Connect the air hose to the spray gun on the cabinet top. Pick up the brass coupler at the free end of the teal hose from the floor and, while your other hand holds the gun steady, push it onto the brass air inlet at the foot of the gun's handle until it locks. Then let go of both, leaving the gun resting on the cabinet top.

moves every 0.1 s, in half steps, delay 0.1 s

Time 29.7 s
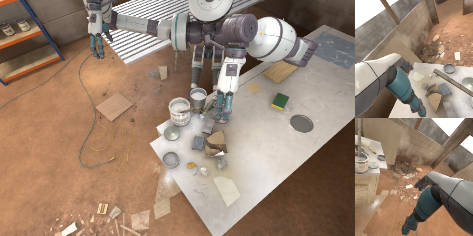C555 R394642468500600500482500402119t521486652i530630654m506630655e370662575 L530639364500600500519500598119t522514652i530370654m506370654e626642432

hold
Ri499500500m500498500
R500500500i497500500m500476498
Ri494500500m501446482
Ri493500499m502433454
Rm502451448
Rm502478462
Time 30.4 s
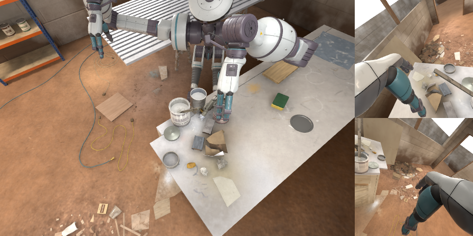C555 R394642468500600500482500402090t521486652i523627654m507566624e370662575 L530639364500600500518500598119t522514652i530370654m506370654e626642432

hold
Rm501498492
Rm500499494
Li499500500m500502500
Rm500500498 Li497500500m500524498
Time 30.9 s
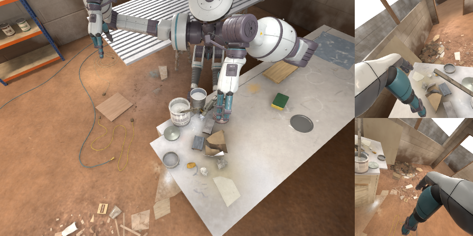C555 R394642468500600500482500402083t521486652i522625654m509554594e370662575 L530639364500600500518500598119t522514652i530370654m506370654e626642432

Li494500500m500554482
Li493500499m502567454
Lm503549448
Lm502522462
hold
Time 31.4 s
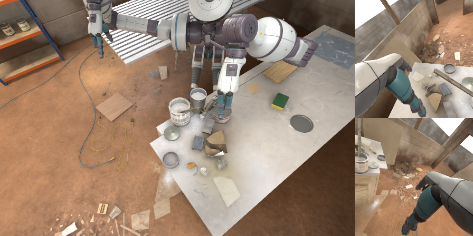C555 R394642468500600500482500402083t521486652i522625654m509554593e370662575 L530639364500600500518500598085t522514652i522374654m508443606e626642432

Lm500502492
Ri499499500 Li499501500m500500494
R499506496t500503501i499496500 L505502502t500497501i499504500
R495514493498500501500t500507501i500493500 L514502508t500493501i500507500
R493532486494500502500t500510501i500493499 L530506517498500501500t500490501i500507499
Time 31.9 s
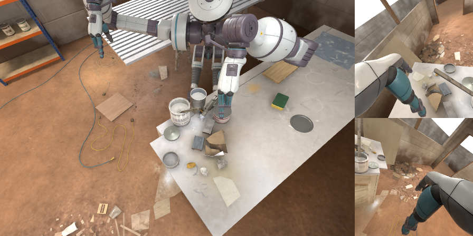C555 R393642467500600499482499402079t522488652i521619656m509554593e369662575 L531640365500600500518500598079t522512652i521381656m508445593e627642432

R487548477492500501500t500511501i500493499 L547510527496500501500t500489501i500507499
R481568466490500502500t500510500i500493499 L566512539494500502500t500490500i500507499
R476584460486500503500t500511500i500492500 L584514548494500500500t500489500i500508500e592524534
R473596457484500504500t500511500i500490500 L595518554494500500500t500489500i500510500e600524544
R472600453482500504500t500511500i500489500 L598518557496500501500t500489500i500511500e604532551
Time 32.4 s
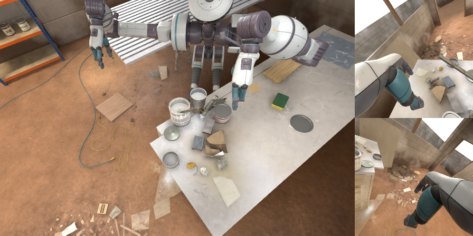C555 R389659459498600490482490402056t522505653i522608655m509554593e367677574 L547643373499600495518505598056t522495653i522392655m508445593e643647437

R471602451482500504500t500511500i500489500 L599518559496500501500t500489500i500511500e599534555
R471600451482500504500t500510500i500489500 L600518557496500501500t499490500i500511500e597536560
R472602453484500504500t500510500i500494500 L600520557496500500500t500490500i500505500e596532569
R472600453482500504500t500509500i500495500 L600520557494500500500t500491500i500505500
R472602453482500504500t500499500i500498500 L599518559494500502500t500498499i500505499
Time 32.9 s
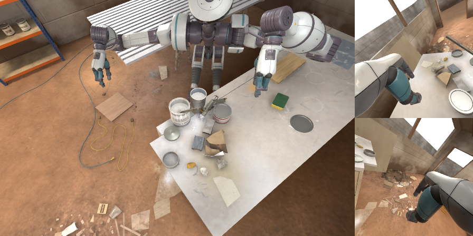C555 R381685446496597476482475405033t522520653i522593655m509554593e369705573 L572648388498599488518512598034t521480653i522406655m508445593e669656453

R472602453482500503500t500508499i501487498m500500498 L601520558496500501500t501487498i502519497m500500497
R470602454484500504500t500500499i500498500m500501500 L600518557496500501500t499500500i500502500m501500500
R466602455487500505500t500504500m500500501 L600520557496500500500t500499500i500499500m500500501
R460600462491500505500t500507499i500496499m499500500 L600518557494500500500i499492502
R452598469496500506500t501518497i502483496m500500496 L598520557494500502500
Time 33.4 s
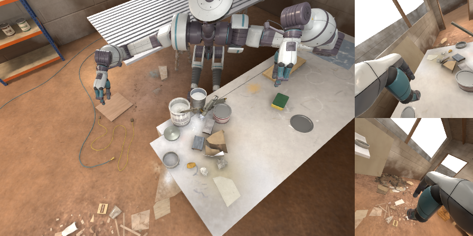C555 R372711433493593463483463409026t522525653i522589655m509554593e376729574 L598653403497598482518518597025t521474653i522412654m509445593e691667476

R445594478502500506500t500501500i500502500m499500500 L599520559496500501500
R439594484509500507500m500500502 L598518557494500502500
R434594488512500508500m500500503 L596518556496498501500
R432592489514500508500i499504501 L592518557498494501500
R430592490515500507500 L585516556501486502500
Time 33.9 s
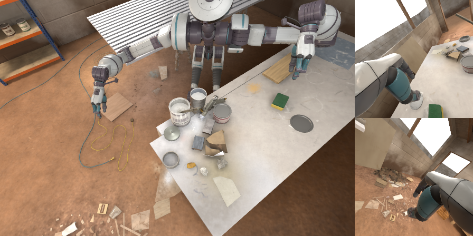C555 R357736428488594468486467407023t521528653i522589654m508554593e379735575 L624658418496597477517524596026t521475653i522410655m508445593e706677508

R430592490515500507500 L576514555503480503500e516526584
R431592492515500507500 L567514554508474504500
R431592492514500508500 L562512552512468504500
R430590490514500508500 L558510551514464503500
R430590490515500507500 L556508552514462503500
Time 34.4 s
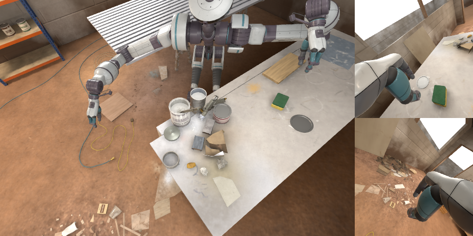C555 R339760427483597481488479403024t521527653i522590655m508554593e377731571 L643662432497598481494519598026t521475653i522410655m508445593e710683530

R430590490515500507500 L556510554514462503500
R432590489514500508500 L558510553514462503500e501510519
R434590488514500508500 L558510553514462503500e499504526
R434588488514500508500 L558510551514462503500e500490545
R439580491514500508500 L558510551516462503500e499474560
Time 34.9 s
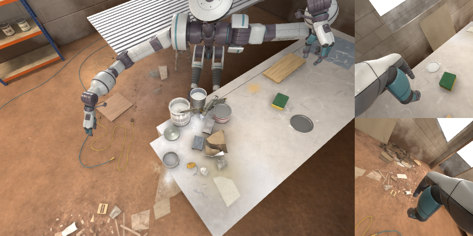C555 R321784424478597495489492401024t522527653i522590655m508554593e378735558 L658664447498600491462508592027t521475653i522410655m508445593e710685539

R449566494511500507500 L556508554514464503500e494468564
R464548494507500506500 L556510552514464503500e492462576
R477530496504500505500 L558510551514464503500e488456583
R489514498 L552508547511468502500e484452583
R493504498 L543506540510474503500e481452575
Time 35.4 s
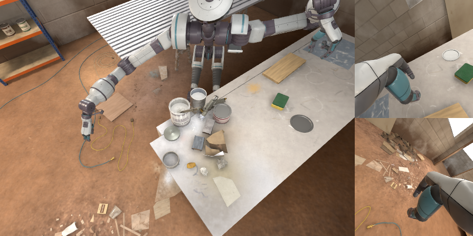C555 R310798423474597502490499401024t521527653i522590655m508554593e381740546 L672667461495600502434495575027t521475653i522410655m508445593e709677558

R497500499501500502500 L530504529507480502500e483458562
R500500500 L520504518504486500500e485466540
L510504509e489480523
hold
L503500501
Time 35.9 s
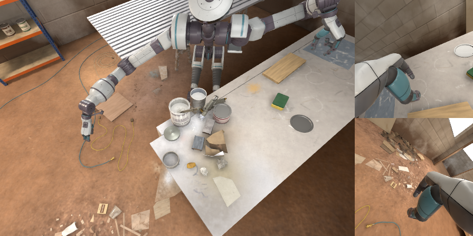C555 R310799423473596502490499401024t522527653i522590655m508554593e381740545 L678668466493600506425491565027t521475653i522410655m508445593e704668572

L502500499500500500500
L500500500
hold
hold
R500502500
R500506500
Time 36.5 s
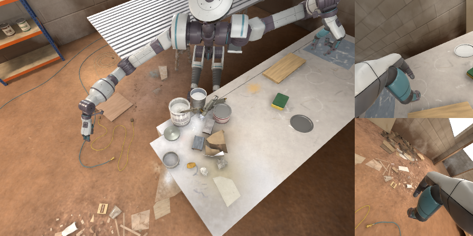C555 R309798423473596502490499401024t522527653i522590655m508554593e381740545 L678668467493600506425491565027t521475653i522410655m508445593e704667572

R500510500e501512497 L500498500e500506496
R500514500e501518497 L500498500e501512491
R500520500e499522498 Le500514489
R499520498e500522500 Le500514489
R500524500e500526500 Le500516487
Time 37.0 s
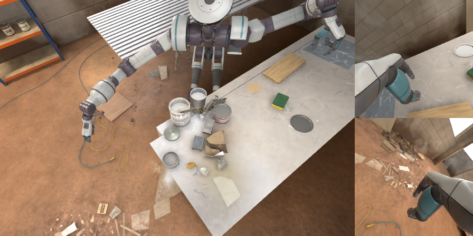C555 R309802423473596502490500401024t521527653i522590655m508554593e381743545 L678668467493600506425491565027t521475653i522410655m508445593e704669571

R500526500e498528501 Le500518487
R500530500e498532501 Le499520485
R500534500e498534501 L500498500e499522481
R500536500e496538501 L500498500e499524479
R500538500e496540501 Le499524479
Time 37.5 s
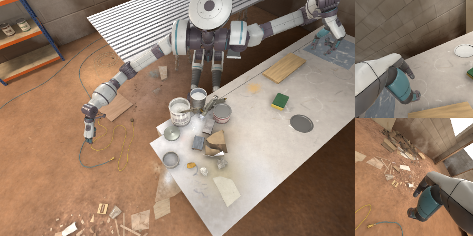C555 R309810423473596502490500401024t522527653i522590655m508554593e381751545 L678668467493600506425491565027t521475653i522410655m508445593e704674567

R500540500e496542501 Le496522482
R498542501e496542501 Le490514491
R501546502502500499500e496544501 Le487508499
R500546500e496544501 Le485506501
R500546500e496546501 Le484508502
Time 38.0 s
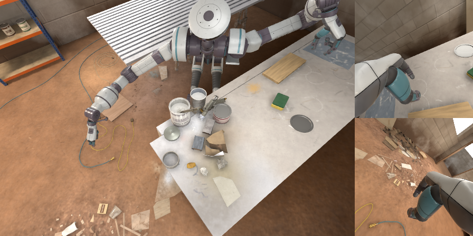C555 R309821424474596503490500401024t522527653i522590655m508554593e380762546 L678668467493600506425491565027t521475653i522410655m508445593e703679564

R500546500e497548503 Le483510500
R500548500e495548504 Le483510500
R499548498e494546502 Le481510501
R500546500e495546504 Le480510499
R500542500e495544504 Le480512499
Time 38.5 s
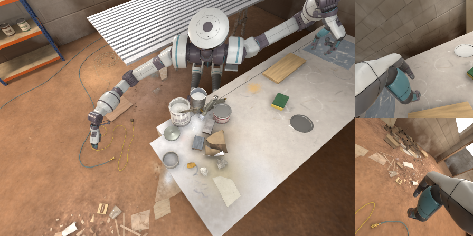C555 R309834423474596503490500401024t522527653i522590655m508554593e379774546 L678668467493600506425491565027t521475653i522410655m508445593e698681564

R500542500e495542504 Le480512497
R500542500e495542504 Le480512497
R500542500e495542504 Le480512497
R500542500e495542504 Le480512497
R499542498e494540502 Le478512498
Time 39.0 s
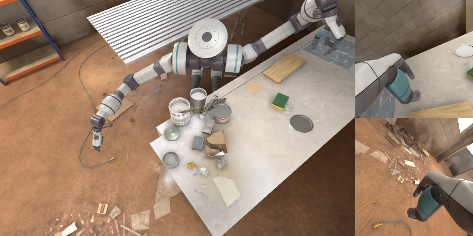C555 R309845424473596503490500401024t522527653i522590655m508554593e378785547 L678668467493600506425491565027t521475653i522410655m508445593e693684563

R499540498e494540502 Le478512498
R500538500e495538504 Le479512495
R500534500e496534506 Le479512495
R500532500498500501500e495532504 L500502500e482510496
R500528500e499528503 Le484508497
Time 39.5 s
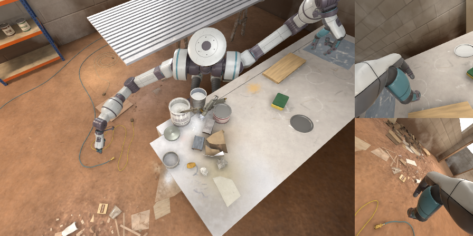C555 R309855423473596503490500401024t521527653i522590655m508554593e376795548 L678668467493600506425491565027t521475653i522410655m508445593e687687562

R500528500e500524500 Le489506498
R500526500e499520498 Le490506497
R500524500e499518498 Le491504499
R500520500e500516500 Le493504498
R500516500e501514497
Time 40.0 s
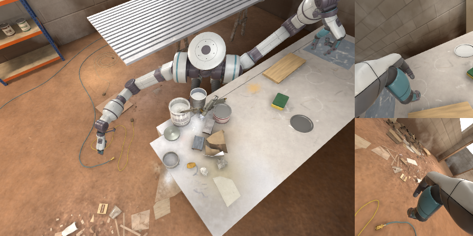C555 R309861423473596502490499401024t522527653i522590655m508554593e376801548 L678668467493600506425491565027t521475653i522410655m508445593e684689562

R500512500
R500508500
Re500502500 Le498502501
R500502500
hold
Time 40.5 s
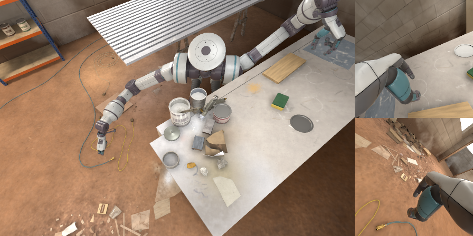C555 R309863423473596502490499401024t521527653i522590655m508554593e376803548 L678668467493600506425491565027t521475653i522410655m508445593e683689561

hold
hold
R499510503501500502500
R500524504501498504500
R499544509501496508500
R499560513500494513500
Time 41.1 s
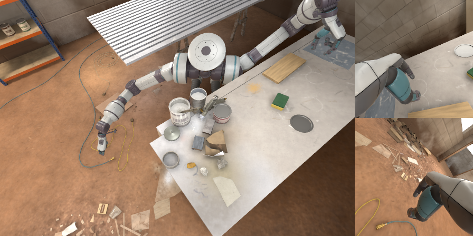C555 R309867424471596502491500400024t522527653i522590655m508554593e376804548 L678668467493600506425491565027t521475653i522410655m508445593e683689561

R499582520503492518500
R499598522504490522500
R500608523503488525500
R498610524503488525500
R499612526503490525500
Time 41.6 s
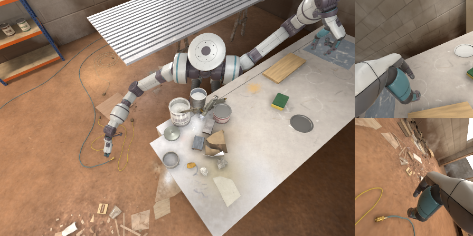C555 R308890429455589502499501400024t522527653i522590655m508554593e381812551 L678668467493600506425491565027t521475653i522410655m508445593e683689561

R498612524503490525500
R501614525503488525500
R498612524503488526500
R498610524503488525500
R498606522502490523500
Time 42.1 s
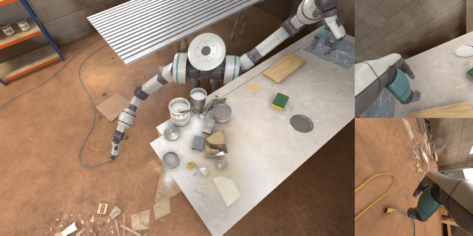C555 R307918435437578499508505400024t522527653i522590655m508554593e390825549 L678668467493600506425491565027t521475653i522410655m508445593e683689561

R499590520501492521500
R500574517503492518500
R498550511502494512500
R498530507501498508500
R501514502
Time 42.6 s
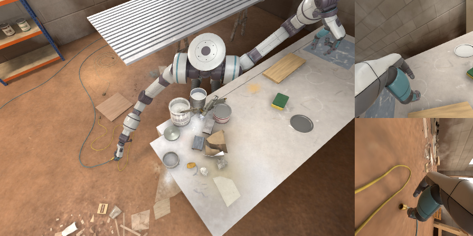C555 R305937440427568496514509401024t522527653i522590655m508554593e398834543 L678668467493600506425491565027t521475653i522410655m508445593e683689561

R502506499
hold
hold
R496504500503498501500t500502500i500497500
R491512499505496502500t500503500i500496499
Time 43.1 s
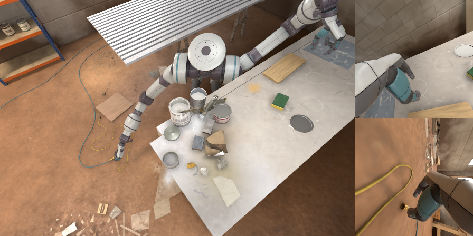C555 R306938440426567496514509401024t522527653i522590655m508554593e400836541 L678668467493600506425491565027t521475653i522410655m508445593e683689561

R485520499508496505500t500510499i501490498m500500497
R481528501510494505500t500501500i500498500m500500499
R480532499510494505500t500505499i501494499m500500499
R477528502510496505500t500496501i500503501m500500502
R485526499507496502500
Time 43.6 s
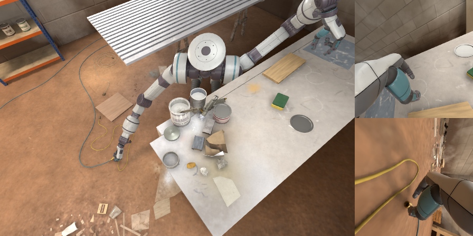C555 R301945440423564497518517403015t522533652i523582654m508554591e397832531 L678668467493600506425491565027t521475653i522410655m508445593e683689561

R483516500503498501500i499504501
R484514502
R485512501
R485510501
R488510502t500503500i500500501 L495500498
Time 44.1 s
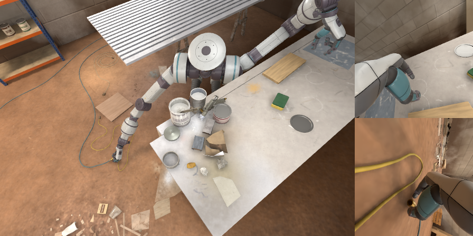C555 R297948440422563497519518403019t521530653i523585654m509554593e396829516 L679668467493600506425491565027t521475653i522410655m508445593e683689561

Rt500507500i500497501
hold
Rt500506500i501495500
Rt500500499i501494500
Rt500499500i501493500
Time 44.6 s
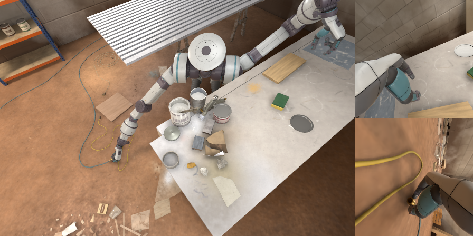C555 R296948439422563496519518403011t522536654i523581655m509554593e397828511 L678668467493600506425491565027t521475653i522410655m508445593e683689561

Rt500498500i501493500
Ri501491499
Ri501490499
Ri502490499
Ri501491499
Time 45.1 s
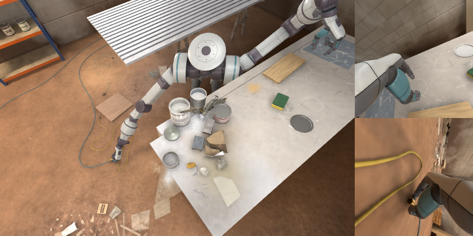C555 R296948439422563496519517403011t521534653i523578657m509554593e398828511 L678668467493600506425491565027t521475653i522410655m508445593e683689561

Rt501515497i503481494m500500498
Rt503529491i506468487m500499496
Rt504538485i508459479
Rm500500496
Rt506537485i508461480m500500496
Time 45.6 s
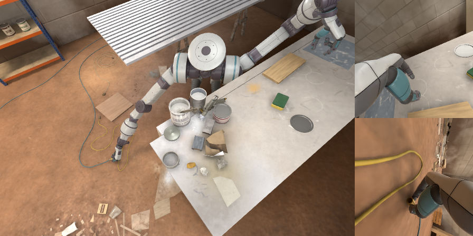C555 R296948439422563497519518403004t520539653i524572656m509553589e398828511 L678668467493600506425491565027t521475653i522410655m508445593e683689561

Rm500500496
Rm500500496
Rm500500496
R505510507
R510510509t507536485m500500496
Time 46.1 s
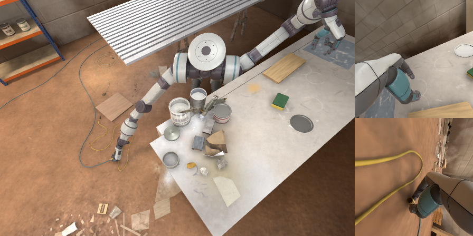C555 R296948439422563497519518403003t520539653i524573656m509554583e398828511 L678668467493600506425491565027t521475653i522410655m508445593e683689561

R515508511
R523506515
R532504516m500502498
R537504518
R538502522
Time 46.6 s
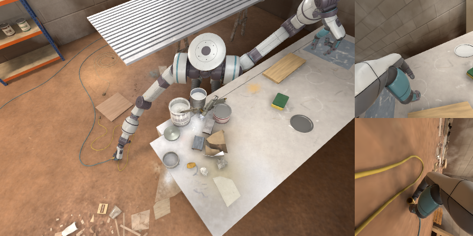C555 R300948442422563498518519404004t520539653i524572655m509555579e396830523 L678668467493600506425491565027t521475653i522410655m508445593e683689561

R538502527
R539502530e542544574 L500500500
R541502530
R533502526
R522502518t506529489i506468486
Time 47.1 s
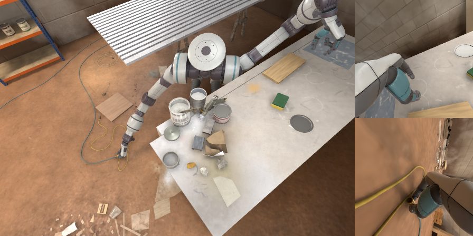C555 R311948449423563497519519404004t520539653i524572655m509556578e406841545 L678668467493600506425491565027t521475653i522410655m508445593e683689561

R511500511t502512497i502487496
Rt500499500i500501500
hold
Rt500499500
Ri500500499
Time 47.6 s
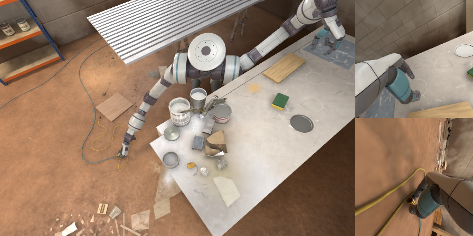C555 R312948450422563497519519404008t520537653i524575656m509556578e408843547 L678668467493600506425491565027t521475653i522410655m508445593e683689561

Rt500498499i500501499
Rt500494500i499507499m500500502
Rt501490500i499512499m500496505
Rt501492501i498513499m500500507
Rt501497500i499511499m500497506
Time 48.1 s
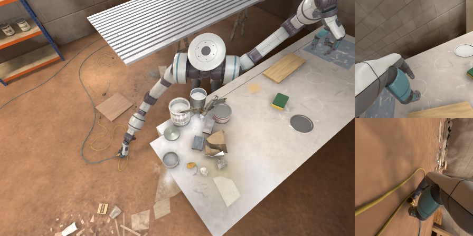C555 R312948450422563498518519404020t521529653i523585654m509553583e408843547 L678668467493600506425491565027t521475653i522410655m508445593e683689561

Rt501501500m500500508
Rt500503500m500500507
Rt500502500
Ri499501501
Rm500501501
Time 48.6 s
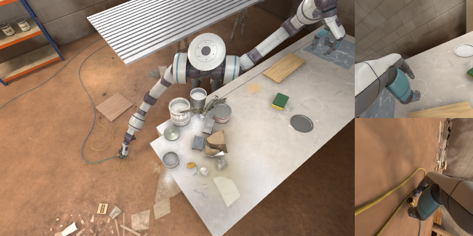C555 R312948450422563498518519404021t521530653i522589654m509554592e408843547 L678668467493600506425491565027t521475653i522410655m508445593e683689561

Ri500499501m500500501
Ri500499501
Ri500498501
Ri500498501
Ri500497500
hold
Ri500497500
R503496501
R504488500i500497500
R506476500499500498500i500499499
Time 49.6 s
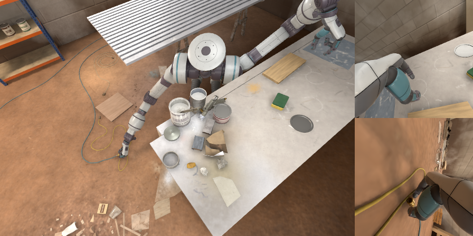C555 R312947450422563498518519404019t521530653i522585655m509554593e408843548 L678668467493600506425491565027t521475653i522410655m508445593e683689561

R506468498497502493500
R501472497496502484500 L500500500
R493480494494502479500i500501500
R490488495492502478500
R490492497492502479500
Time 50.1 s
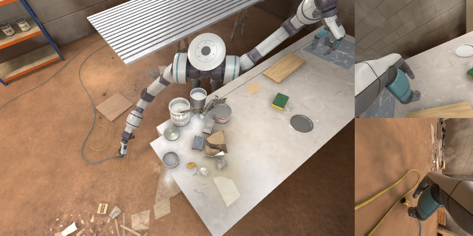C555 R313941449430571496519514403018t521530653i523585655m509554593e402837552 L678668467493600506425491565027t521475653i522410655m508445593e683689561

R495494493493502481500e433428476
R490494502496504482500e436426471
R486496509499504485500e458448479
R487494511498502490500e478472491
R497494499497500491500e494492496
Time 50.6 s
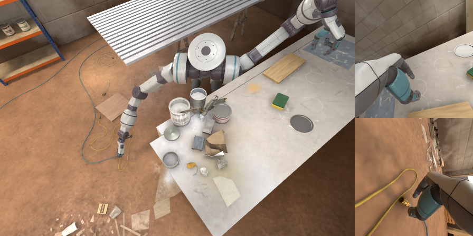C555 R311941449441580495518507402018t521531653i523585655m509554593e386820547 L678668467493600506425491565027t521475653i522410655m508445593e683689561

R498494494497500491500e503504497
R498496494497502491500
R495498498497502491500
R493496498497502491500
R496498500496502489500
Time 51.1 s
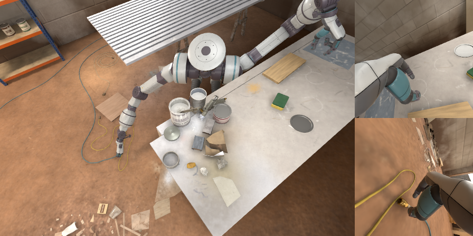C555 R310940448447584493517502402018t521531653i523585655m509554593e388822546 L678668467493600506425491565027t521475653i522410655m508445593e683689561

R496498500497500493500
R497500499499500496500
hold
R500500500
hold
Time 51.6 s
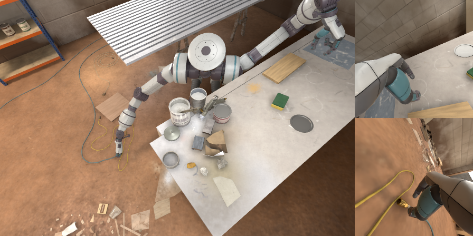C555 R309939448451586492517500401018t521530653i523585655m509554593e390825545 L678668467493600506425491565027t521475653i522410655m508445593e683689561

hold
R498506501
R496512500497500499500
R491522499496502500500
R487528499496502500500
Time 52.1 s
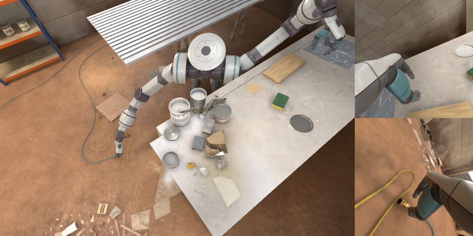C555 R309941448451587491517499401018t521531653i523585655m509554593e391826544 L678668467493600506425491565027t521475653i522410655m508445593e683689561

R487532499
R487530499498502501500
R488524496
R490518495
R492512496500500500500
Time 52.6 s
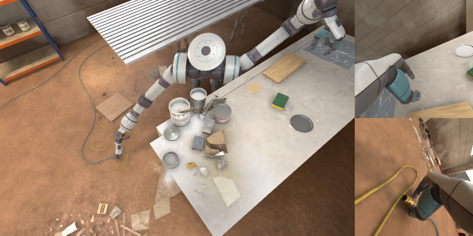C555 R305948448451587489516496401018t521531653i523585655m509554593e398834532 L678668467493600506425491565027t521475653i522410655m508445593e683689561

R496512500t501501500i500499500
Rt500504500i500496500
R499512503
Ri500495500
Ri501495500
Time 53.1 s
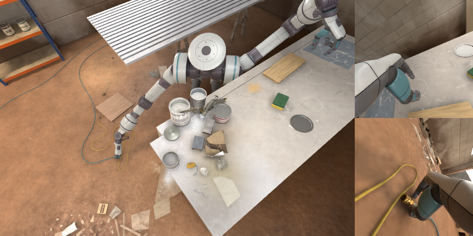C555 R305948447451587490515497401018t520530653i523584655m509554593e399834527 L679668467493600506425491565027t521475653i522410655m508445593e683689561

Rt501505500i501494500
Ri501493499
Ri501492499
Rt501506500i501492499
hold
Rt501507500i501491499
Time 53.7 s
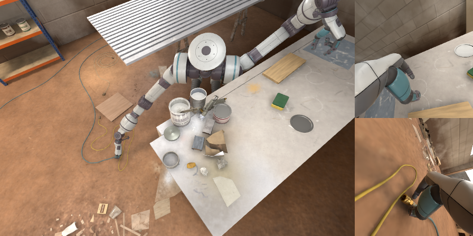C555 R305948447451587489515496401016t520531653i523581656m509554593e399834527 L679668467493600506425491565027t521475653i522410655m508445593e683689561

Rt501508499i501491499
Ri501491499
Rt501507499i501491499
Ri501490499
Rt501499500i502489499
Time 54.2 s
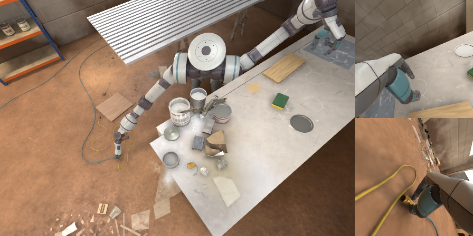C555 R305948446451586488516495401007t521539653i523577656m509554593e399834526 L679668467493600506425491565027t521475653i522410655m508445593e683689561

Ri502488498
Rt502512497i503480494m500500498
Rt503528491i506466486m500500496
Rt505538485i509456478
Rm500500496
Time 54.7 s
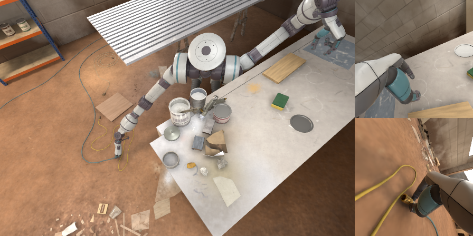C555 R304948446451586488516495401000t521545652i524572656m509554590e399834526 L679668467493600506425491565027t521475653i522410655m508445593e683689561

Rm500500496
Rt504532485m500500496
Ri509457478m500500496
Ri509456478m500500496
hold
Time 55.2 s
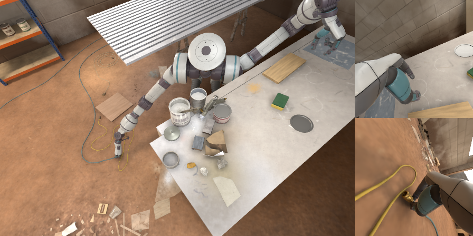C555 R304948446451586488516495401000t522547651i524572656m509554585e399834526 L679668467493600506425491565027t521475653i522410655m508445593e683689561

Rt504532485m500500496
R502508510
R502498510
R504480511i509455478m500502498
R510458509
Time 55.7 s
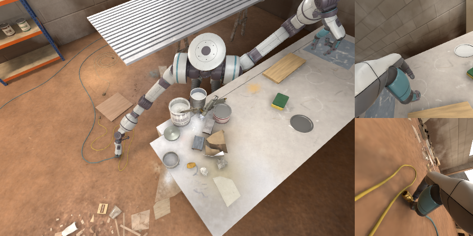C555 R305948447451586488516496401000t522547651i524572657m509554580e399834529 L678668467493600506425491565027t521475653i522410655m508445593e683689561

R517438511t504529488i508459481m500501499
R526428514t503527490i507462484e439426604
R534420517t504530488i508459481e424394594
R537416520t504535485i509455478e420372572
R538420516e425360539
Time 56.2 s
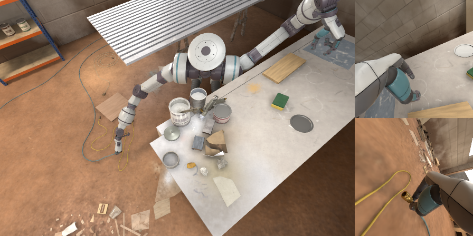C555 R309933450450586490515497401000t522545652i524571657m509556578e386819553 L678668467493600506425491565027t521475653i522410655m508445593e683689561

R535426515e430356507
R528442513t505536484
R519458512
R513478506501500497500
R505490502
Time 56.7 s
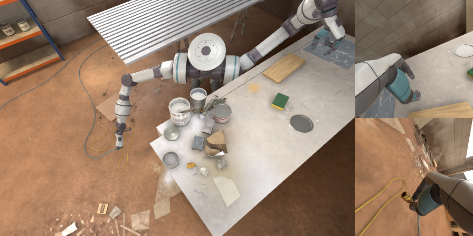C555 R317916454451586489516496401000t522545653i524570656m509556578e370787556 L678668467493600506425491565027t521475653i522410655m508445593e683689561

hold
hold
hold
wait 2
R500498500
R500496500
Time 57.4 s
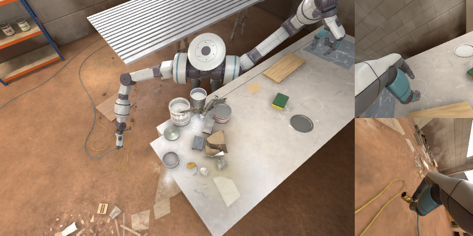C555 R318915454451587489516497401000t522545653i524570656m509556578e369784556 L678668467493600506425491565027t521475653i522410655m508445593e683689561

R500492500e497490497 Le501498502
R500490500e497488497
R497486499e497484497 Le504498500
R500486500e499484496 Le505498502
R500482500e499480498 Le505496502
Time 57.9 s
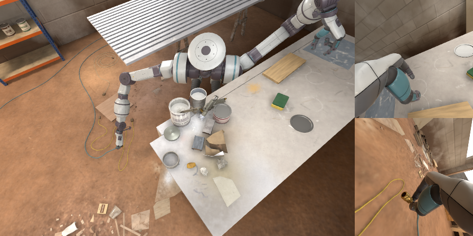C555 R318913454451587489516497401000t522545653i524570656m509556578e369782555 L678668467493600506425491565027t521475653i522410655m508445593e683689562

R503482501e497480499 L500502500e506496504
R500480500e497478499 Le508496504
R500476500e499476498 Le508494504
R497472499e498474501 Le508492505
R498470501e500470500 Le511490507
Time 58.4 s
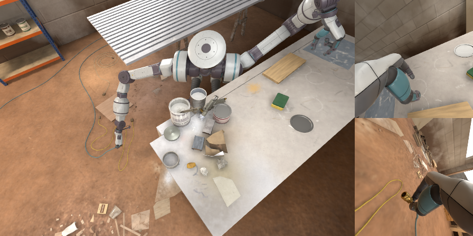C555 R318907454451587489516497401000t522545653i524570656m509556578e368775555 L678668466493600506425491565027t521475653i522410655m508445593e685687563

R500468500e500470500 Le511490507
R499464498e501468502 L502502499e513490506
R501466502e501468502 Le513490506
R500462500e501464502 Le514486508
R500460500e503464501 Le514484510
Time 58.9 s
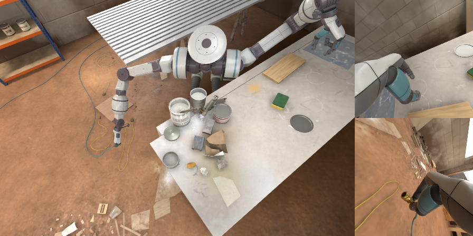C555 R318900454451587489515497401000t522545653i524570656m509556578e368768555 L678668466493600506425491565027t521475653i522410655m508445593e688685564

R499458498e503462501 Le516484509
R499458498e503462501 Le516484509
R502458499e503460501 Le516484509
R501456502e503458503 Le516482509
R500454500e503458503 Le516480509
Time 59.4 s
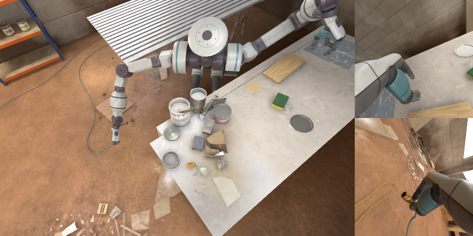C555 R318889454451587489515497401000t522545653i524570656m509556578e369758556 L678668466493600506425491565027t521475653i522410655m508445593e692681567

R500452500e503456501 Le515480511
R500452500e503454501 Le515478511
R499450498e503454501 Le515478511
R499452498e503454501 L500502500e513478512
R500452500e503452501 Le511478513
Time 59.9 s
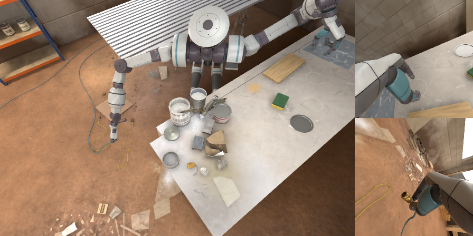C555 R318876454451587489516497401000t522545653i524570656m509556578e370747556 L678668467493600506425491565027t521475653i522410655m508445593e696676570

R500452500e503454501 Le511476513
R500450500e503452501 Le509474514
R500456500e504458500 Le509474514
R500456500e504456500 Le507474514
R500458500e504458499 Le507474514
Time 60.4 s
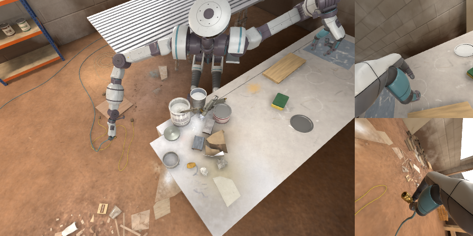C555 R318864454451587489515497401000t522545653i524570656m509556578e371735557 L678669466493600506425491565027t521475653i522410655m508445593e699670573

R498454501e502454499 Le507472514
R500454500e503456501 Le506472515
R500454500e503456501 Le506472515
R501456502500500500500e502456499 Le504472516
R500456500e502456499 L500498500e503470514
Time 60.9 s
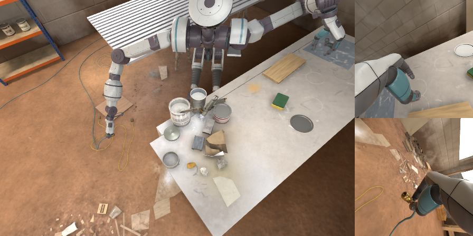C555 R318852454451587489515497401000t522545653i524570656m509556578e371724557 L678669466493600506425491565027t521475653i522410655m508445593e700662577

R500458500e502458499 Le503470514
R500458500e502458499 Le503472514
R500456500e502456499 Le503472514
R500456500e502456499 Le501470515
R500456500e502456499 Le501468515
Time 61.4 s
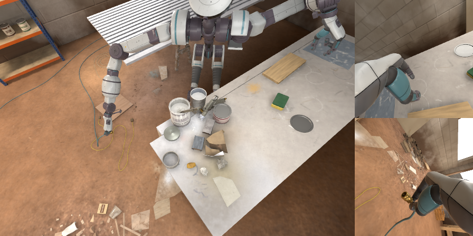C555 R318841454451587489515496401000t522545653i524570656m509556578e372713557 L678668466493600506425491565027t521475653i522410655m508445593e701655581

R498458501e502458499 Le500468513
R498460501e502460499 Le500470513
R500464500e502464499 Le502472512
R500464500e502464499 Le502472510
R498464501e502466499 Le502472510
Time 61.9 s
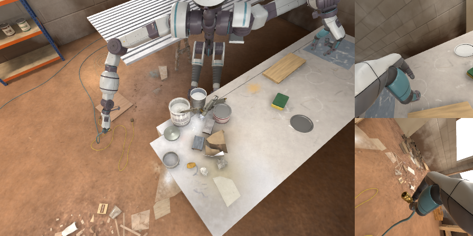C555 R318831454451587489515496401000t522545653i524570656m509556578e373702556 L678668466493600506425491565027t521475653i522410655m508445593e702647584

R498466501e502466499 Le501476508
R500470500e499468498 Le501478508
R502472499e499470498 Le500480506
R500472500e500472500 L500498500e500480506
R500474500e500474500 Le501482504
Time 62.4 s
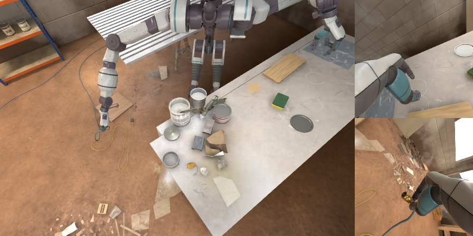C555 R318822454451587489515496401000t522545653i524570656m509556578e373694556 L678669467493600506425491565027t521475653i522410655m508445593e702641586

R501480502e502478499 Le501484504
R500480500e499484498
R498482501e500482500 Le501488504
R500486500e499484498
R499486498e499486498
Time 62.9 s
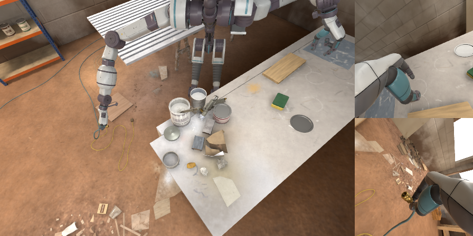C555 R318817454451587489515497401000t522545653i524570656m509556578e373689556 L678668466493600506425491565027t521475653i522410655m508445593e702637587

R500490500e499490498
Re501492497 L500498500
R498496501
hold
hold
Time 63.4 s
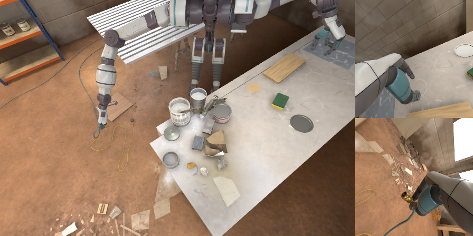C555 R318815454451587489515496401000t522545653i524570656m509556578e373686556 L678668466493600506425491565027t521475653i522410655m508445593e702635587

R500498500
hold
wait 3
R503488497501500497500 L494498500t500499501
R508478493500500496500 L486494497499500503500
R515462488501502491500 L473490491498502505500
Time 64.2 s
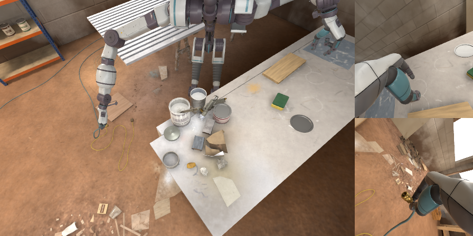C555 R318815454452587489515497401000t522545653i524570656m509556578e373686556 L678668466493600506425491565026t521475653i522410655m508445593e702635587

R522452485500502489500 L465488487498504507500t500499500
R522442483501502487500 L461486487498506507500
R526446484501502485500 L461486487496506508500
R524446485501502485500 L462486489496506508500e509512473
R526446484501502485500 L460486489496504508500
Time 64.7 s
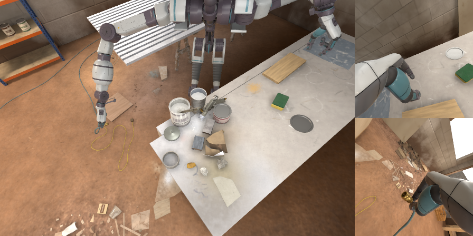C555 R324803451460591490513495401000t522545653i524570656m509556578e370673555 L669665463488599504427489568025t521473653i522410655m508445593e704635582

R525440482501504485500 L458486486497504510500
R525438482501504485500 L458486486497506510500
R529434481502502482500e495464515 L454484485497506510500
R534422477503504480500e496468523 L445480484497506510500
R540410475502504476500 L433478480496508512500
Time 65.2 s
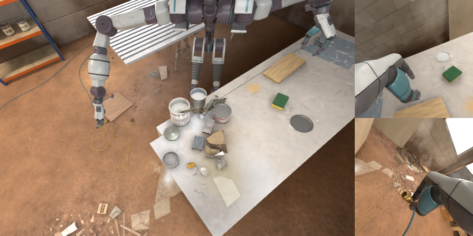C555 R331788446473596491510494401000t522545653i524570656m509556578e368662556 L657661460481598502432485571025t521473653i522410655m508445593e707637573

R545400466501504474500 L427476476495510515500e513514431
R546400470503504473500 L426476474495510515500
R549398465503504473500 L429476475495510515500
R546400468500504472500 L427476476497508514500
R546400468500504472500 L427474476497508514500
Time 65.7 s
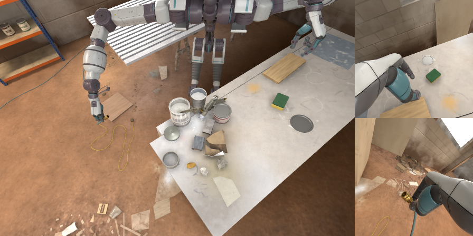C555 R343765439494600494505494400000t522545653i524570656m509556578e367656563 L639655454470595500439481577025t521473653i522410655m508445593e710639556

R546400468502504471500 L424474475494510513500
R546400468503504473500 L426476474494510513500
R546400468501504474500e497480497 L427478476495510515500
R546402468500504472500 L427476476495508515500
R547396465500504472500 L427474476495508515500
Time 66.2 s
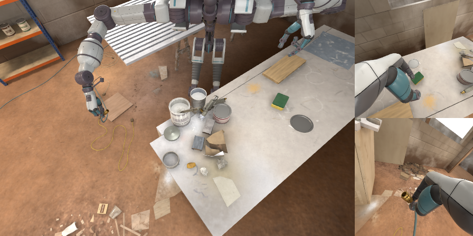C555 R357738431519598495499495400000t522545653i524570656m509556578e367652564 L617648447458591499449478583025t521473653i522410655m508445593e710643529

R546400470502504471500 L427476476495510515500
R547404472503504473500 L427476476495510515500
R548402474501504474500 L427476476495510515500
R549402477501504474500 L424476475495508515500
R552406485502504476500 L425476477495508515500e473508416
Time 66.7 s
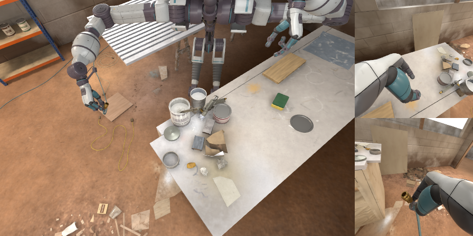C555 R369714424540592495495497400000t522545653i524570656m509556578e367649563 L599641441449586499458476588025t521473653i522410655m508445593e706646510

R555408488500504477500 L427476476494510513500e471502423
R557406494500504477500 L427476476494510513500
R557408498501504478500 L427476476495508515500
R557404498501504478500 L427476476495508515500
R559408497501502478500 L427478476495508515500
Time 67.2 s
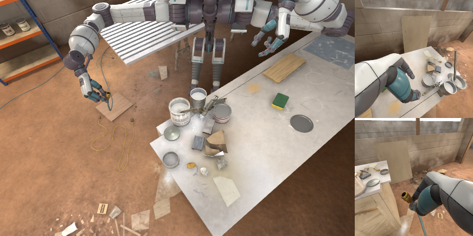C555 R384689421557582493490499401000t522545653i524570656m509556578e367647563 L579635435439579500468476592025t521473653i522410655m508445593e697647489

R559408497500502477500 L425478477495510515500
R559408497500504477500e500484500 L424476475495510515500e457500437
R557408498502504478500 L426476474495508515500
R559406499501504478500 L427474476493508515500
R559408499501504478500 L427476476495508515500
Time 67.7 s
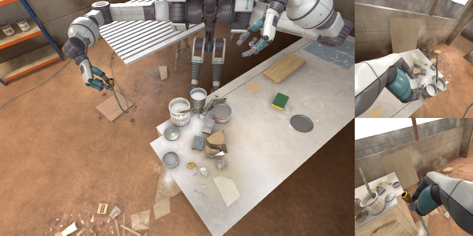C555 R400664421572569492487502401000t522545653i524570656m509556578e368644564 L559628429430571502479476595025t521473653i522410655m508445593e686648471

R559408499501504478500 L427476476495508515500
R559408497501502478500 L426476474495508515500
R559408497500502477500 L425478477493508515500
R559408497500504477500e503480490 L427478476492508514500
R559410499501504478500 L427478476494508513500
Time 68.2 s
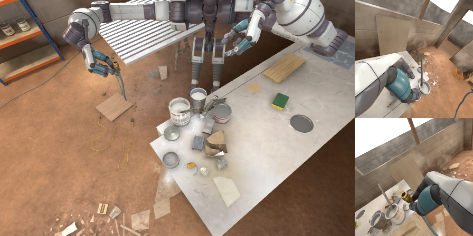C555 R416640420583555490485506401000t522545653i524570656m509556578e368642561 L539621423422562505489479597025t521473653i522410655m508445593e672650456

R561408498501504478500 L425476477495508515500e446502458
R561412497501504478500 L426478474495508515500
R561414498501504478500 L426476474495508515500
R564426500501502480500 L426478474495508515500
R568444500500502483500 L428480478495508515500
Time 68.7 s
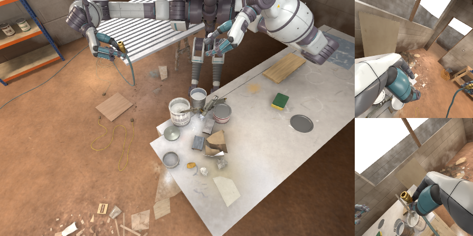C555 R432616420591539487482510402000t522545653i524570656m509556578e368636558 L519615416416553509500482598025t521473653i522410655m508445593e657651444

R573466501500502487500 L433484480495508515500
R575490502499502492500 L439492486495506515500
R578510503 L447500490494506513500e468518484
R573528502 L455510500495506510500
R565540502499500498500 L461516504497506510500
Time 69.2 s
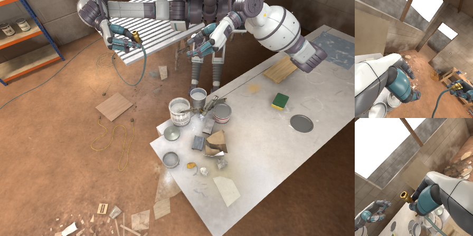C555 R451609420594530487482512402000t522545653i524570656m509556578e369634554 L502612412411544513508487599025t521473653i522410655m508445593e644655437

R548550501 L462522508497504510500
R530558501 L464524507497504510500
R516564503499500498500 L465524509497504510500
R507566502 L465524509497506510500
R502558499 L464524507497506510500
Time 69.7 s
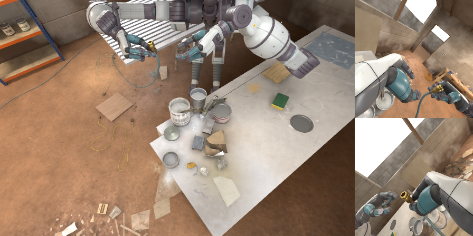C555 R462622420595530486482512402000t522545653i524570656m509556578e369637554 L492616414409537516514491599025t521473653i522410655m508445593e639663435

R500548500 L464524507496504508500
R500534500e499502509 L466524506496504508500e480526497
R500522500 L467522508496506508500e482526498
L471520509498504507500e482526498
L477516507498504507500
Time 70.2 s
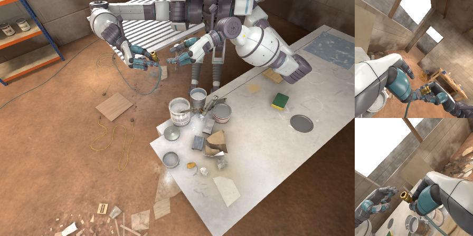C555 R463633420595529486483511402000t522545653i524570656m509556578e368639555 L483622416407532520519495598025t521473653i522410655m508445593e633670434

R500500500 L484512504
L490508502
L496504501501500502500
L498500501
hold
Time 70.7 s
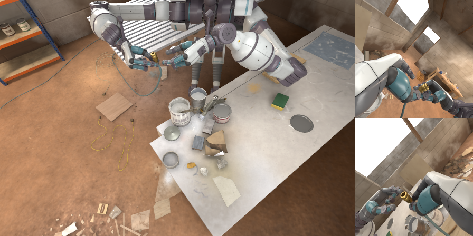C555 R463634420595529486482512402000t522545653i524570656m509556578e368639556 L479625417407529522521496598025t521473653i522410655m508445593e631674434

hold
hold
hold
hold
hold
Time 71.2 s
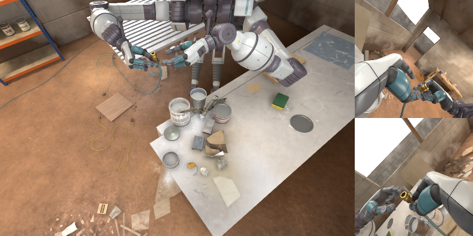C555 R463634420595529486482512402000t522545653i524570656m509556578e368639556 L479625417407528522521496598025t521473653i522410655m508445593e630675434

hold
hold
hold
hold
hold
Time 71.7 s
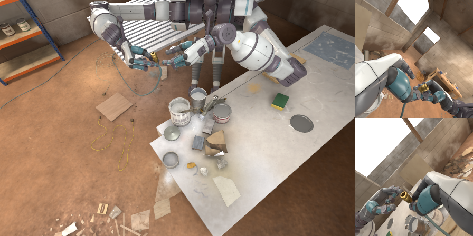C555 R463634420595529486482512402000t522545653i524570656m509556578e368639556 L479625417407528522521496598025t521473653i522410655m508445593e630675434

hold
hold
hold
hold
hold
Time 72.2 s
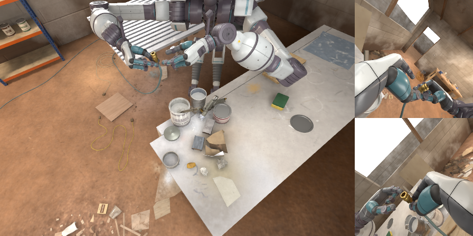C555 R463634420595529486482512402000t522545653i524570656m509556578e368639556 L479625417407528522521496598025t521473653i522410655m508445593e630675434

hold
hold
hold
hold
hold
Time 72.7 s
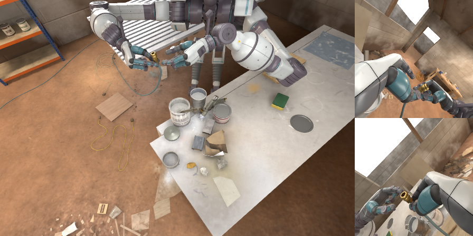C555 R463634420595529486482512402000t522545653i524570656m509556578e368639556 L479625417407528522521496598025t521473653i522410655m508445593e630675434

hold
hold
hold
hold
hold
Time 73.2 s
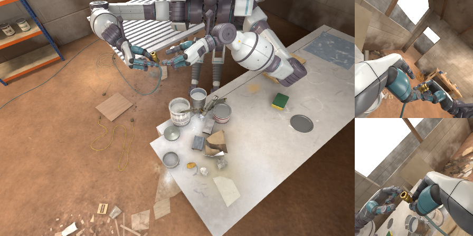C555 R463634420595529486482512402000t522545653i524570656m509556578e368639556 L479625417407528522521496598025t521473653i522410655m508445593e630675434

hold
hold
hold
hold
hold
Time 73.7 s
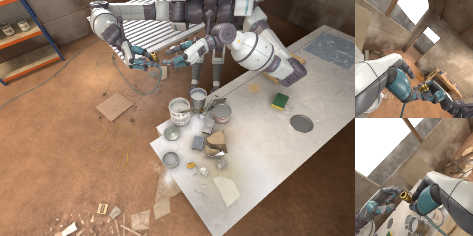C555 R463634420595529486482512402000t522545653i524570656m509556578e368639556 L479625417407528522521496598025t521473653i522410655m508445593e630675434

hold
hold
hold
hold
hold
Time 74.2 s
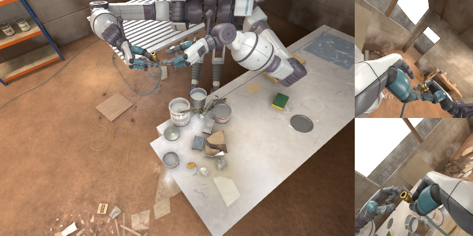C555 R463634420595529486482512402000t522545653i524570656m509556578e368639556 L479625417407528522521496598025t521473653i522410655m508445593e630675434

hold
hold
hold
hold
hold
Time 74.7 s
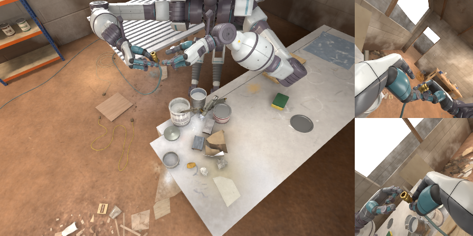C555 R463634420595529486482512402000t522545653i524570656m509556578e368639556 L479625417407528522521496598025t521473653i522410655m508445593e630675434

hold
hold
hold
hold
hold
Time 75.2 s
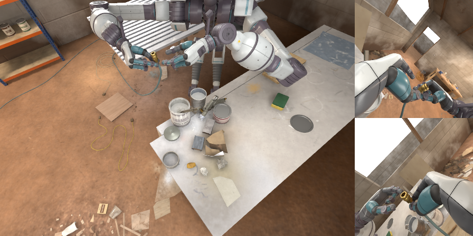C555 R463634420595529486482512402000t522545653i524570656m509556578e368639556 L479625417407528522521496598025t521473653i522410655m508445593e630675434

L494500502497500497500t500497500i500505500
L487500505495500493500t500499500i500503500
L476500509493500488500t500489498i501512498m500500498
L466502511492500484500t500499500i500503500m500501500
L464502511493502486500t500499500i500503500
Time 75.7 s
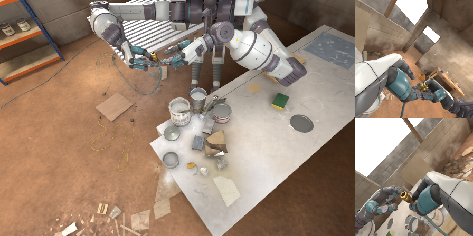C555 R463634420595529486482512402000t522545653i524570656m509556578e368639556 L476625418408533521521498598020t522470653i523415655m508445593e628672432

L466506511496502489500t501491498i502509498m500500499e472472487
L473508508497500493500t500499500i500499500m500499500
L479506506
L486508503
L492506501m500500501
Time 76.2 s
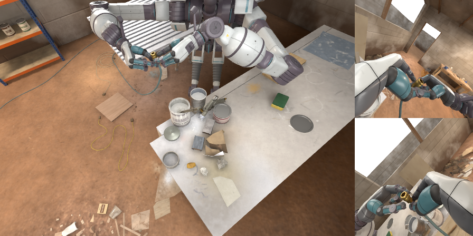C555 R463634420595529486482512402000t522545653i524570656m509556578e368639556 L468627420411542520522500598013t522465653i523419655m508445592e620666429

L496502500
hold
hold
hold
hold
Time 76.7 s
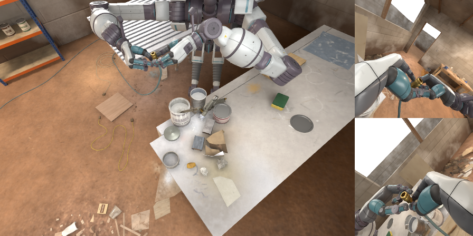C555 R463634420595529486482512402000t522545653i524570656m509556578e368639556 L467628420411542520522500598016t521467653i523416655m508445593e619667429

hold
hold
hold
Lt500497500i500503500
Lt500495500i500505500
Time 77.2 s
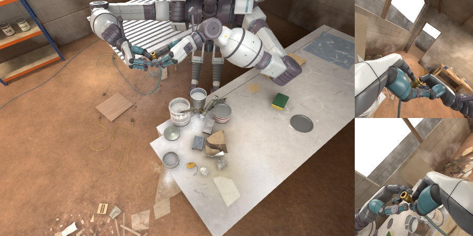C555 R463634420595529486482512402000t522545653i524570656m509556578e368639556 L467628420411542520522500598016t521467653i523416655m508445593e619667429

Li500505500
Lt500496500i501506500
Lt500501500i501506500
Li501506500
Lt501490498i502510497m500500499
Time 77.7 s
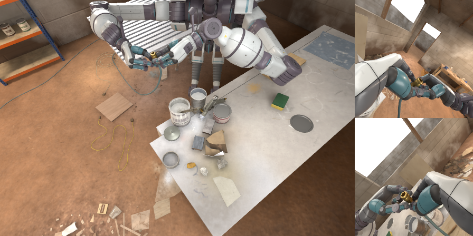C555 R463634420595529486482512402000t522545653i524570656m509556578e368639556 L467628420411542520522500598009t522463653i524423655m508445593e619667429

Lt503474492i504522491m500501496
Lt504462485i506533484
Lt504463485i506534484m500500496
Lt504463485i506535484m500500496
Lm500500496
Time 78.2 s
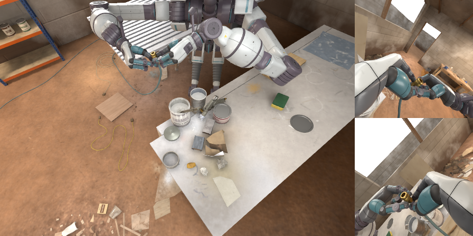C555 R462634420595529486482511402000t521545653i524570656m509556578e368639556 L467628420411542520522500598004t522461653i524426655m508446589e619667429

Lm500500496
Lm500500496
hold
Lm500500496
hold
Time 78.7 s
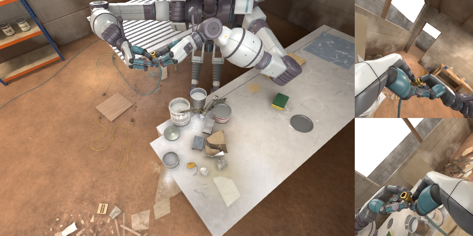C555 R463634420595529486482511402000t521545653i524570656m509556578e368639556 L467628420411542520522500598004t521461653i524426655m509446583e619667429

hold
Rt504533486i508460481m500500501 Lt505463484m500499498
Rt502518493i503480492m500499506
Rt500501499i500501498m500497510
Rt500495501i499506499m500499509
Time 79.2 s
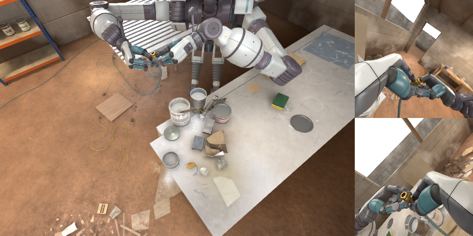C555 R462634420595529486482511402000t521545653i524570656m509555580e368639556 L467628420411542520522500598005t521461653i524426655m509445579e619667429

Rt500494501i499506498m500501508
Rt501494501m500500503
Rm500500503
Rt501496500i500500501m500500502
Rt501497501
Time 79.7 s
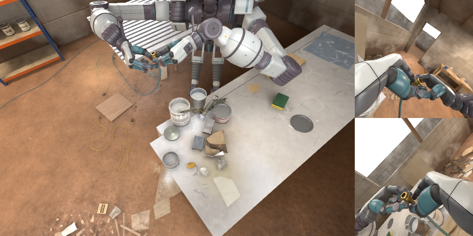C555 R463634420595529486482511402006t521540653i523577654m509554591e368639556 L467628420411542520522500598005t521460653i524426655m509445579e619667429

Ri500499500
Rt501499501
hold
Rt501501500
hold
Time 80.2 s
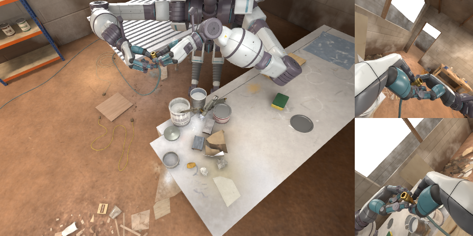C555 R463634420595529486482511402007t521538654i524576655m509555593e368639556 L467628420411542520522500598005t521460653i524426655m509445579e619667429

hold
Rt502501499
hold
Rt502501499 Lt506464485i507535483
Rt501501500
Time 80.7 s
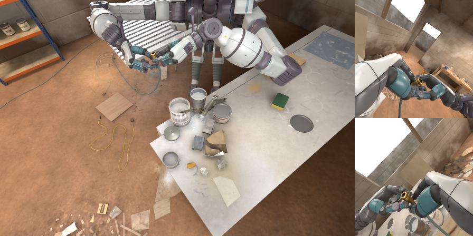C555 R463634420595529486482511402006t522539653i524577655m509555593e368639556 L467628420411542520522500598005t521460653i524426655m509445579e619667429

hold
hold
hold
hold
hold
hold
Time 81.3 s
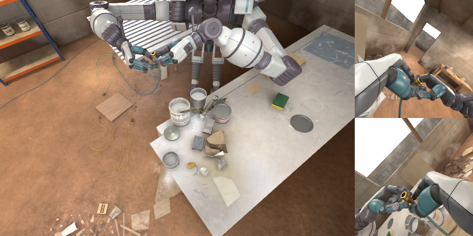C555 R463634420595529486482511402006t522539653i524577655m509555593e368639556 L467628420411542520522500598005t521460653i524426655m509445579e619667429

hold
hold
hold
hold
Rt500501501
hold
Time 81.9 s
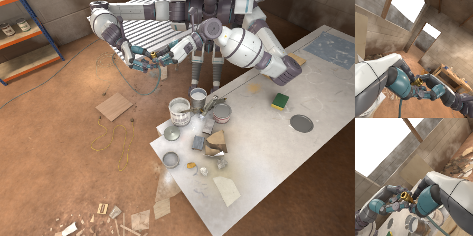C555 R463634420595529486482511402006t522539653i524577655m509555593e368639556 L467628420411542520522500598005t521460653i524426655m509445579e619667429

hold
hold
hold
Rt501501499
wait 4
Rt501500500
hold
hold
Rt501500500
hold
hold
Rt501500500
R498500501t501496500i500503500 Lt507464485
R492498501t501491500i499507500
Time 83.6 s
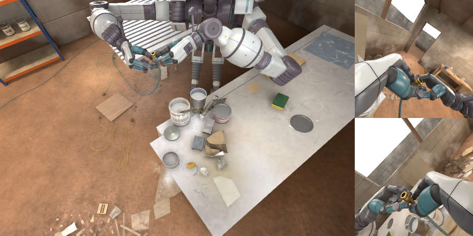C555 R463634420595529486482511402005t521540653i524577655m509555593e368639556 L467628420411542520522500598005t521460653i524426655m509445579e619667429

R482494503t501487499i499510500
R470490505t500486499i498509500
R460488508t500492500i499506500 L503500503
R457488510499498503500t499499501 L508504505501498497500
R462492512496496508500 L521508509504496494500
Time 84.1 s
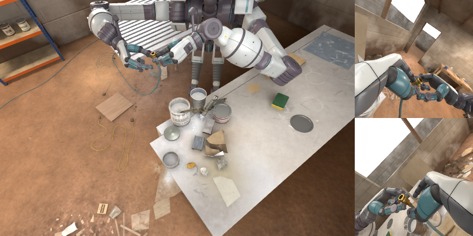C555 R456632421595529486482511402026t522525653i522588655m509555593e368641559 L467628420411542520522500598005t523461653i524426655m509445579e620667429

R474500516493494511500 L533514515505494490500
R492510520492492514500t500502500 L549520522507492485500
R507518523490490519500 L562528530509490479500
R517524523489490521500 L572532533511490477500e547466512
R522526524489488523500 L575534534512490474500e550460513
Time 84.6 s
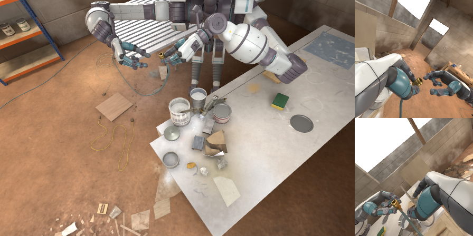C555 R452634426592538489487504401023t522528653i522588655m509555593e368642562 L477633425415549517515493599005t523461653i524426655m509445579e626664431

R524526523489488523500 L576534533511488472500e550460513
R524526525488486524500 L576534533511488472500e544464514
R524526525488486524500 L575534534512488474500e542470514
R524526525488488524500 L573536530514490474500e538472516
R530526523487488522500 L574536526514490474500e536474516
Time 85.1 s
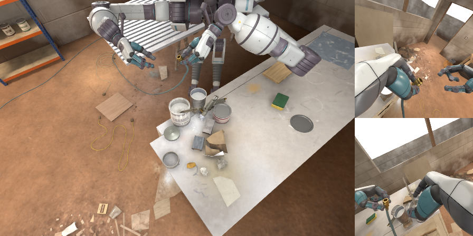C555 R457641432583556494498492400023t522528653i522588655m509555593e368643563 L497643433425565514501481598005t523461653i524426655m509445579e639657435

R537528520488488524500 L573538520514490474500e539478518
R547528517489488523500 L573542513514490475500
R556528513488486524500 L572542509515490477500
R567530507488486524500 L573542507515490477500
R574528504488488524500e506474453 L572542503515490477500
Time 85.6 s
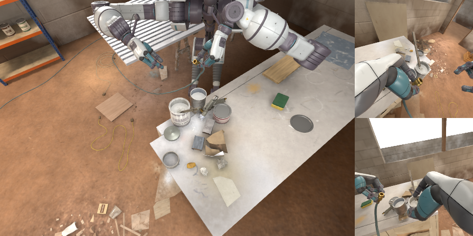C555 R467649437570571495512481403023t522528653i522588655m509555593e368642561 L516654438438577515487470595005t523461653i524426655m509445579e650653440

R579528505488488524500 L572542503515492477500
R579528505488486524500 L570542506517492477500
R581528504488486524500 L570542506515490477500e540492526
R581528504486488525500 L567544503513490478500e543478531
R581530504486488525500 L565544502511492479500e547470534
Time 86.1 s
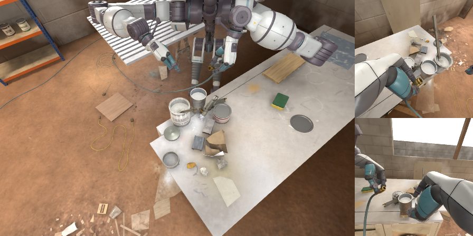C555 R487657438553584493528475407023t522528653i522588655m509555593e370635547 L535665440451585521472462588005t523461653i524426655m509445579e661653447

R581530506488488524500 L560542501510492481500t504465486i506533485e536484529
R579530505488488524500 L554544501508494482500t503472490i505527489m500499498e530500523
R578530503488488524500 L548548497504494483500t502478493i503520492m500499497
R575534500489488521500 L541550495503496484500t502484495i501516494m500499498e522504518
R571536501490490519500 L538550494501496487500m501500500e525492523
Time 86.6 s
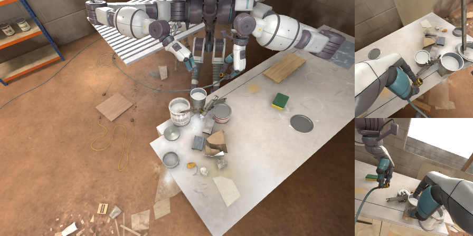C555 R507666439535593488544472415023t522528653i522588655m509555593e376626526 L551677440463589525460461583002t522458652i526427655m509444577e670651454

R563540498491492516500 L537550497501496487500t501489496i502511496m500500502e520492520
R558542495492492514500 L539550496500496487500t501485494i503515494e520504520
R553546493493494511500 L537550495500496487500t498506503i498492503m499502516e514510516
R550548490495496508500 L532548494500496489500t499503503i499495503
R549550488495496508500e539510432 L526546497501496491500t499502503m500501512
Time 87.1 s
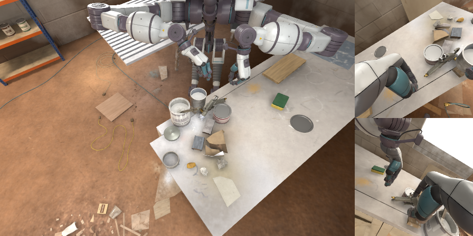C555 R524678438522596483555473421023t522528653i522588655m509555593e389623501 L562692439473593525452465581000t522452651i526434653m508446586e677652460

R546550487494496507500e542514435 L519546499500498494500t500497501i500501501
R543546488496496506500e538512443 L512540498498498494500t500495500i500504500
R527528492e523508466 L506524500t500495500i500504500
Re508504488 Lt501489497i502510497m500500499
Lt503475490i505524490m500500496
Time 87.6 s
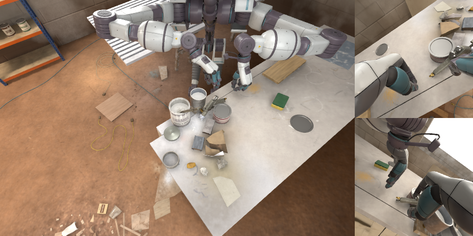C555 R534688435518597481558474423023t522528653i522588655m509555593e396625490 L566701438477594524449467580000t521451654i525433655m509446593e678655462

Lt503473489i505526489
Lt502482493i503517493m500500496
Lt501490496i502509496m500500496
R499500498t500503500i500497500 L501500497t501494497i502505498
R498496501501496502500t500504499i501496499 L501494497500504500500t500504499i500496500m500501500
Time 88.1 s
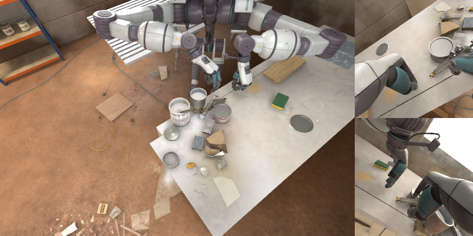C555 R534688435518596480558474423023t522528653i522588655m509555593e396625490 L566701439477594524449468580000t521449653i525434655m509446588e678656462

R494490502501492502500t500501500i500499500 L505488496498510501500t500518500i498483501m500500505
R489484504501484504500t500502500i500498500 L508480493496516501500t500526501i497475501m500500507
R482476504503478507500t500508499i501492499m500500498 L512472487494522500500t500521500i497480500
R478468504505472509500t500501500i500499500m500500501 L516464481494530500500t500511500
R475464503505468509500t500498500m500500501 L519458478492534501500
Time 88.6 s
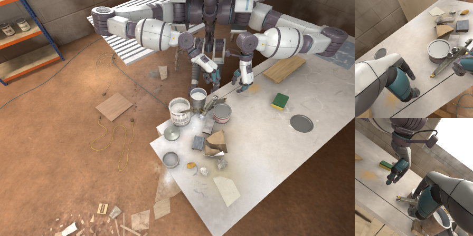C555 R531685436516597483567476429016t522532653i523584654m509555592e395621494 L568697437480595524458470586022t521471653i523412656m509446593e680654464

R476462505505464509500 L521454477492536501500
R474460505506464511500 L519454478493538503500t500499500
R474460503506464511500e496492512 L519454476493538503500
R474462505506462511500e493508505 L519456476493538503500
R472462506506462511500e497516497 L518456478492536501500
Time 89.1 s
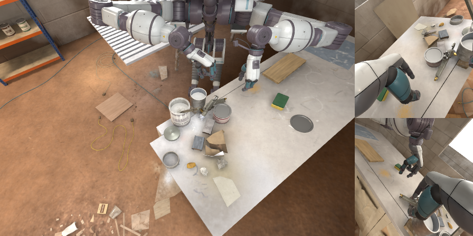C555 R524675437512599491587485452019t522530653i523585655m509555593e392613501 L573686431487596523489476596025t521473653i522410655m509446593e687651473

R465468509506462511500e491522499 L516458479492534501500
R453476511503462509500e487528505 L513460482493532503500
R440488516503464507500e477534517 L511464483494530502500
R422500520502464506500e470542528 L507464485494528502500
R408508522500464504500e462546542 L507464485494528502500
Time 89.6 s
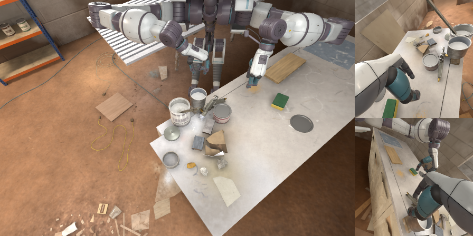C555 R514668440506600495598493483019t522530653i523585655m509555593e389620503 L577675426493598520519482596025t521473653i522410655m509446593e691649478

R398516523500464504500e461546549 L506466487494528502500
R393522527500466504500e463544554 L508466486494528500500
R391522528500466504500e467538555 L507466485494528500500
R391524528500466504500e470532556 L507466485494530502500
R390522526500464504500e475526552 L507464485494530502500
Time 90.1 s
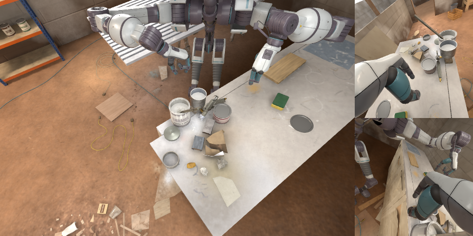C555 R488672447505600494599496515019t522530653i523585655m509555593e379631517 L579666422497599516544487589025t521473653i522410655m509446593e693648480

R393526527498464505500e478528549 L510466486494528502500
R399532527498466505500e481528546 L508468486494528500500
R412542528500468504500e485522540 L507466485494528500500
R429558528500470504500 L507466485494528500500
R448574526500472504500 L509466484494528502500e496490495
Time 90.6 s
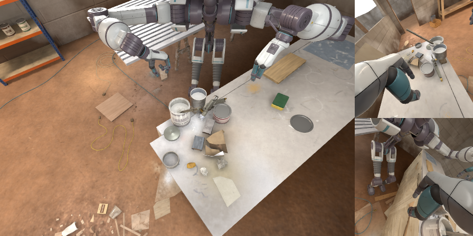C555 R462679454506599492590498544019t522530653i523585655m509555593e373638531 L581657418499599510566493575025t521473653i522410655m509446593e692647480

R467590525501474502500 L509466484494528502500
R480602527501476502500 L510466486494528500500
R487610528500478500500e495530510 L508468486496530500500
R491612527498478501500e496526508 L507466485496530500500
R493610526498476501500e497528503 L507466485494528502500
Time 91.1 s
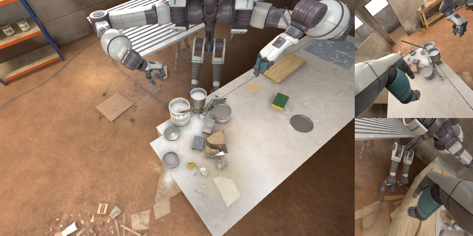C555 R453703460507599492578499563019t522530653i523585655m509555593e371647536 L583648414500600505583497556025t521473653i522410655m509446593e691645477

R493610526497476499500e501534497 L508468486494526502500
R493610526499478498500e501532497 L507474489496522500500
R492610524499480498500e504530492 L504478492497518499500
R494610524497480499500e503528490 L502488495498512501500
R498610522497480499500e505534485 L502494495498506501500
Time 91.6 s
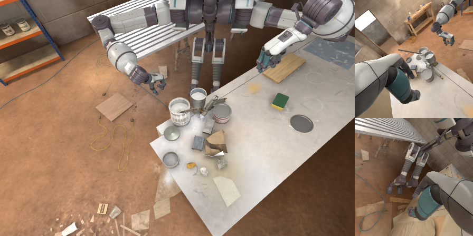C555 R451732467510599493563499577019t522530653i523585655m509555593e371654535 L585640410500600500593500536025t521473653i522410655m509446593e688644474

R506606521498482501500e507530478 L503494497500502500500
R513606519498484501500
R519608516497486499500
R522608513499488498500
R526608512499490498500e522544456
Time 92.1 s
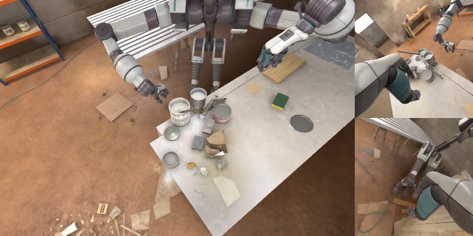C555 R453761472513599493550500587019t522530653i523585655m509555593e373664529 L585639410500600500594500533025t521473653i522410655m509446593e687644473

R528606511498490501500e523538453 L500502500
R528606511498488501500
R528606513497488499500
R528606513497490499500e530554461
R528606511497490499500e533556462
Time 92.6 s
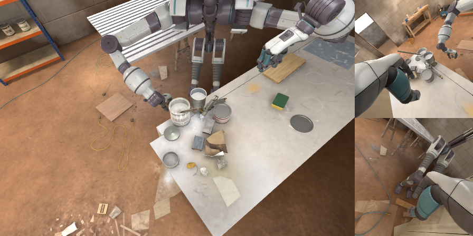C555 R461789475514599494541499591019t522530653i523585655m509555593e380677517 L586640410500600500594500533025t521473653i522410655m509446593e687644473

R527606509497490499500e537558461
R526608512499490498500e540560464
R528604511497490499500e542560465
R525598510497490499500e543558471
R521584511498490501500e537552478
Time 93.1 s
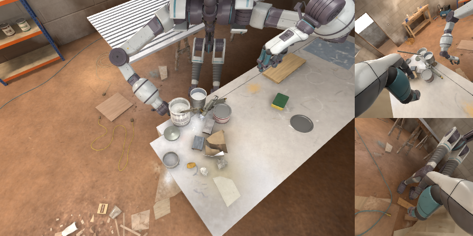C555 R468818478516599495532499595019t522530653i523585655m509555593e390692507 L585639409500600500594500533025t521473653i522410655m509446593e687644473

R517564506498492501500e530540484
R513544506e520528490
R507524502e512514493
R503512503
hold
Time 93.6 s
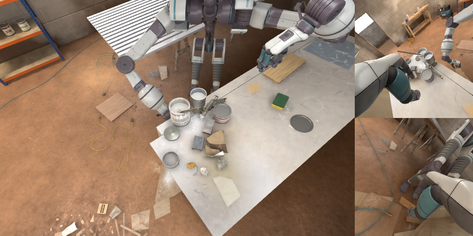C555 R472833480516599496527500596019t522530653i523585655m509555593e397702503 L585640410500600500594500533025t521473653i522410655m509446593e687644473

hold
hold
R500502500 L500498500
R500506500e496520518
R501510502e494536530
R500516504e492542531 Le495512493
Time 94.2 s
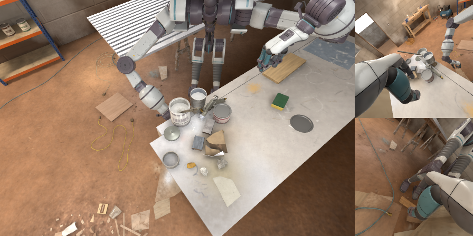C555 R472834480516599495527500596019t522530653i523585655m509555593e397703504 L586639410500600500594500533025t521473653i522410655m509446593e687644473

R500518500499498498500e495542526 L498498501e494514489
R500524500e496546525 Le493516488
R500526500500500500500e498548524 Le491516488
R501530502e498552522 L500498500e491520486
R500532500e497552520 Le490522485
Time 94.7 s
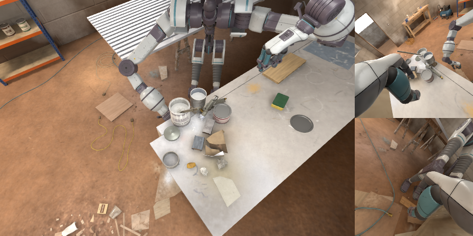C555 R472840480517598496527499596019t522530653i523585655m509555593e396715511 L585639410500600500594500533025t521473653i522410655m509446593e686648470

R502538499e499556520 Le489524483
R502540499e501558519 Le487524483
R500542500e501560519 Le487524481
R499542498e500558517 Le487524481
R500546500e502560516 Le487524481
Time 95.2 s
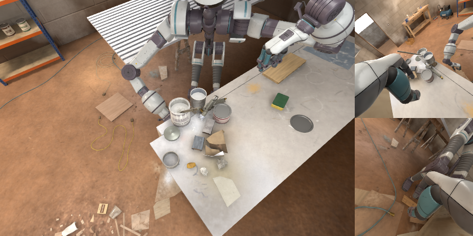C555 R472850480517599496527499596019t522530653i523585655m509555593e396730516 L585639410500600500594500533025t521473653i522410655m509446593e683654466

R502546499e502560516 Le487524481
R500548500e502560516 Le486524480
R500546500e501558515 Le484524480
R500546500e503558514 Le484524480
R500546500e503558514 Le485522482
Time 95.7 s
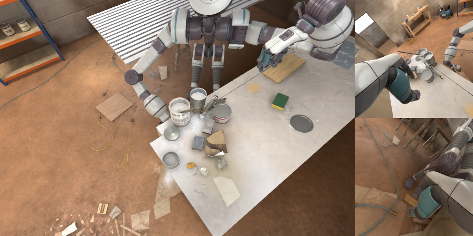C555 R472863480517598496527499596019t522530653i523585655m509555593e397746520 L585639410500600500594500533025t521473653i522410655m509446593e679661461

R502544499e502556512 Le484522480
R502544499e500556513 Le484522480
R500540500e498554511 Le484522480
R499538498e496552512 Le484522480
R499534498e495550510 Le482522481
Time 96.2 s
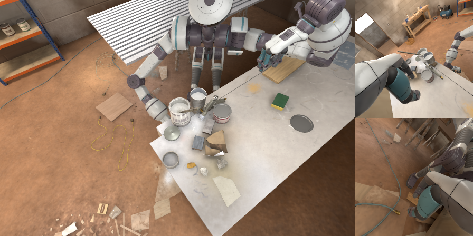C555 R472874480517599496527499596019t522530653i523585655m509555593e397760523 L585639410500600500594500533025t521473653i522410655m509446593e675666456

R500532500e498546511 L500500500e485520482
R500526500e500540511 L500502500e488516485
R499522498e502534510 Le489512489
R500520500e502530510 Le493510492
R500516500e502524510 L500502500
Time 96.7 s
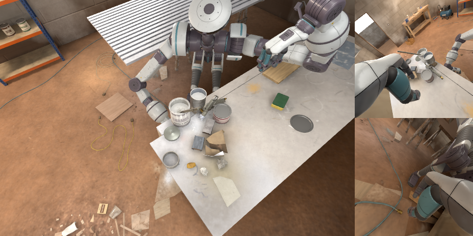C555 R472881480517599496527500596019t522530653i523585655m509555593e397772526 L585639410500600500594500533025t521473653i522410655m509446593e672671452

R500510500e504520511
Re504514511
hold
hold
R502502499
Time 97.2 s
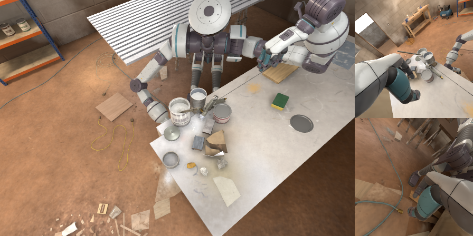C555 R472883479517599496527500596019t522530653i523585655m509555593e397776528 L585639410500600500594500533025t521473653i522410655m509446593e671672451

R504508500t500504500i500497500
R510516503m500500499
R517530504499500503500t501515497i502485497m500500497
R523542504500500506500t499501500i500499500m499500500
R532558505501498508500t500506499i501494499m499500500
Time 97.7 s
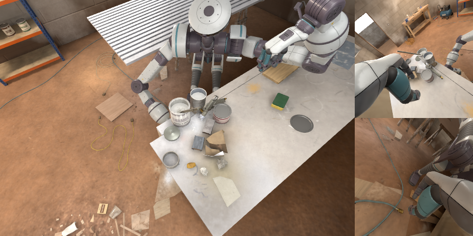C555 R475888480515599496527500596004t522540652i524575653m509555591e401780527 L585639410500600500594500533025t521473653i522410655m509446593e671672451

R541570506501498508500t499495502i499506502m500500502
R545578511501498508500
R547578510501498508500
R547580510501498508500t500498500
R546580508502498510500
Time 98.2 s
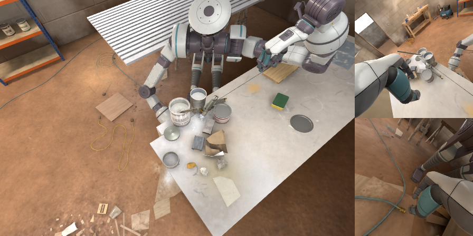C555 R485906482509600498525500597012t521536654i523581655m509555593e413790523 L585639410500600500594500533025t521473653i522410655m509446593e671672451

R546578508502498510500
R543574507501498508500
R535562508500498506500e559528480
R528548507500498506500
R518534504
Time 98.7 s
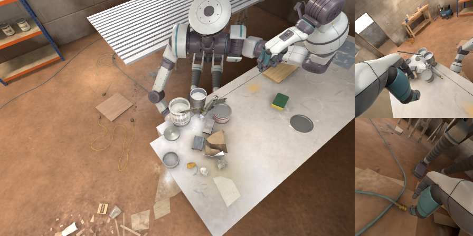C555 R495925484502600500523500597012t521535653i523581655m509555593e432800518 L585639410500600500594500533025t521473653i522410655m509446593e671672451

R512522504499500503500
R504510500
hold
hold
hold
R496508501
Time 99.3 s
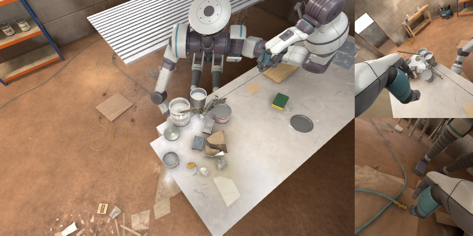C555 R497929485500600499523501597012t521535653i523581655m509555593e437802516 L585639410500600500594500533025t521473653i522410655m509446593e671672451

R493518503
R485532506
R479542506
R475548507
R475548507500498500500
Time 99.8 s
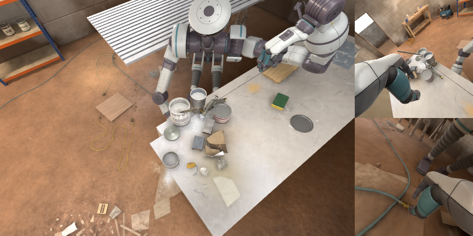C555 R494936486500600500523500597012t521535653i523581655m509555593e440804517 L585639410500600500594500533025t521473653i522410655m509446593e671672451

R479544506
R485536506
R489530504
R489524504
R494518502
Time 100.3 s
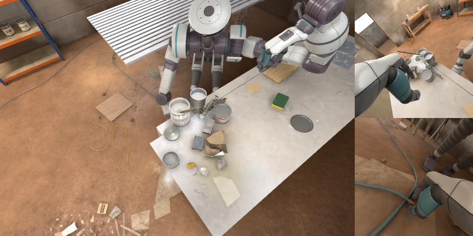C555 R489946487500600500522500597012t521535653i523581655m509555593e446806516 L585639410500600500594500533025t521473653i522410655m509446593e671672451

R494512502
Ri500501500
hold
hold
hold
hold
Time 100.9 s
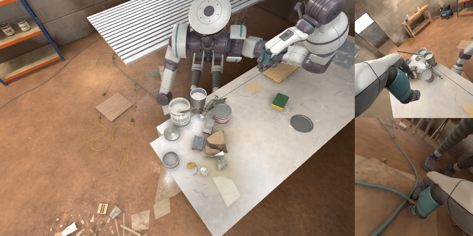C555 R489947487501600500522499597012t521535653i523581655m509555593e448807516 L586639410500600500594500533025t521473653i522410655m509446593e671672451

R496508501t500501500i500499500
R494504502t501505499i501495499m500500499
Rt502518495i503483495m500500496
R496504501t503530489i505471489
Rt504533486i506469486m500500496
Rt503523491i504478491m500500496
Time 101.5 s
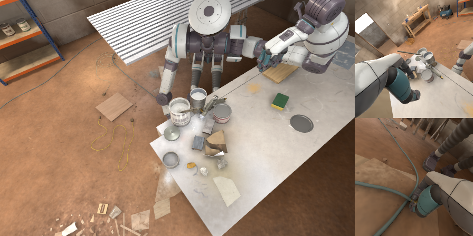C555 R488948487500600500522500598000t522545650i525572652m509555590e448807516 L585639410500600500594500533025t521473653i522410655m509446593e671672451

Rt503523491i504477490m500500496
Ri504476490m500500496
Rt504526490i505474489m500500496
hold
R500500500t504529488i505472487m500500496
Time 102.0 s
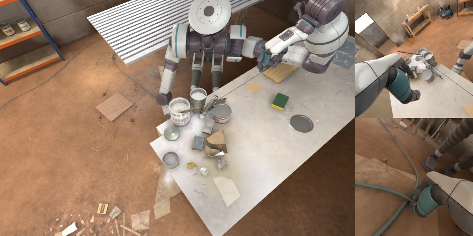C555 R488947488500600500522500598000t521546651i524571653m509555584e447807516 L585639410500600500594500533025t521473653i522410655m509446593e671672451

R500494500i506471487m500500496
R500484500t505530487i506470486
R498466501t504531487i505469486m500501498
R498450501501500497500e447480507
R493428498500502494500e426470513
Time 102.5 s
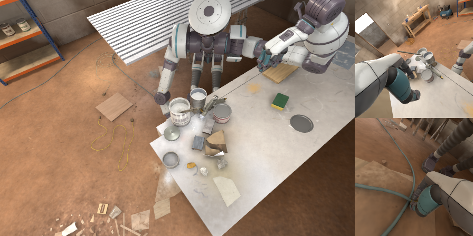C555 R488942488500600500522500598000t521547651i524572653m509556579e444805517 L585639410500600500594500533025t521473653i522410655m509446593e671672451

R492412496498504488500
R488398496496504484500
R486392497497504482500
R485392495497504482500
R488402496497504482500
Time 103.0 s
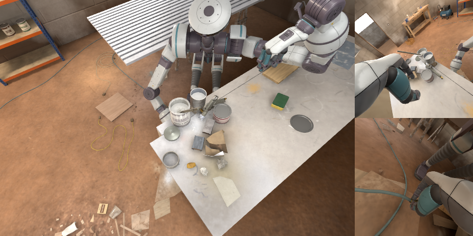C555 R486918487511599496525501597000t520547651i524572654m509556579e421796524 L585639410500600500594500533025t521473653i522410655m509446593e671672451

R492426496499502485500
R495452498500502489500
R499476498e483486500
hold
R500500500
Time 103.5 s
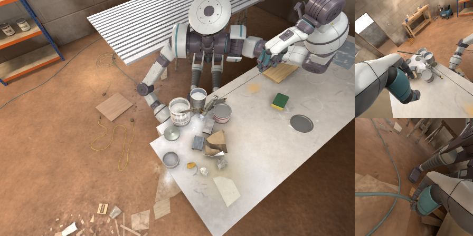C555 R485903486520598495527500596000t520547651i524572654m509556579e409788529 L585639410500600500594500533025t521473653i522410655m509446593e671672451

hold
hold
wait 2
R499498498 L500502500
R499494498e503500509
R499486498e507496514 Le506496504
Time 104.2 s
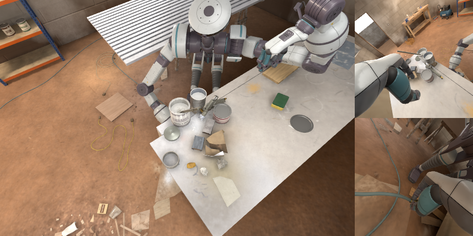C555 R484903486520598495527499596000t520547651i524572654m509556579e409788528 L585640410500600500594500533025t521473653i522410655m509446593e671672451

R502480499e510490515 L500502500e507492508
R502476499498500501500e509482514 Le511490511
R502472499e509478514 Le514486514
R499468498e509472512 Le515484518
R500464500e511468511 Le515482518
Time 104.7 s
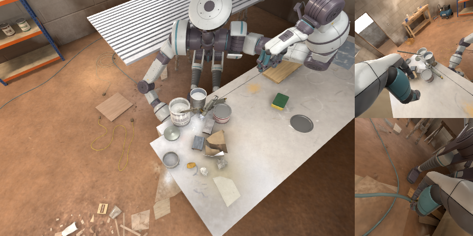C555 R485897486520598494527500596000t520547651i524572654m509556579e411785532 L585640409500600500594500533025t521473653i522410655m509446593e673670454

R500460500e511466511 Le516480520
R501458502e509464512 Le516480520
R498456501e509464512 Le516480520
R500456500e508462510 Le516478520
R500458500e508462510 Le516476520
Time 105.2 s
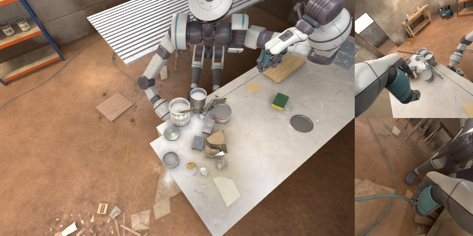C555 R484885486520598494527500596000t520547651i524572654m509556579e414774536 L585640410500600500594500533025t521473653i522410655m509446593e678663459

R500458500e507464508 Le517476522
R500460500e507466508 Le516476520
R501464502e507468508 L500498500e513478517
R500466500t507531486e507472508 Le512480515
R501470502e505478507 Le509484514
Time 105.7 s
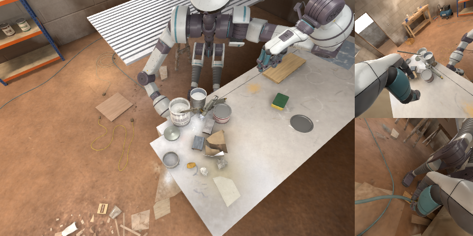C555 R484876486520598494527500596000t520547651i524572654m509556579e415766537 L585640410500600500594500533025t521473653i522410655m509446593e681658463

R501478504e505484507 Le508488510
R501484502e505488507 L500498500e505490507
R500488500e507494506 Le504492505
Re504498505
hold
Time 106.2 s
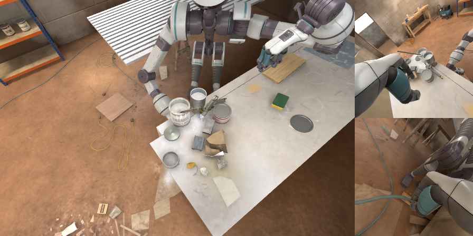C555 R485871486520598494527500596000t520547651i524572654m509556579e416762539 L585640410500600500594500533025t521473653i522410655m509446593e683655466

hold
hold
R498488501
R497476499499500498500
R496458495500502496500
R493440494500502494500
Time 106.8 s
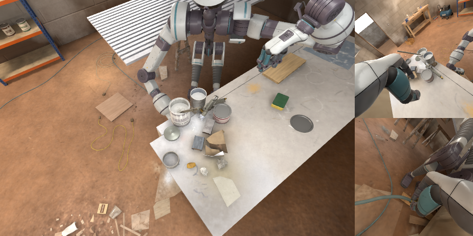C555 R484869486520598494527500596000t520547651i524572654m509556579e415761540 L585639410500600500594500533025t521473653i522410655m509446593e683655466

R492418490497502493500
R488404490497502491500
R489394489498504488500
R488390490498504488500
R488390490498502488500
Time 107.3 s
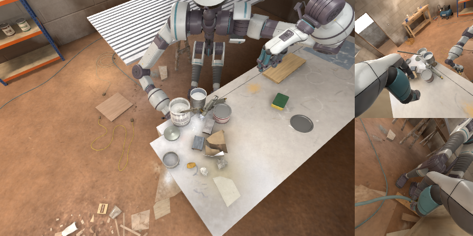C555 R482847484527596491529501596000t520547651i524572654m509556579e405753544 L585639410500600500594500533025t521473653i522410655m509446593e683655466

R488390490498502488500
R489390487498504488500
R489390487498504488500
R487390488498502488500 L500502500500502500500
R487388488498502488500 L499506498500504500500
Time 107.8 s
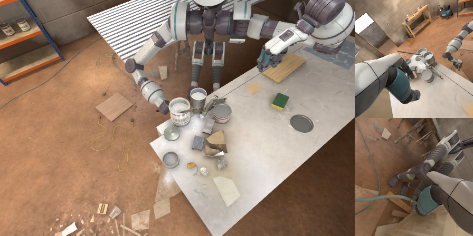C555 R480818481535593487532501595000t520547651i524572654m509556579e394742548 L585639410500600500594500533025t521473653i522410655m509446593e683655466

R489388487498502488500 L497512497501508502500
R489390487498502488500 L494518496501512502500
R493390488498504490500e471456498 L492524495501516502500
R498390488498504490500e474458495 L489530493501520504500
R506392487499502492500e482466485 L488534492501522504500
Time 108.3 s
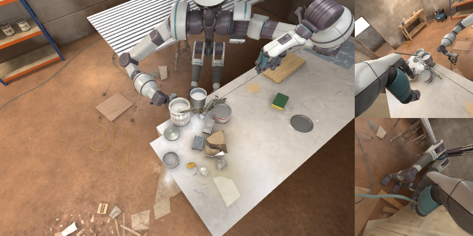C555 R477789478543589484534501594000t520547651i524572654m509556579e386731549 L584643409499600500597501525025t521473653i522410655m509446593e682657465

R514392486499502492500 L490534491501522504500
R525392486500504494500 L488536492501524504500
R530392489 L488536492501524504500
R534394489501504497500 L488536492501524504500
R536394487499504498500 L488536490501524504500
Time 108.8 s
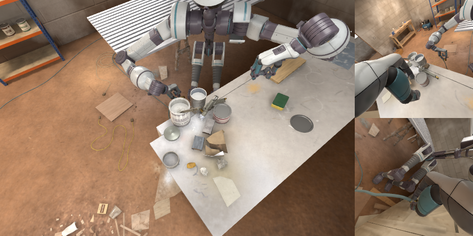C555 R483758475547586481537500593000t520547651i524572654m509556579e383724541 L581653407495600502600505502025t521473653i522410655m509446593e680664461

R536394489499504496500e508488446 L488536492501524504500
R536392489e507486440 L488536492501522504500
R536394489501504497500e512486434 L488534492502522506500
R536394489501504497500e516486430 L488534492501524504500
R538396488e517484425 L488534492501524504500
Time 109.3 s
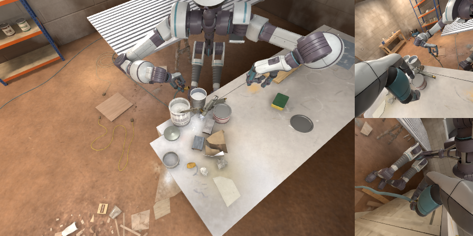C555 R491733472547586479540500592000t520547651i524572654m509556579e385721529 L578661405492600505598509483025t521473653i522410655m509446593e677668458

R541400489499504496500 L486536492501524504500
R547410489499506498500 L488536490501524504500
R555422488499508498500 L488534492501524504500e481516484
R566440488502508499500 L488536492501522504500e481512484
R575452489502510499500 L488536492501522504500
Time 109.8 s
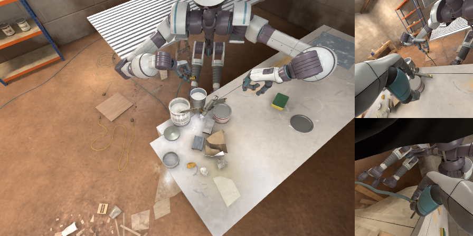C555 R503708469546586477545500590000t520547651i524572654m509556579e391716508 L574671403490599508592513462025t521473653i522410655m509446593e671673453

R584462490503512501500 L486536492501524504500
R586470489501514502500 L488536490501524504500
R588472491501514502500e554480422 L488536490501524504500
R588472491503514501500e557478425 L488536492501524504500
R588472491503514501500e562476426 L487534494501524504500
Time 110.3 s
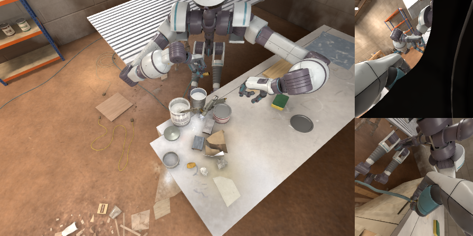C555 R526698466541587473555500583000t520547651i524572654m509556579e408711482 L571681400487598512580517442025t521473653i522410655m509446593e664679447

R590472490500514500500e565476429 L488534492501524502500
R590472490500514500500e568472432 L488534490499522503500
R588472489500514500500e570470436 L488534492500522504500
R588472491503514501500e571466439 L490530495501520504500
R588472491503514501500 L492524495501516502500
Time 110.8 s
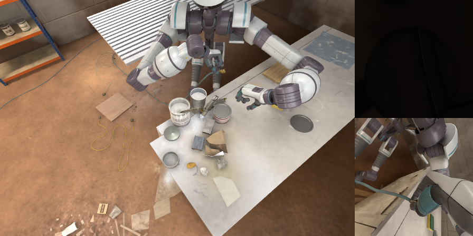C555 R547691464536589470564500577000t520547651i524572654m509556579e423704467 L568689398486598515567520428025t521473653i522410655m509446593e658683444

R588472489500512500500 L494514496500510500500
R584474490500512500500 L496510500500506500500
R572478492500512500500
R559482493500510500500 L500502500
R540488494500506500500
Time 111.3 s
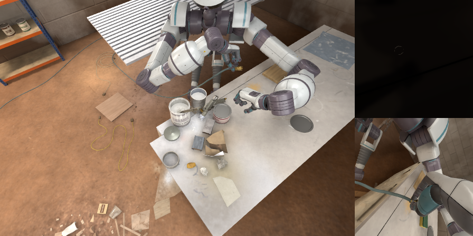C555 R568685461530590469573500569000t520547651i524572654m509556579e442695453 L566693398487598517560521423025t521473653i522410655m509446593e654685442

R524492495500504500500
R509496497
R504496499499500498500
R500498500
hold
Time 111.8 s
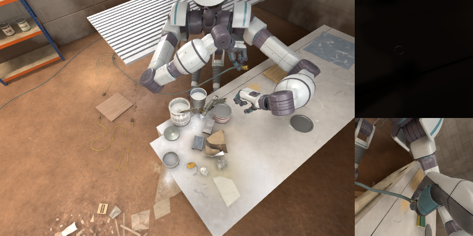C555 R574683460529590468575500566000t520547651i524572654m509556579e448692450 L566693398487598516560521423025t521473653i522410655m509446593e654685442

hold
hold
hold
hold
hold
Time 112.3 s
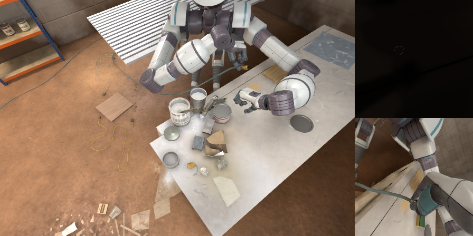C555 R574683460529590468575499566000t520547651i524572654m509556579e448692451 L566693398487598516560521423025t521473653i522410655m509446593e654685442

hold
hold
hold
hold
hold
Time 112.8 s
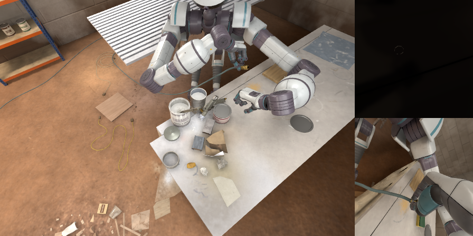C555 R574683460529590468575499566000t520547651i524572654m509556579e448692451 L566693398487598516560521423025t521473653i522410655m509446593e654685442

Le507484502
Le514464503
Le519450506
L500498500e517444504
Le515448505
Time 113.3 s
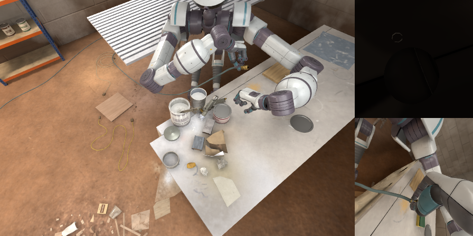C555 R574683460529590468575499566000t520547651i524572654m509556579e447692451 L566693398487598517560521423025t521473653i522410655m509446593e657679442

Le513448506
Le510450505
Le512446508
Le510448509
Le504448505
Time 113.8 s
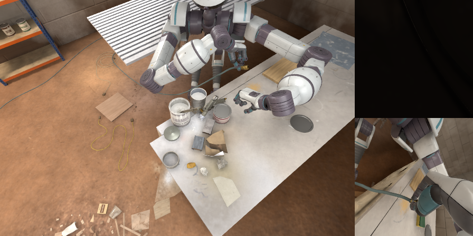C555 R574683460529590468575499566000t520547651i524572654m509556579e447692451 L566693398487598517560521423025t521473653i522410655m509446593e660662444

Re502502499 Le502450506
Re502500499 Le500448506
Le498444507
Re496494500 Le496450506
Le496450508
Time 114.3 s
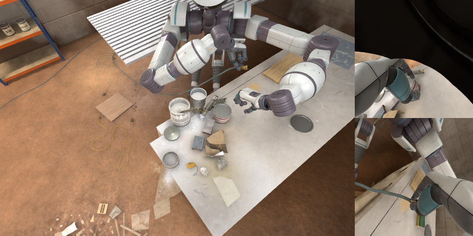C555 R574683460529590468575499566000t520547651i524572654m509556579e448692450 L566693398487598517560521423025t521473653i522410655m509446593e661651446

R500498500 Le494450507
Le494456507
hold
hold
hold
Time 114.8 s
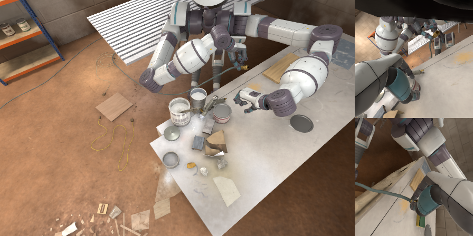C555 R574683460529590468575499566000t520547651i524572654m509556579e447691451 L566693398487598516560521423025t521473653i522410655m509446593e659641447

hold
Re496492500
Re481468501
Re467444502
Re461434504
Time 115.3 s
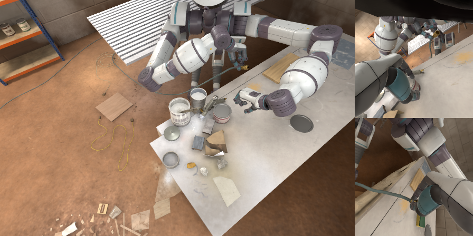C555 R574683460529590467575500566000t520547651i524572654m509556579e446689451 L566693398487598516560521423025t521473653i522410655m509446593e659641447

Re466434506
Re467434508
Re475448507
hold
hold
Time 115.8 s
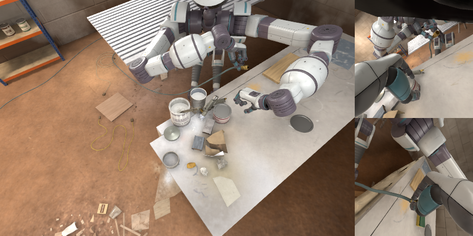C555 R574683460529590467575500566000t520547651i524572654m509556579e437672452 L566693398487598516560521423025t521473653i522410655m509446593e659641447

hold
hold
R500500500
R502500499
R507502497500504500500
R517502494501508502500
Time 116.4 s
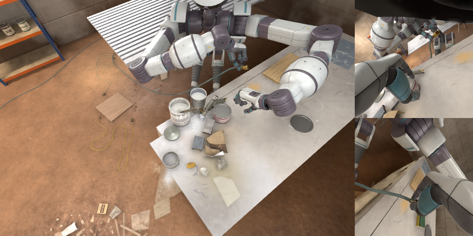C555 R574683460529590468575499566000t520547651i524572654m509556579e437672452 L566693398487598516560521423025t521473653i522410655m509446593e659641447

R529504487503512501500
R542508482503518503500
R553512476503524503500e541474483
R563510474503526503500e552466480
R566512471503530501500e555468482
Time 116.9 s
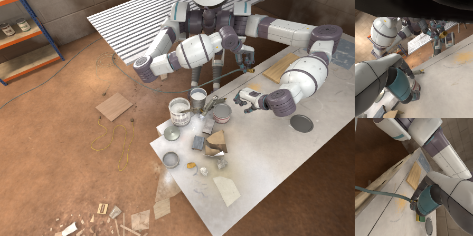C555 R584685456522591466584500554000t520547651i524572654m509556579e444668449 L566693398487598516560521423025t521473653i522410655m509446593e659641447

R563514470503532501500
R555516471504532500500
R545518472504534500500
R535520474504536500500
R525522476504538500500
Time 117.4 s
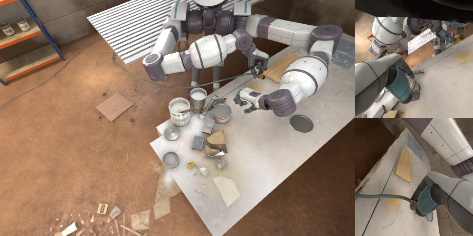C555 R598690448510593466596500527000t520547651i525572654m509556579e458662445 L566693398487598516560521423025t521473653i522410655m509446593e659641447

R519524476504538500500
R512524474504538499500e518488497
R505526479504538499500
R498524484506540498500
R490522491504540499500 L500500504498500501500
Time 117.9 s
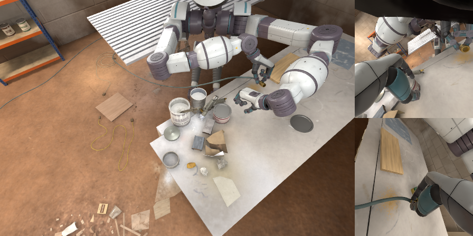C555 R601697442498595470600500493000t520547651i525572654m509556579e464659444 L566693398487598516560521423025t521473653i522410655m509446593e659641447

R481520494502540499500 L499500509495500504500
R471518502502540499500 L499502513493500505500
R464518507502540499500 L500502517491500505500e525516514
R460518508500540500500 L499502522488500509500e533522520
R460518506500540500500t509531486i506469485 L500504523486500509500e537520525
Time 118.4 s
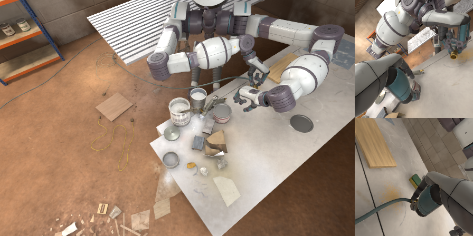C555 R594702442489596475591499458000t519547651i525572654m509556579e464659444 L566693400484598511560518422025t521473653i522410655m509446593e663642449

R462518508503540501500 L500504523488500509500e532518522
R460518508503538501500 L499502522488500509500e530512523
R459518505500536500500 L498502518490500508500
R460518500498536501500 L499500515491500505500
R460520500498532501500e496496501 L500502511495500504500
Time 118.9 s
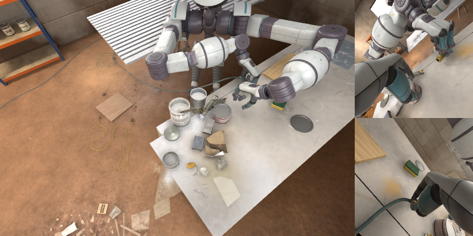C555 R583707444483597481571499430000t519547651i524572654m509556579e462659444 L565694405477597500558514420025t521473653i522410655m509446593e671646455

R461518498498528501500 L500502506
R459518494496526501500
R460518489496524500500
R462518489496520500500
R466516489496516501500
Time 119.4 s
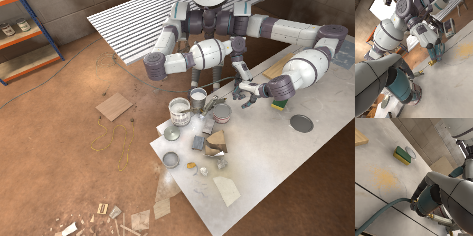C555 R573712443480597483552496415000t519547651i524571654m509556579e459661445 L565694406475597499558514420025t521473653i522410655m509446593e673647457

R473514491496512501500
R481510490
R488506492
R493502494500502500500
hold
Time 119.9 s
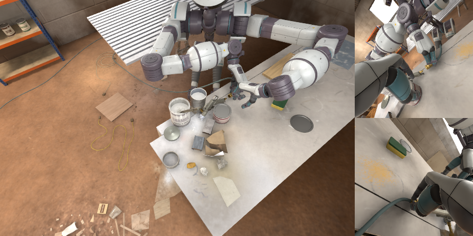C555 R567714440478596483546494412000t519547651i524571654m509556579e454663446 L565694406475597499558514420025t521473653i522410655m509446593e673647457

hold
hold
Rt510532485
hold
Li500501500
R499502498 L495500504t500498500
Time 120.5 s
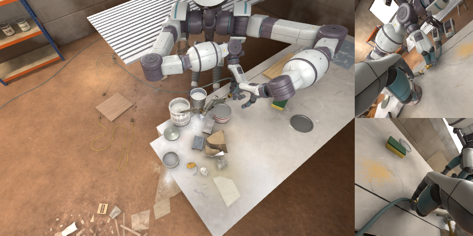C555 R567714440479596483546495411000t519547651i524572654m509556579e454663446 L565694406475597499558514420025t521473653i522410655m509446593e673647457

R499502498500502500500 L489500511t501491499i501508499m500500497
R497502497498504501500e502494499 L477500519501500497500t500499500i500500501m499500500
R496502495498506501500e506490500 L467500527503498497500t501495499i501506499m500500499
R495502493498508501500 L459500534503498497500t500503501i500496501m500500502
R495504493498508501500 L455502540503500497500e486486490
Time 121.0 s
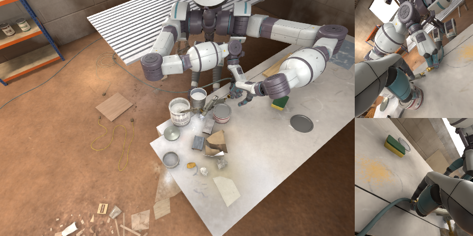C555 R567715440478596483544494410000t519547651i524571654m509556579e454662446 L561694410477597500559514420019t522469652i523413655m508446592e672646456

R495504493496508501500 L457506539502500495500m500500501
R495502493496506501500 L458510537503500497500i499499500
R497500497498504501500 L467520532
R499500498 L472528523502500499500
R501500497500502500500 L478534517e490504491
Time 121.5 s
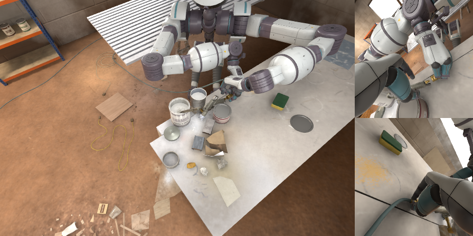C555 R565715438476596482539493408000t519547651i524571654m509556579e455662446 L551697420480598502560513421022t521471653i522411656m508446593e668644453

L483536513e493504494
L489536506
R500500500 L494534502
Rt511532486 L496530500
L497526499
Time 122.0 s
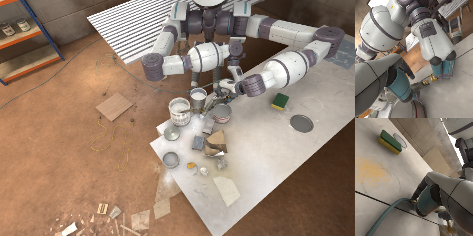C555 R565715438476596483538493408000t519547651i524571654m509556579e455662446 L547706423481598502559513421022t521471653i522411655m508446593e666647451

L497518499
L497510499
L500504500
hold
hold
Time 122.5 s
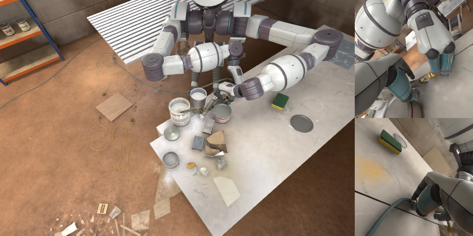C555 R565715438476596483538493408000t519546651i524571654m509556579e455662446 L546710423481598502560513421022t521471653i522411655m508446593e666649450

hold
Lt500498500i501503500
Lt500495500i501506500
Lt500495500
Lt500495500i501506500
Lt500496500i501506500
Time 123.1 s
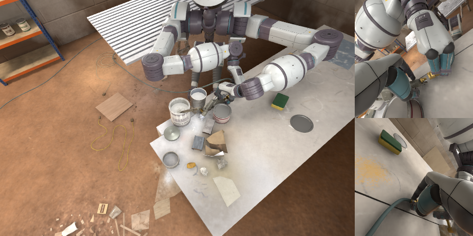C555 R565715438476596483538493408000t519546651i524571654m509556579e455662446 L546710423481598502560513421015t522467653i523416656m508446593e666649450

Li500505500
Lt500496500i500505500
Lt499496500i500505500
Lt500496500i500501500
Lt500495500
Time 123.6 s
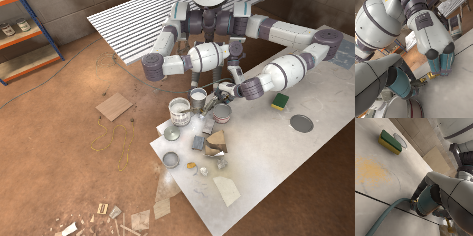C555 R565715438476596483538493408000t519546651i524571654m509556579e455662446 L546710423481598502560513421007t521461653i524422656m508446593e666649450

Rt512532485i506470486 Lt501492498i502511497m500500499
Lt502479493i504526491m500500496
Lt504467486i507538483
Lt504464484i507539481m500500496
Lm500500496
Lt504464484i507539481m500500496
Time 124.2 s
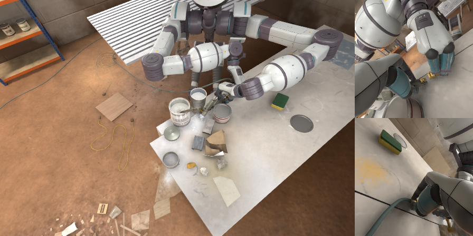C555 R565715438476596483538493408000t520546651i524571654m509556579e455662446 L546710423481598502560513421003t522459653i524425655m509446589e666649450

L500500500m500500496
Li507539481m500500496
hold
R499500498 Lm500500496
R499500496499502503500
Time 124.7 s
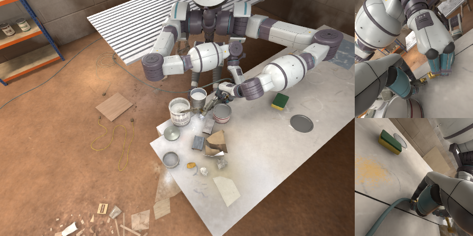C555 R565715438476596483538493408000t520546651i524571654m509556579e455662446 L546710423480598502560513421003t522459653i524425655m509446583e666649450

R497502493499504503500
R497502493497506503500 Lm500499498
R497502493
hold
hold
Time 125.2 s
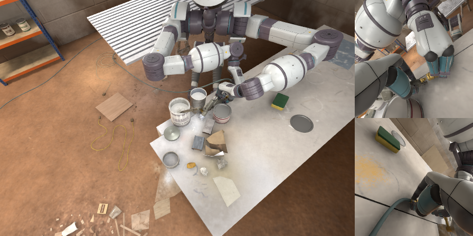C555 R565716437474595482536492407000t520546651i524571654m509556579e456662445 L546710423481598502560513421004t522459653i524425655m509445579e666649450

R499500498
hold
hold
R499500498
R499500496
R498500494
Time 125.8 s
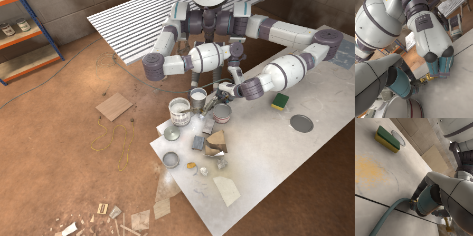C555 R564716436474595482536492407000t520546651i524571654m509556579e456662445 L546710423481598502560513421004t522459653i524425655m509445579e666649450

R495498493
R493498494
R494498496
R494498496
R493498494
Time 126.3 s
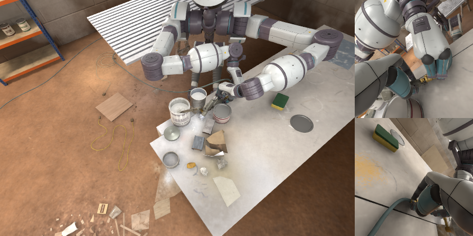C555 R563715435474595482536492407000t520546651i524571654m509556579e455662446 L546710423481598502560513421004t522459653i524425655m509445579e666649450

R493498494
R493498494
R496498495
hold
hold
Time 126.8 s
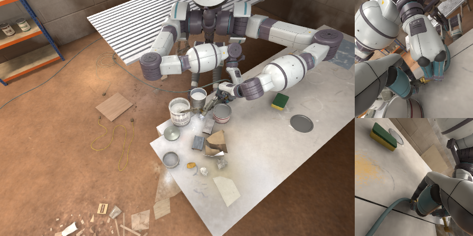C555 R562715434474595482536492407000t520546651i524571654m509556579e453662446 L546710423481598502560513421004t522459653i524425655m509445579e666649450

R497498499500500500500
R496496500502498499500
R495496498 L501500502
R496498495 L503502503
R493498494 L505502502
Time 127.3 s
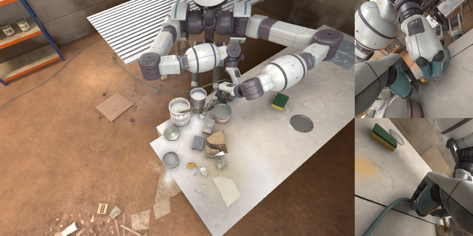C555 R561714434475595483537493407000t521546651i524571654m509556579e451662447 L546710423480598502560513421004t521459653i524425655m509445579e666649450

R493498494 L506502504
R491496493 L507502506e504492505
R488496492 L509504507e507496506
Rt505532486i506470485 Le503500503
hold
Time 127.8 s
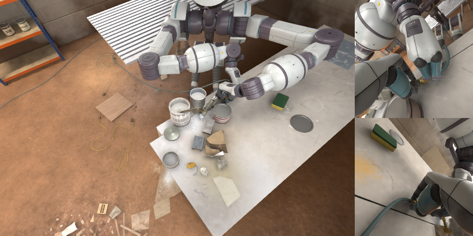C555 R561714434475595483538493408000t521546652i525570654m509556579e450661447 L546710423480598501560513421003t518458652i524424655m509445579e667648451

hold
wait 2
R492498495 L506502504
R494500496 L503502501
R497500499 L500502500
R500500500 L499500498
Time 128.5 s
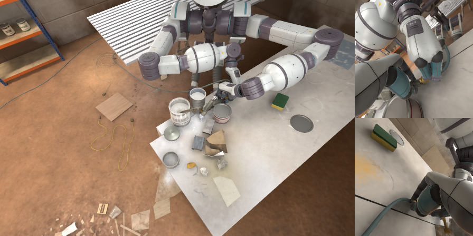C555 R561714434475595483538493408000t520546652i524570653m509556579e451662447 L546710423480598502560514421003t519458652i524424655m509445579e666648451

R503502503 L499500498
R506502504
R509502507e509492497
R509502507
R509502507
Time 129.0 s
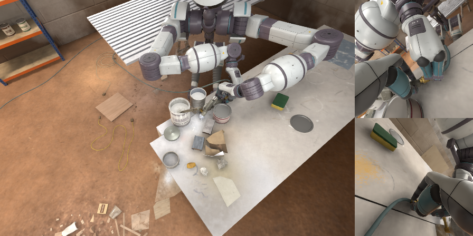C555 R562715434475595483537493407000t518546651i524571654m509556579e452661447 L546710423481598502560513421004t520459653i524425655m509445579e666648450

hold
hold
hold
R503500501
R497498499t506524491i504476490
R497498497t502509497i502492497
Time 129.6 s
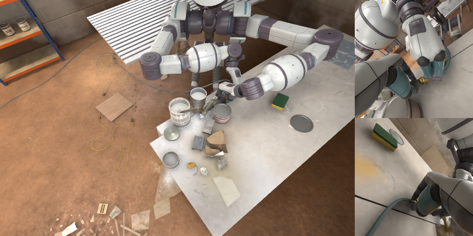C555 R562715434474595482536493407000t519546651i524571654m509556579e453661446 L546710423481598502560513421004t521459653i524425655m509445579e666648450

Rt499500500i500501500 Lt504464484
R500500500t499500500
Rt500499500
Ri500500499
Rt500497499i500502499
Rt501491500i499508500m500499503
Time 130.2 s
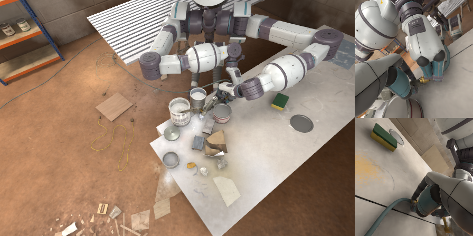C555 R562715434475595482537493407001t518543652i524574654m509556579e452661447 L546710423481598502560513421004t520458653i524425655m509445579e666648450

Rt502488501i498512501m500498505
Rt503492501i499509501m500499509
Rt502496501i499503501 Lt503473490i505531488
Rm500500508 Lt501490497i502511497
Rm500500506 Lt500501500i500499500
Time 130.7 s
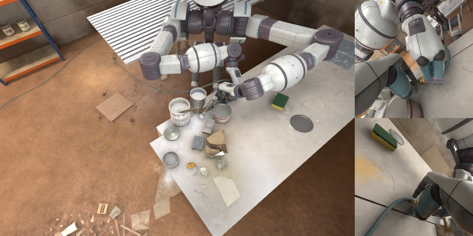C555 R562715434475595482537493407016t521533653i523585655m509554588e452661447 L546710423481598502560513421004t520459653i524424655m509445579e666649450

Ri500499500m500500503
Rm500500502
Lt500501500i500500499
Lt500503500i500498500
Lt500507500i499494499m500501504
Lt501509500i498491499m500501508
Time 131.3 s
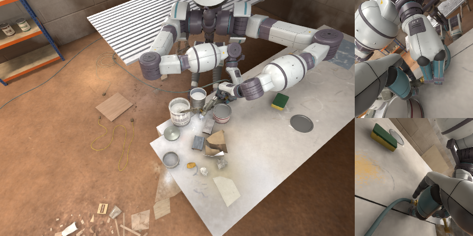C555 R562715434475595482537493407016t521532653i523584655m509554593e452661447 L546710423481598502560513421009t520462653i524421655m509445579e666648450

Lm500502509
Li499496500m500500508
Lm500500503
Lm500500503
R503494501 L501492502i500501500m500500503
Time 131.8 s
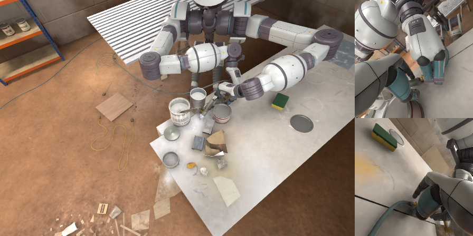C555 R562715434475595482537493407016t521532653i523584655m509554593e452661447 L546710423481598502560513421021t521470653i522412655m509446589e666648450

R505484502 L503484503
R508468505 L506468504m500499502
R512456510e513448501 L506454504e506478511
R514444516e518416504 L509442501e506476511
R517434523e524416506 L514434497e506478511
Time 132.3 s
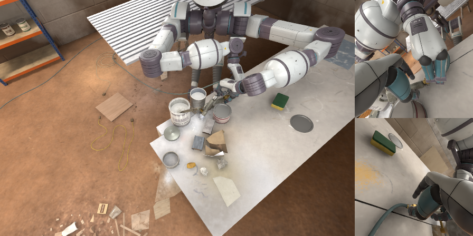C555 R564708436475595482537493407016t521532653i523584655m509554593e454656446 L547702423480598502560513421021t521471653i522413655m509446593e667646452

R521432535e528408511 L524432489e506480511
R524432542e533400515 L528432479e507478512
R526432546e535386525 L533434468e503478509
R525434550e534406523 L535434463
R522440547e532434518 L535440463e500502500
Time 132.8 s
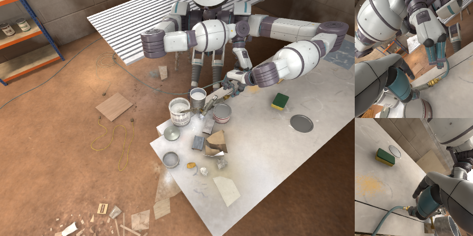C555 R569690446475595482537492407016t521532653i523584655m509554593e461630450 L554685418480598502560514421021t521471653i522413655m509446593e669641455

R519448540e528458511 L530448467e499514496
R514464527e521464511 L523466475e497506497
R508476516e512464515 L513478484
R503488509e506476511 L504490494
hold
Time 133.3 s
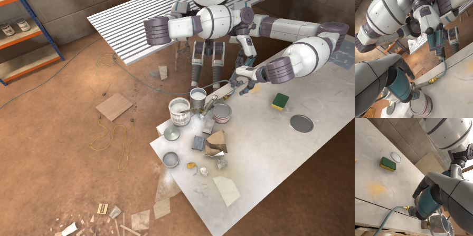C555 R573679454475595482537493407016t521532653i523584655m509554593e468616455 L560674412480598502559514421021t521471653i522413655m509446593e669641455

hold
hold
hold
hold
L501498502
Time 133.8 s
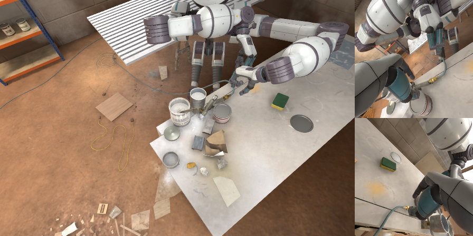C555 R573679454475595483537493407016t521532653i523584655m509554593e468616455 L560674412481598502560513421021t521471653i522413655m509446593e668640454

hold
hold
hold
hold
hold
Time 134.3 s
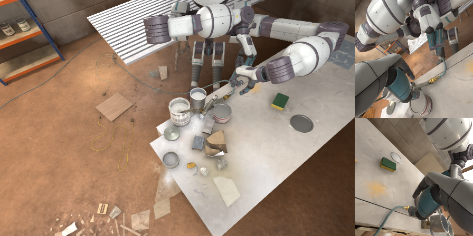C555 R573679454475595483537493407016t521532653i523584655m509554593e467616455 L560674412481598502560513421021t521471653i522413655m509446593e669640455

hold
hold
hold
hold
hold
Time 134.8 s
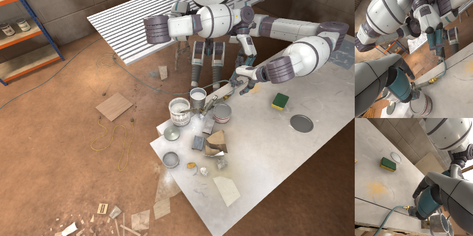C555 R573679454475595483537493407016t521532653i523584655m509554593e467616455 L560674412481598502560513421021t521471653i522413655m509446593e669640455

done
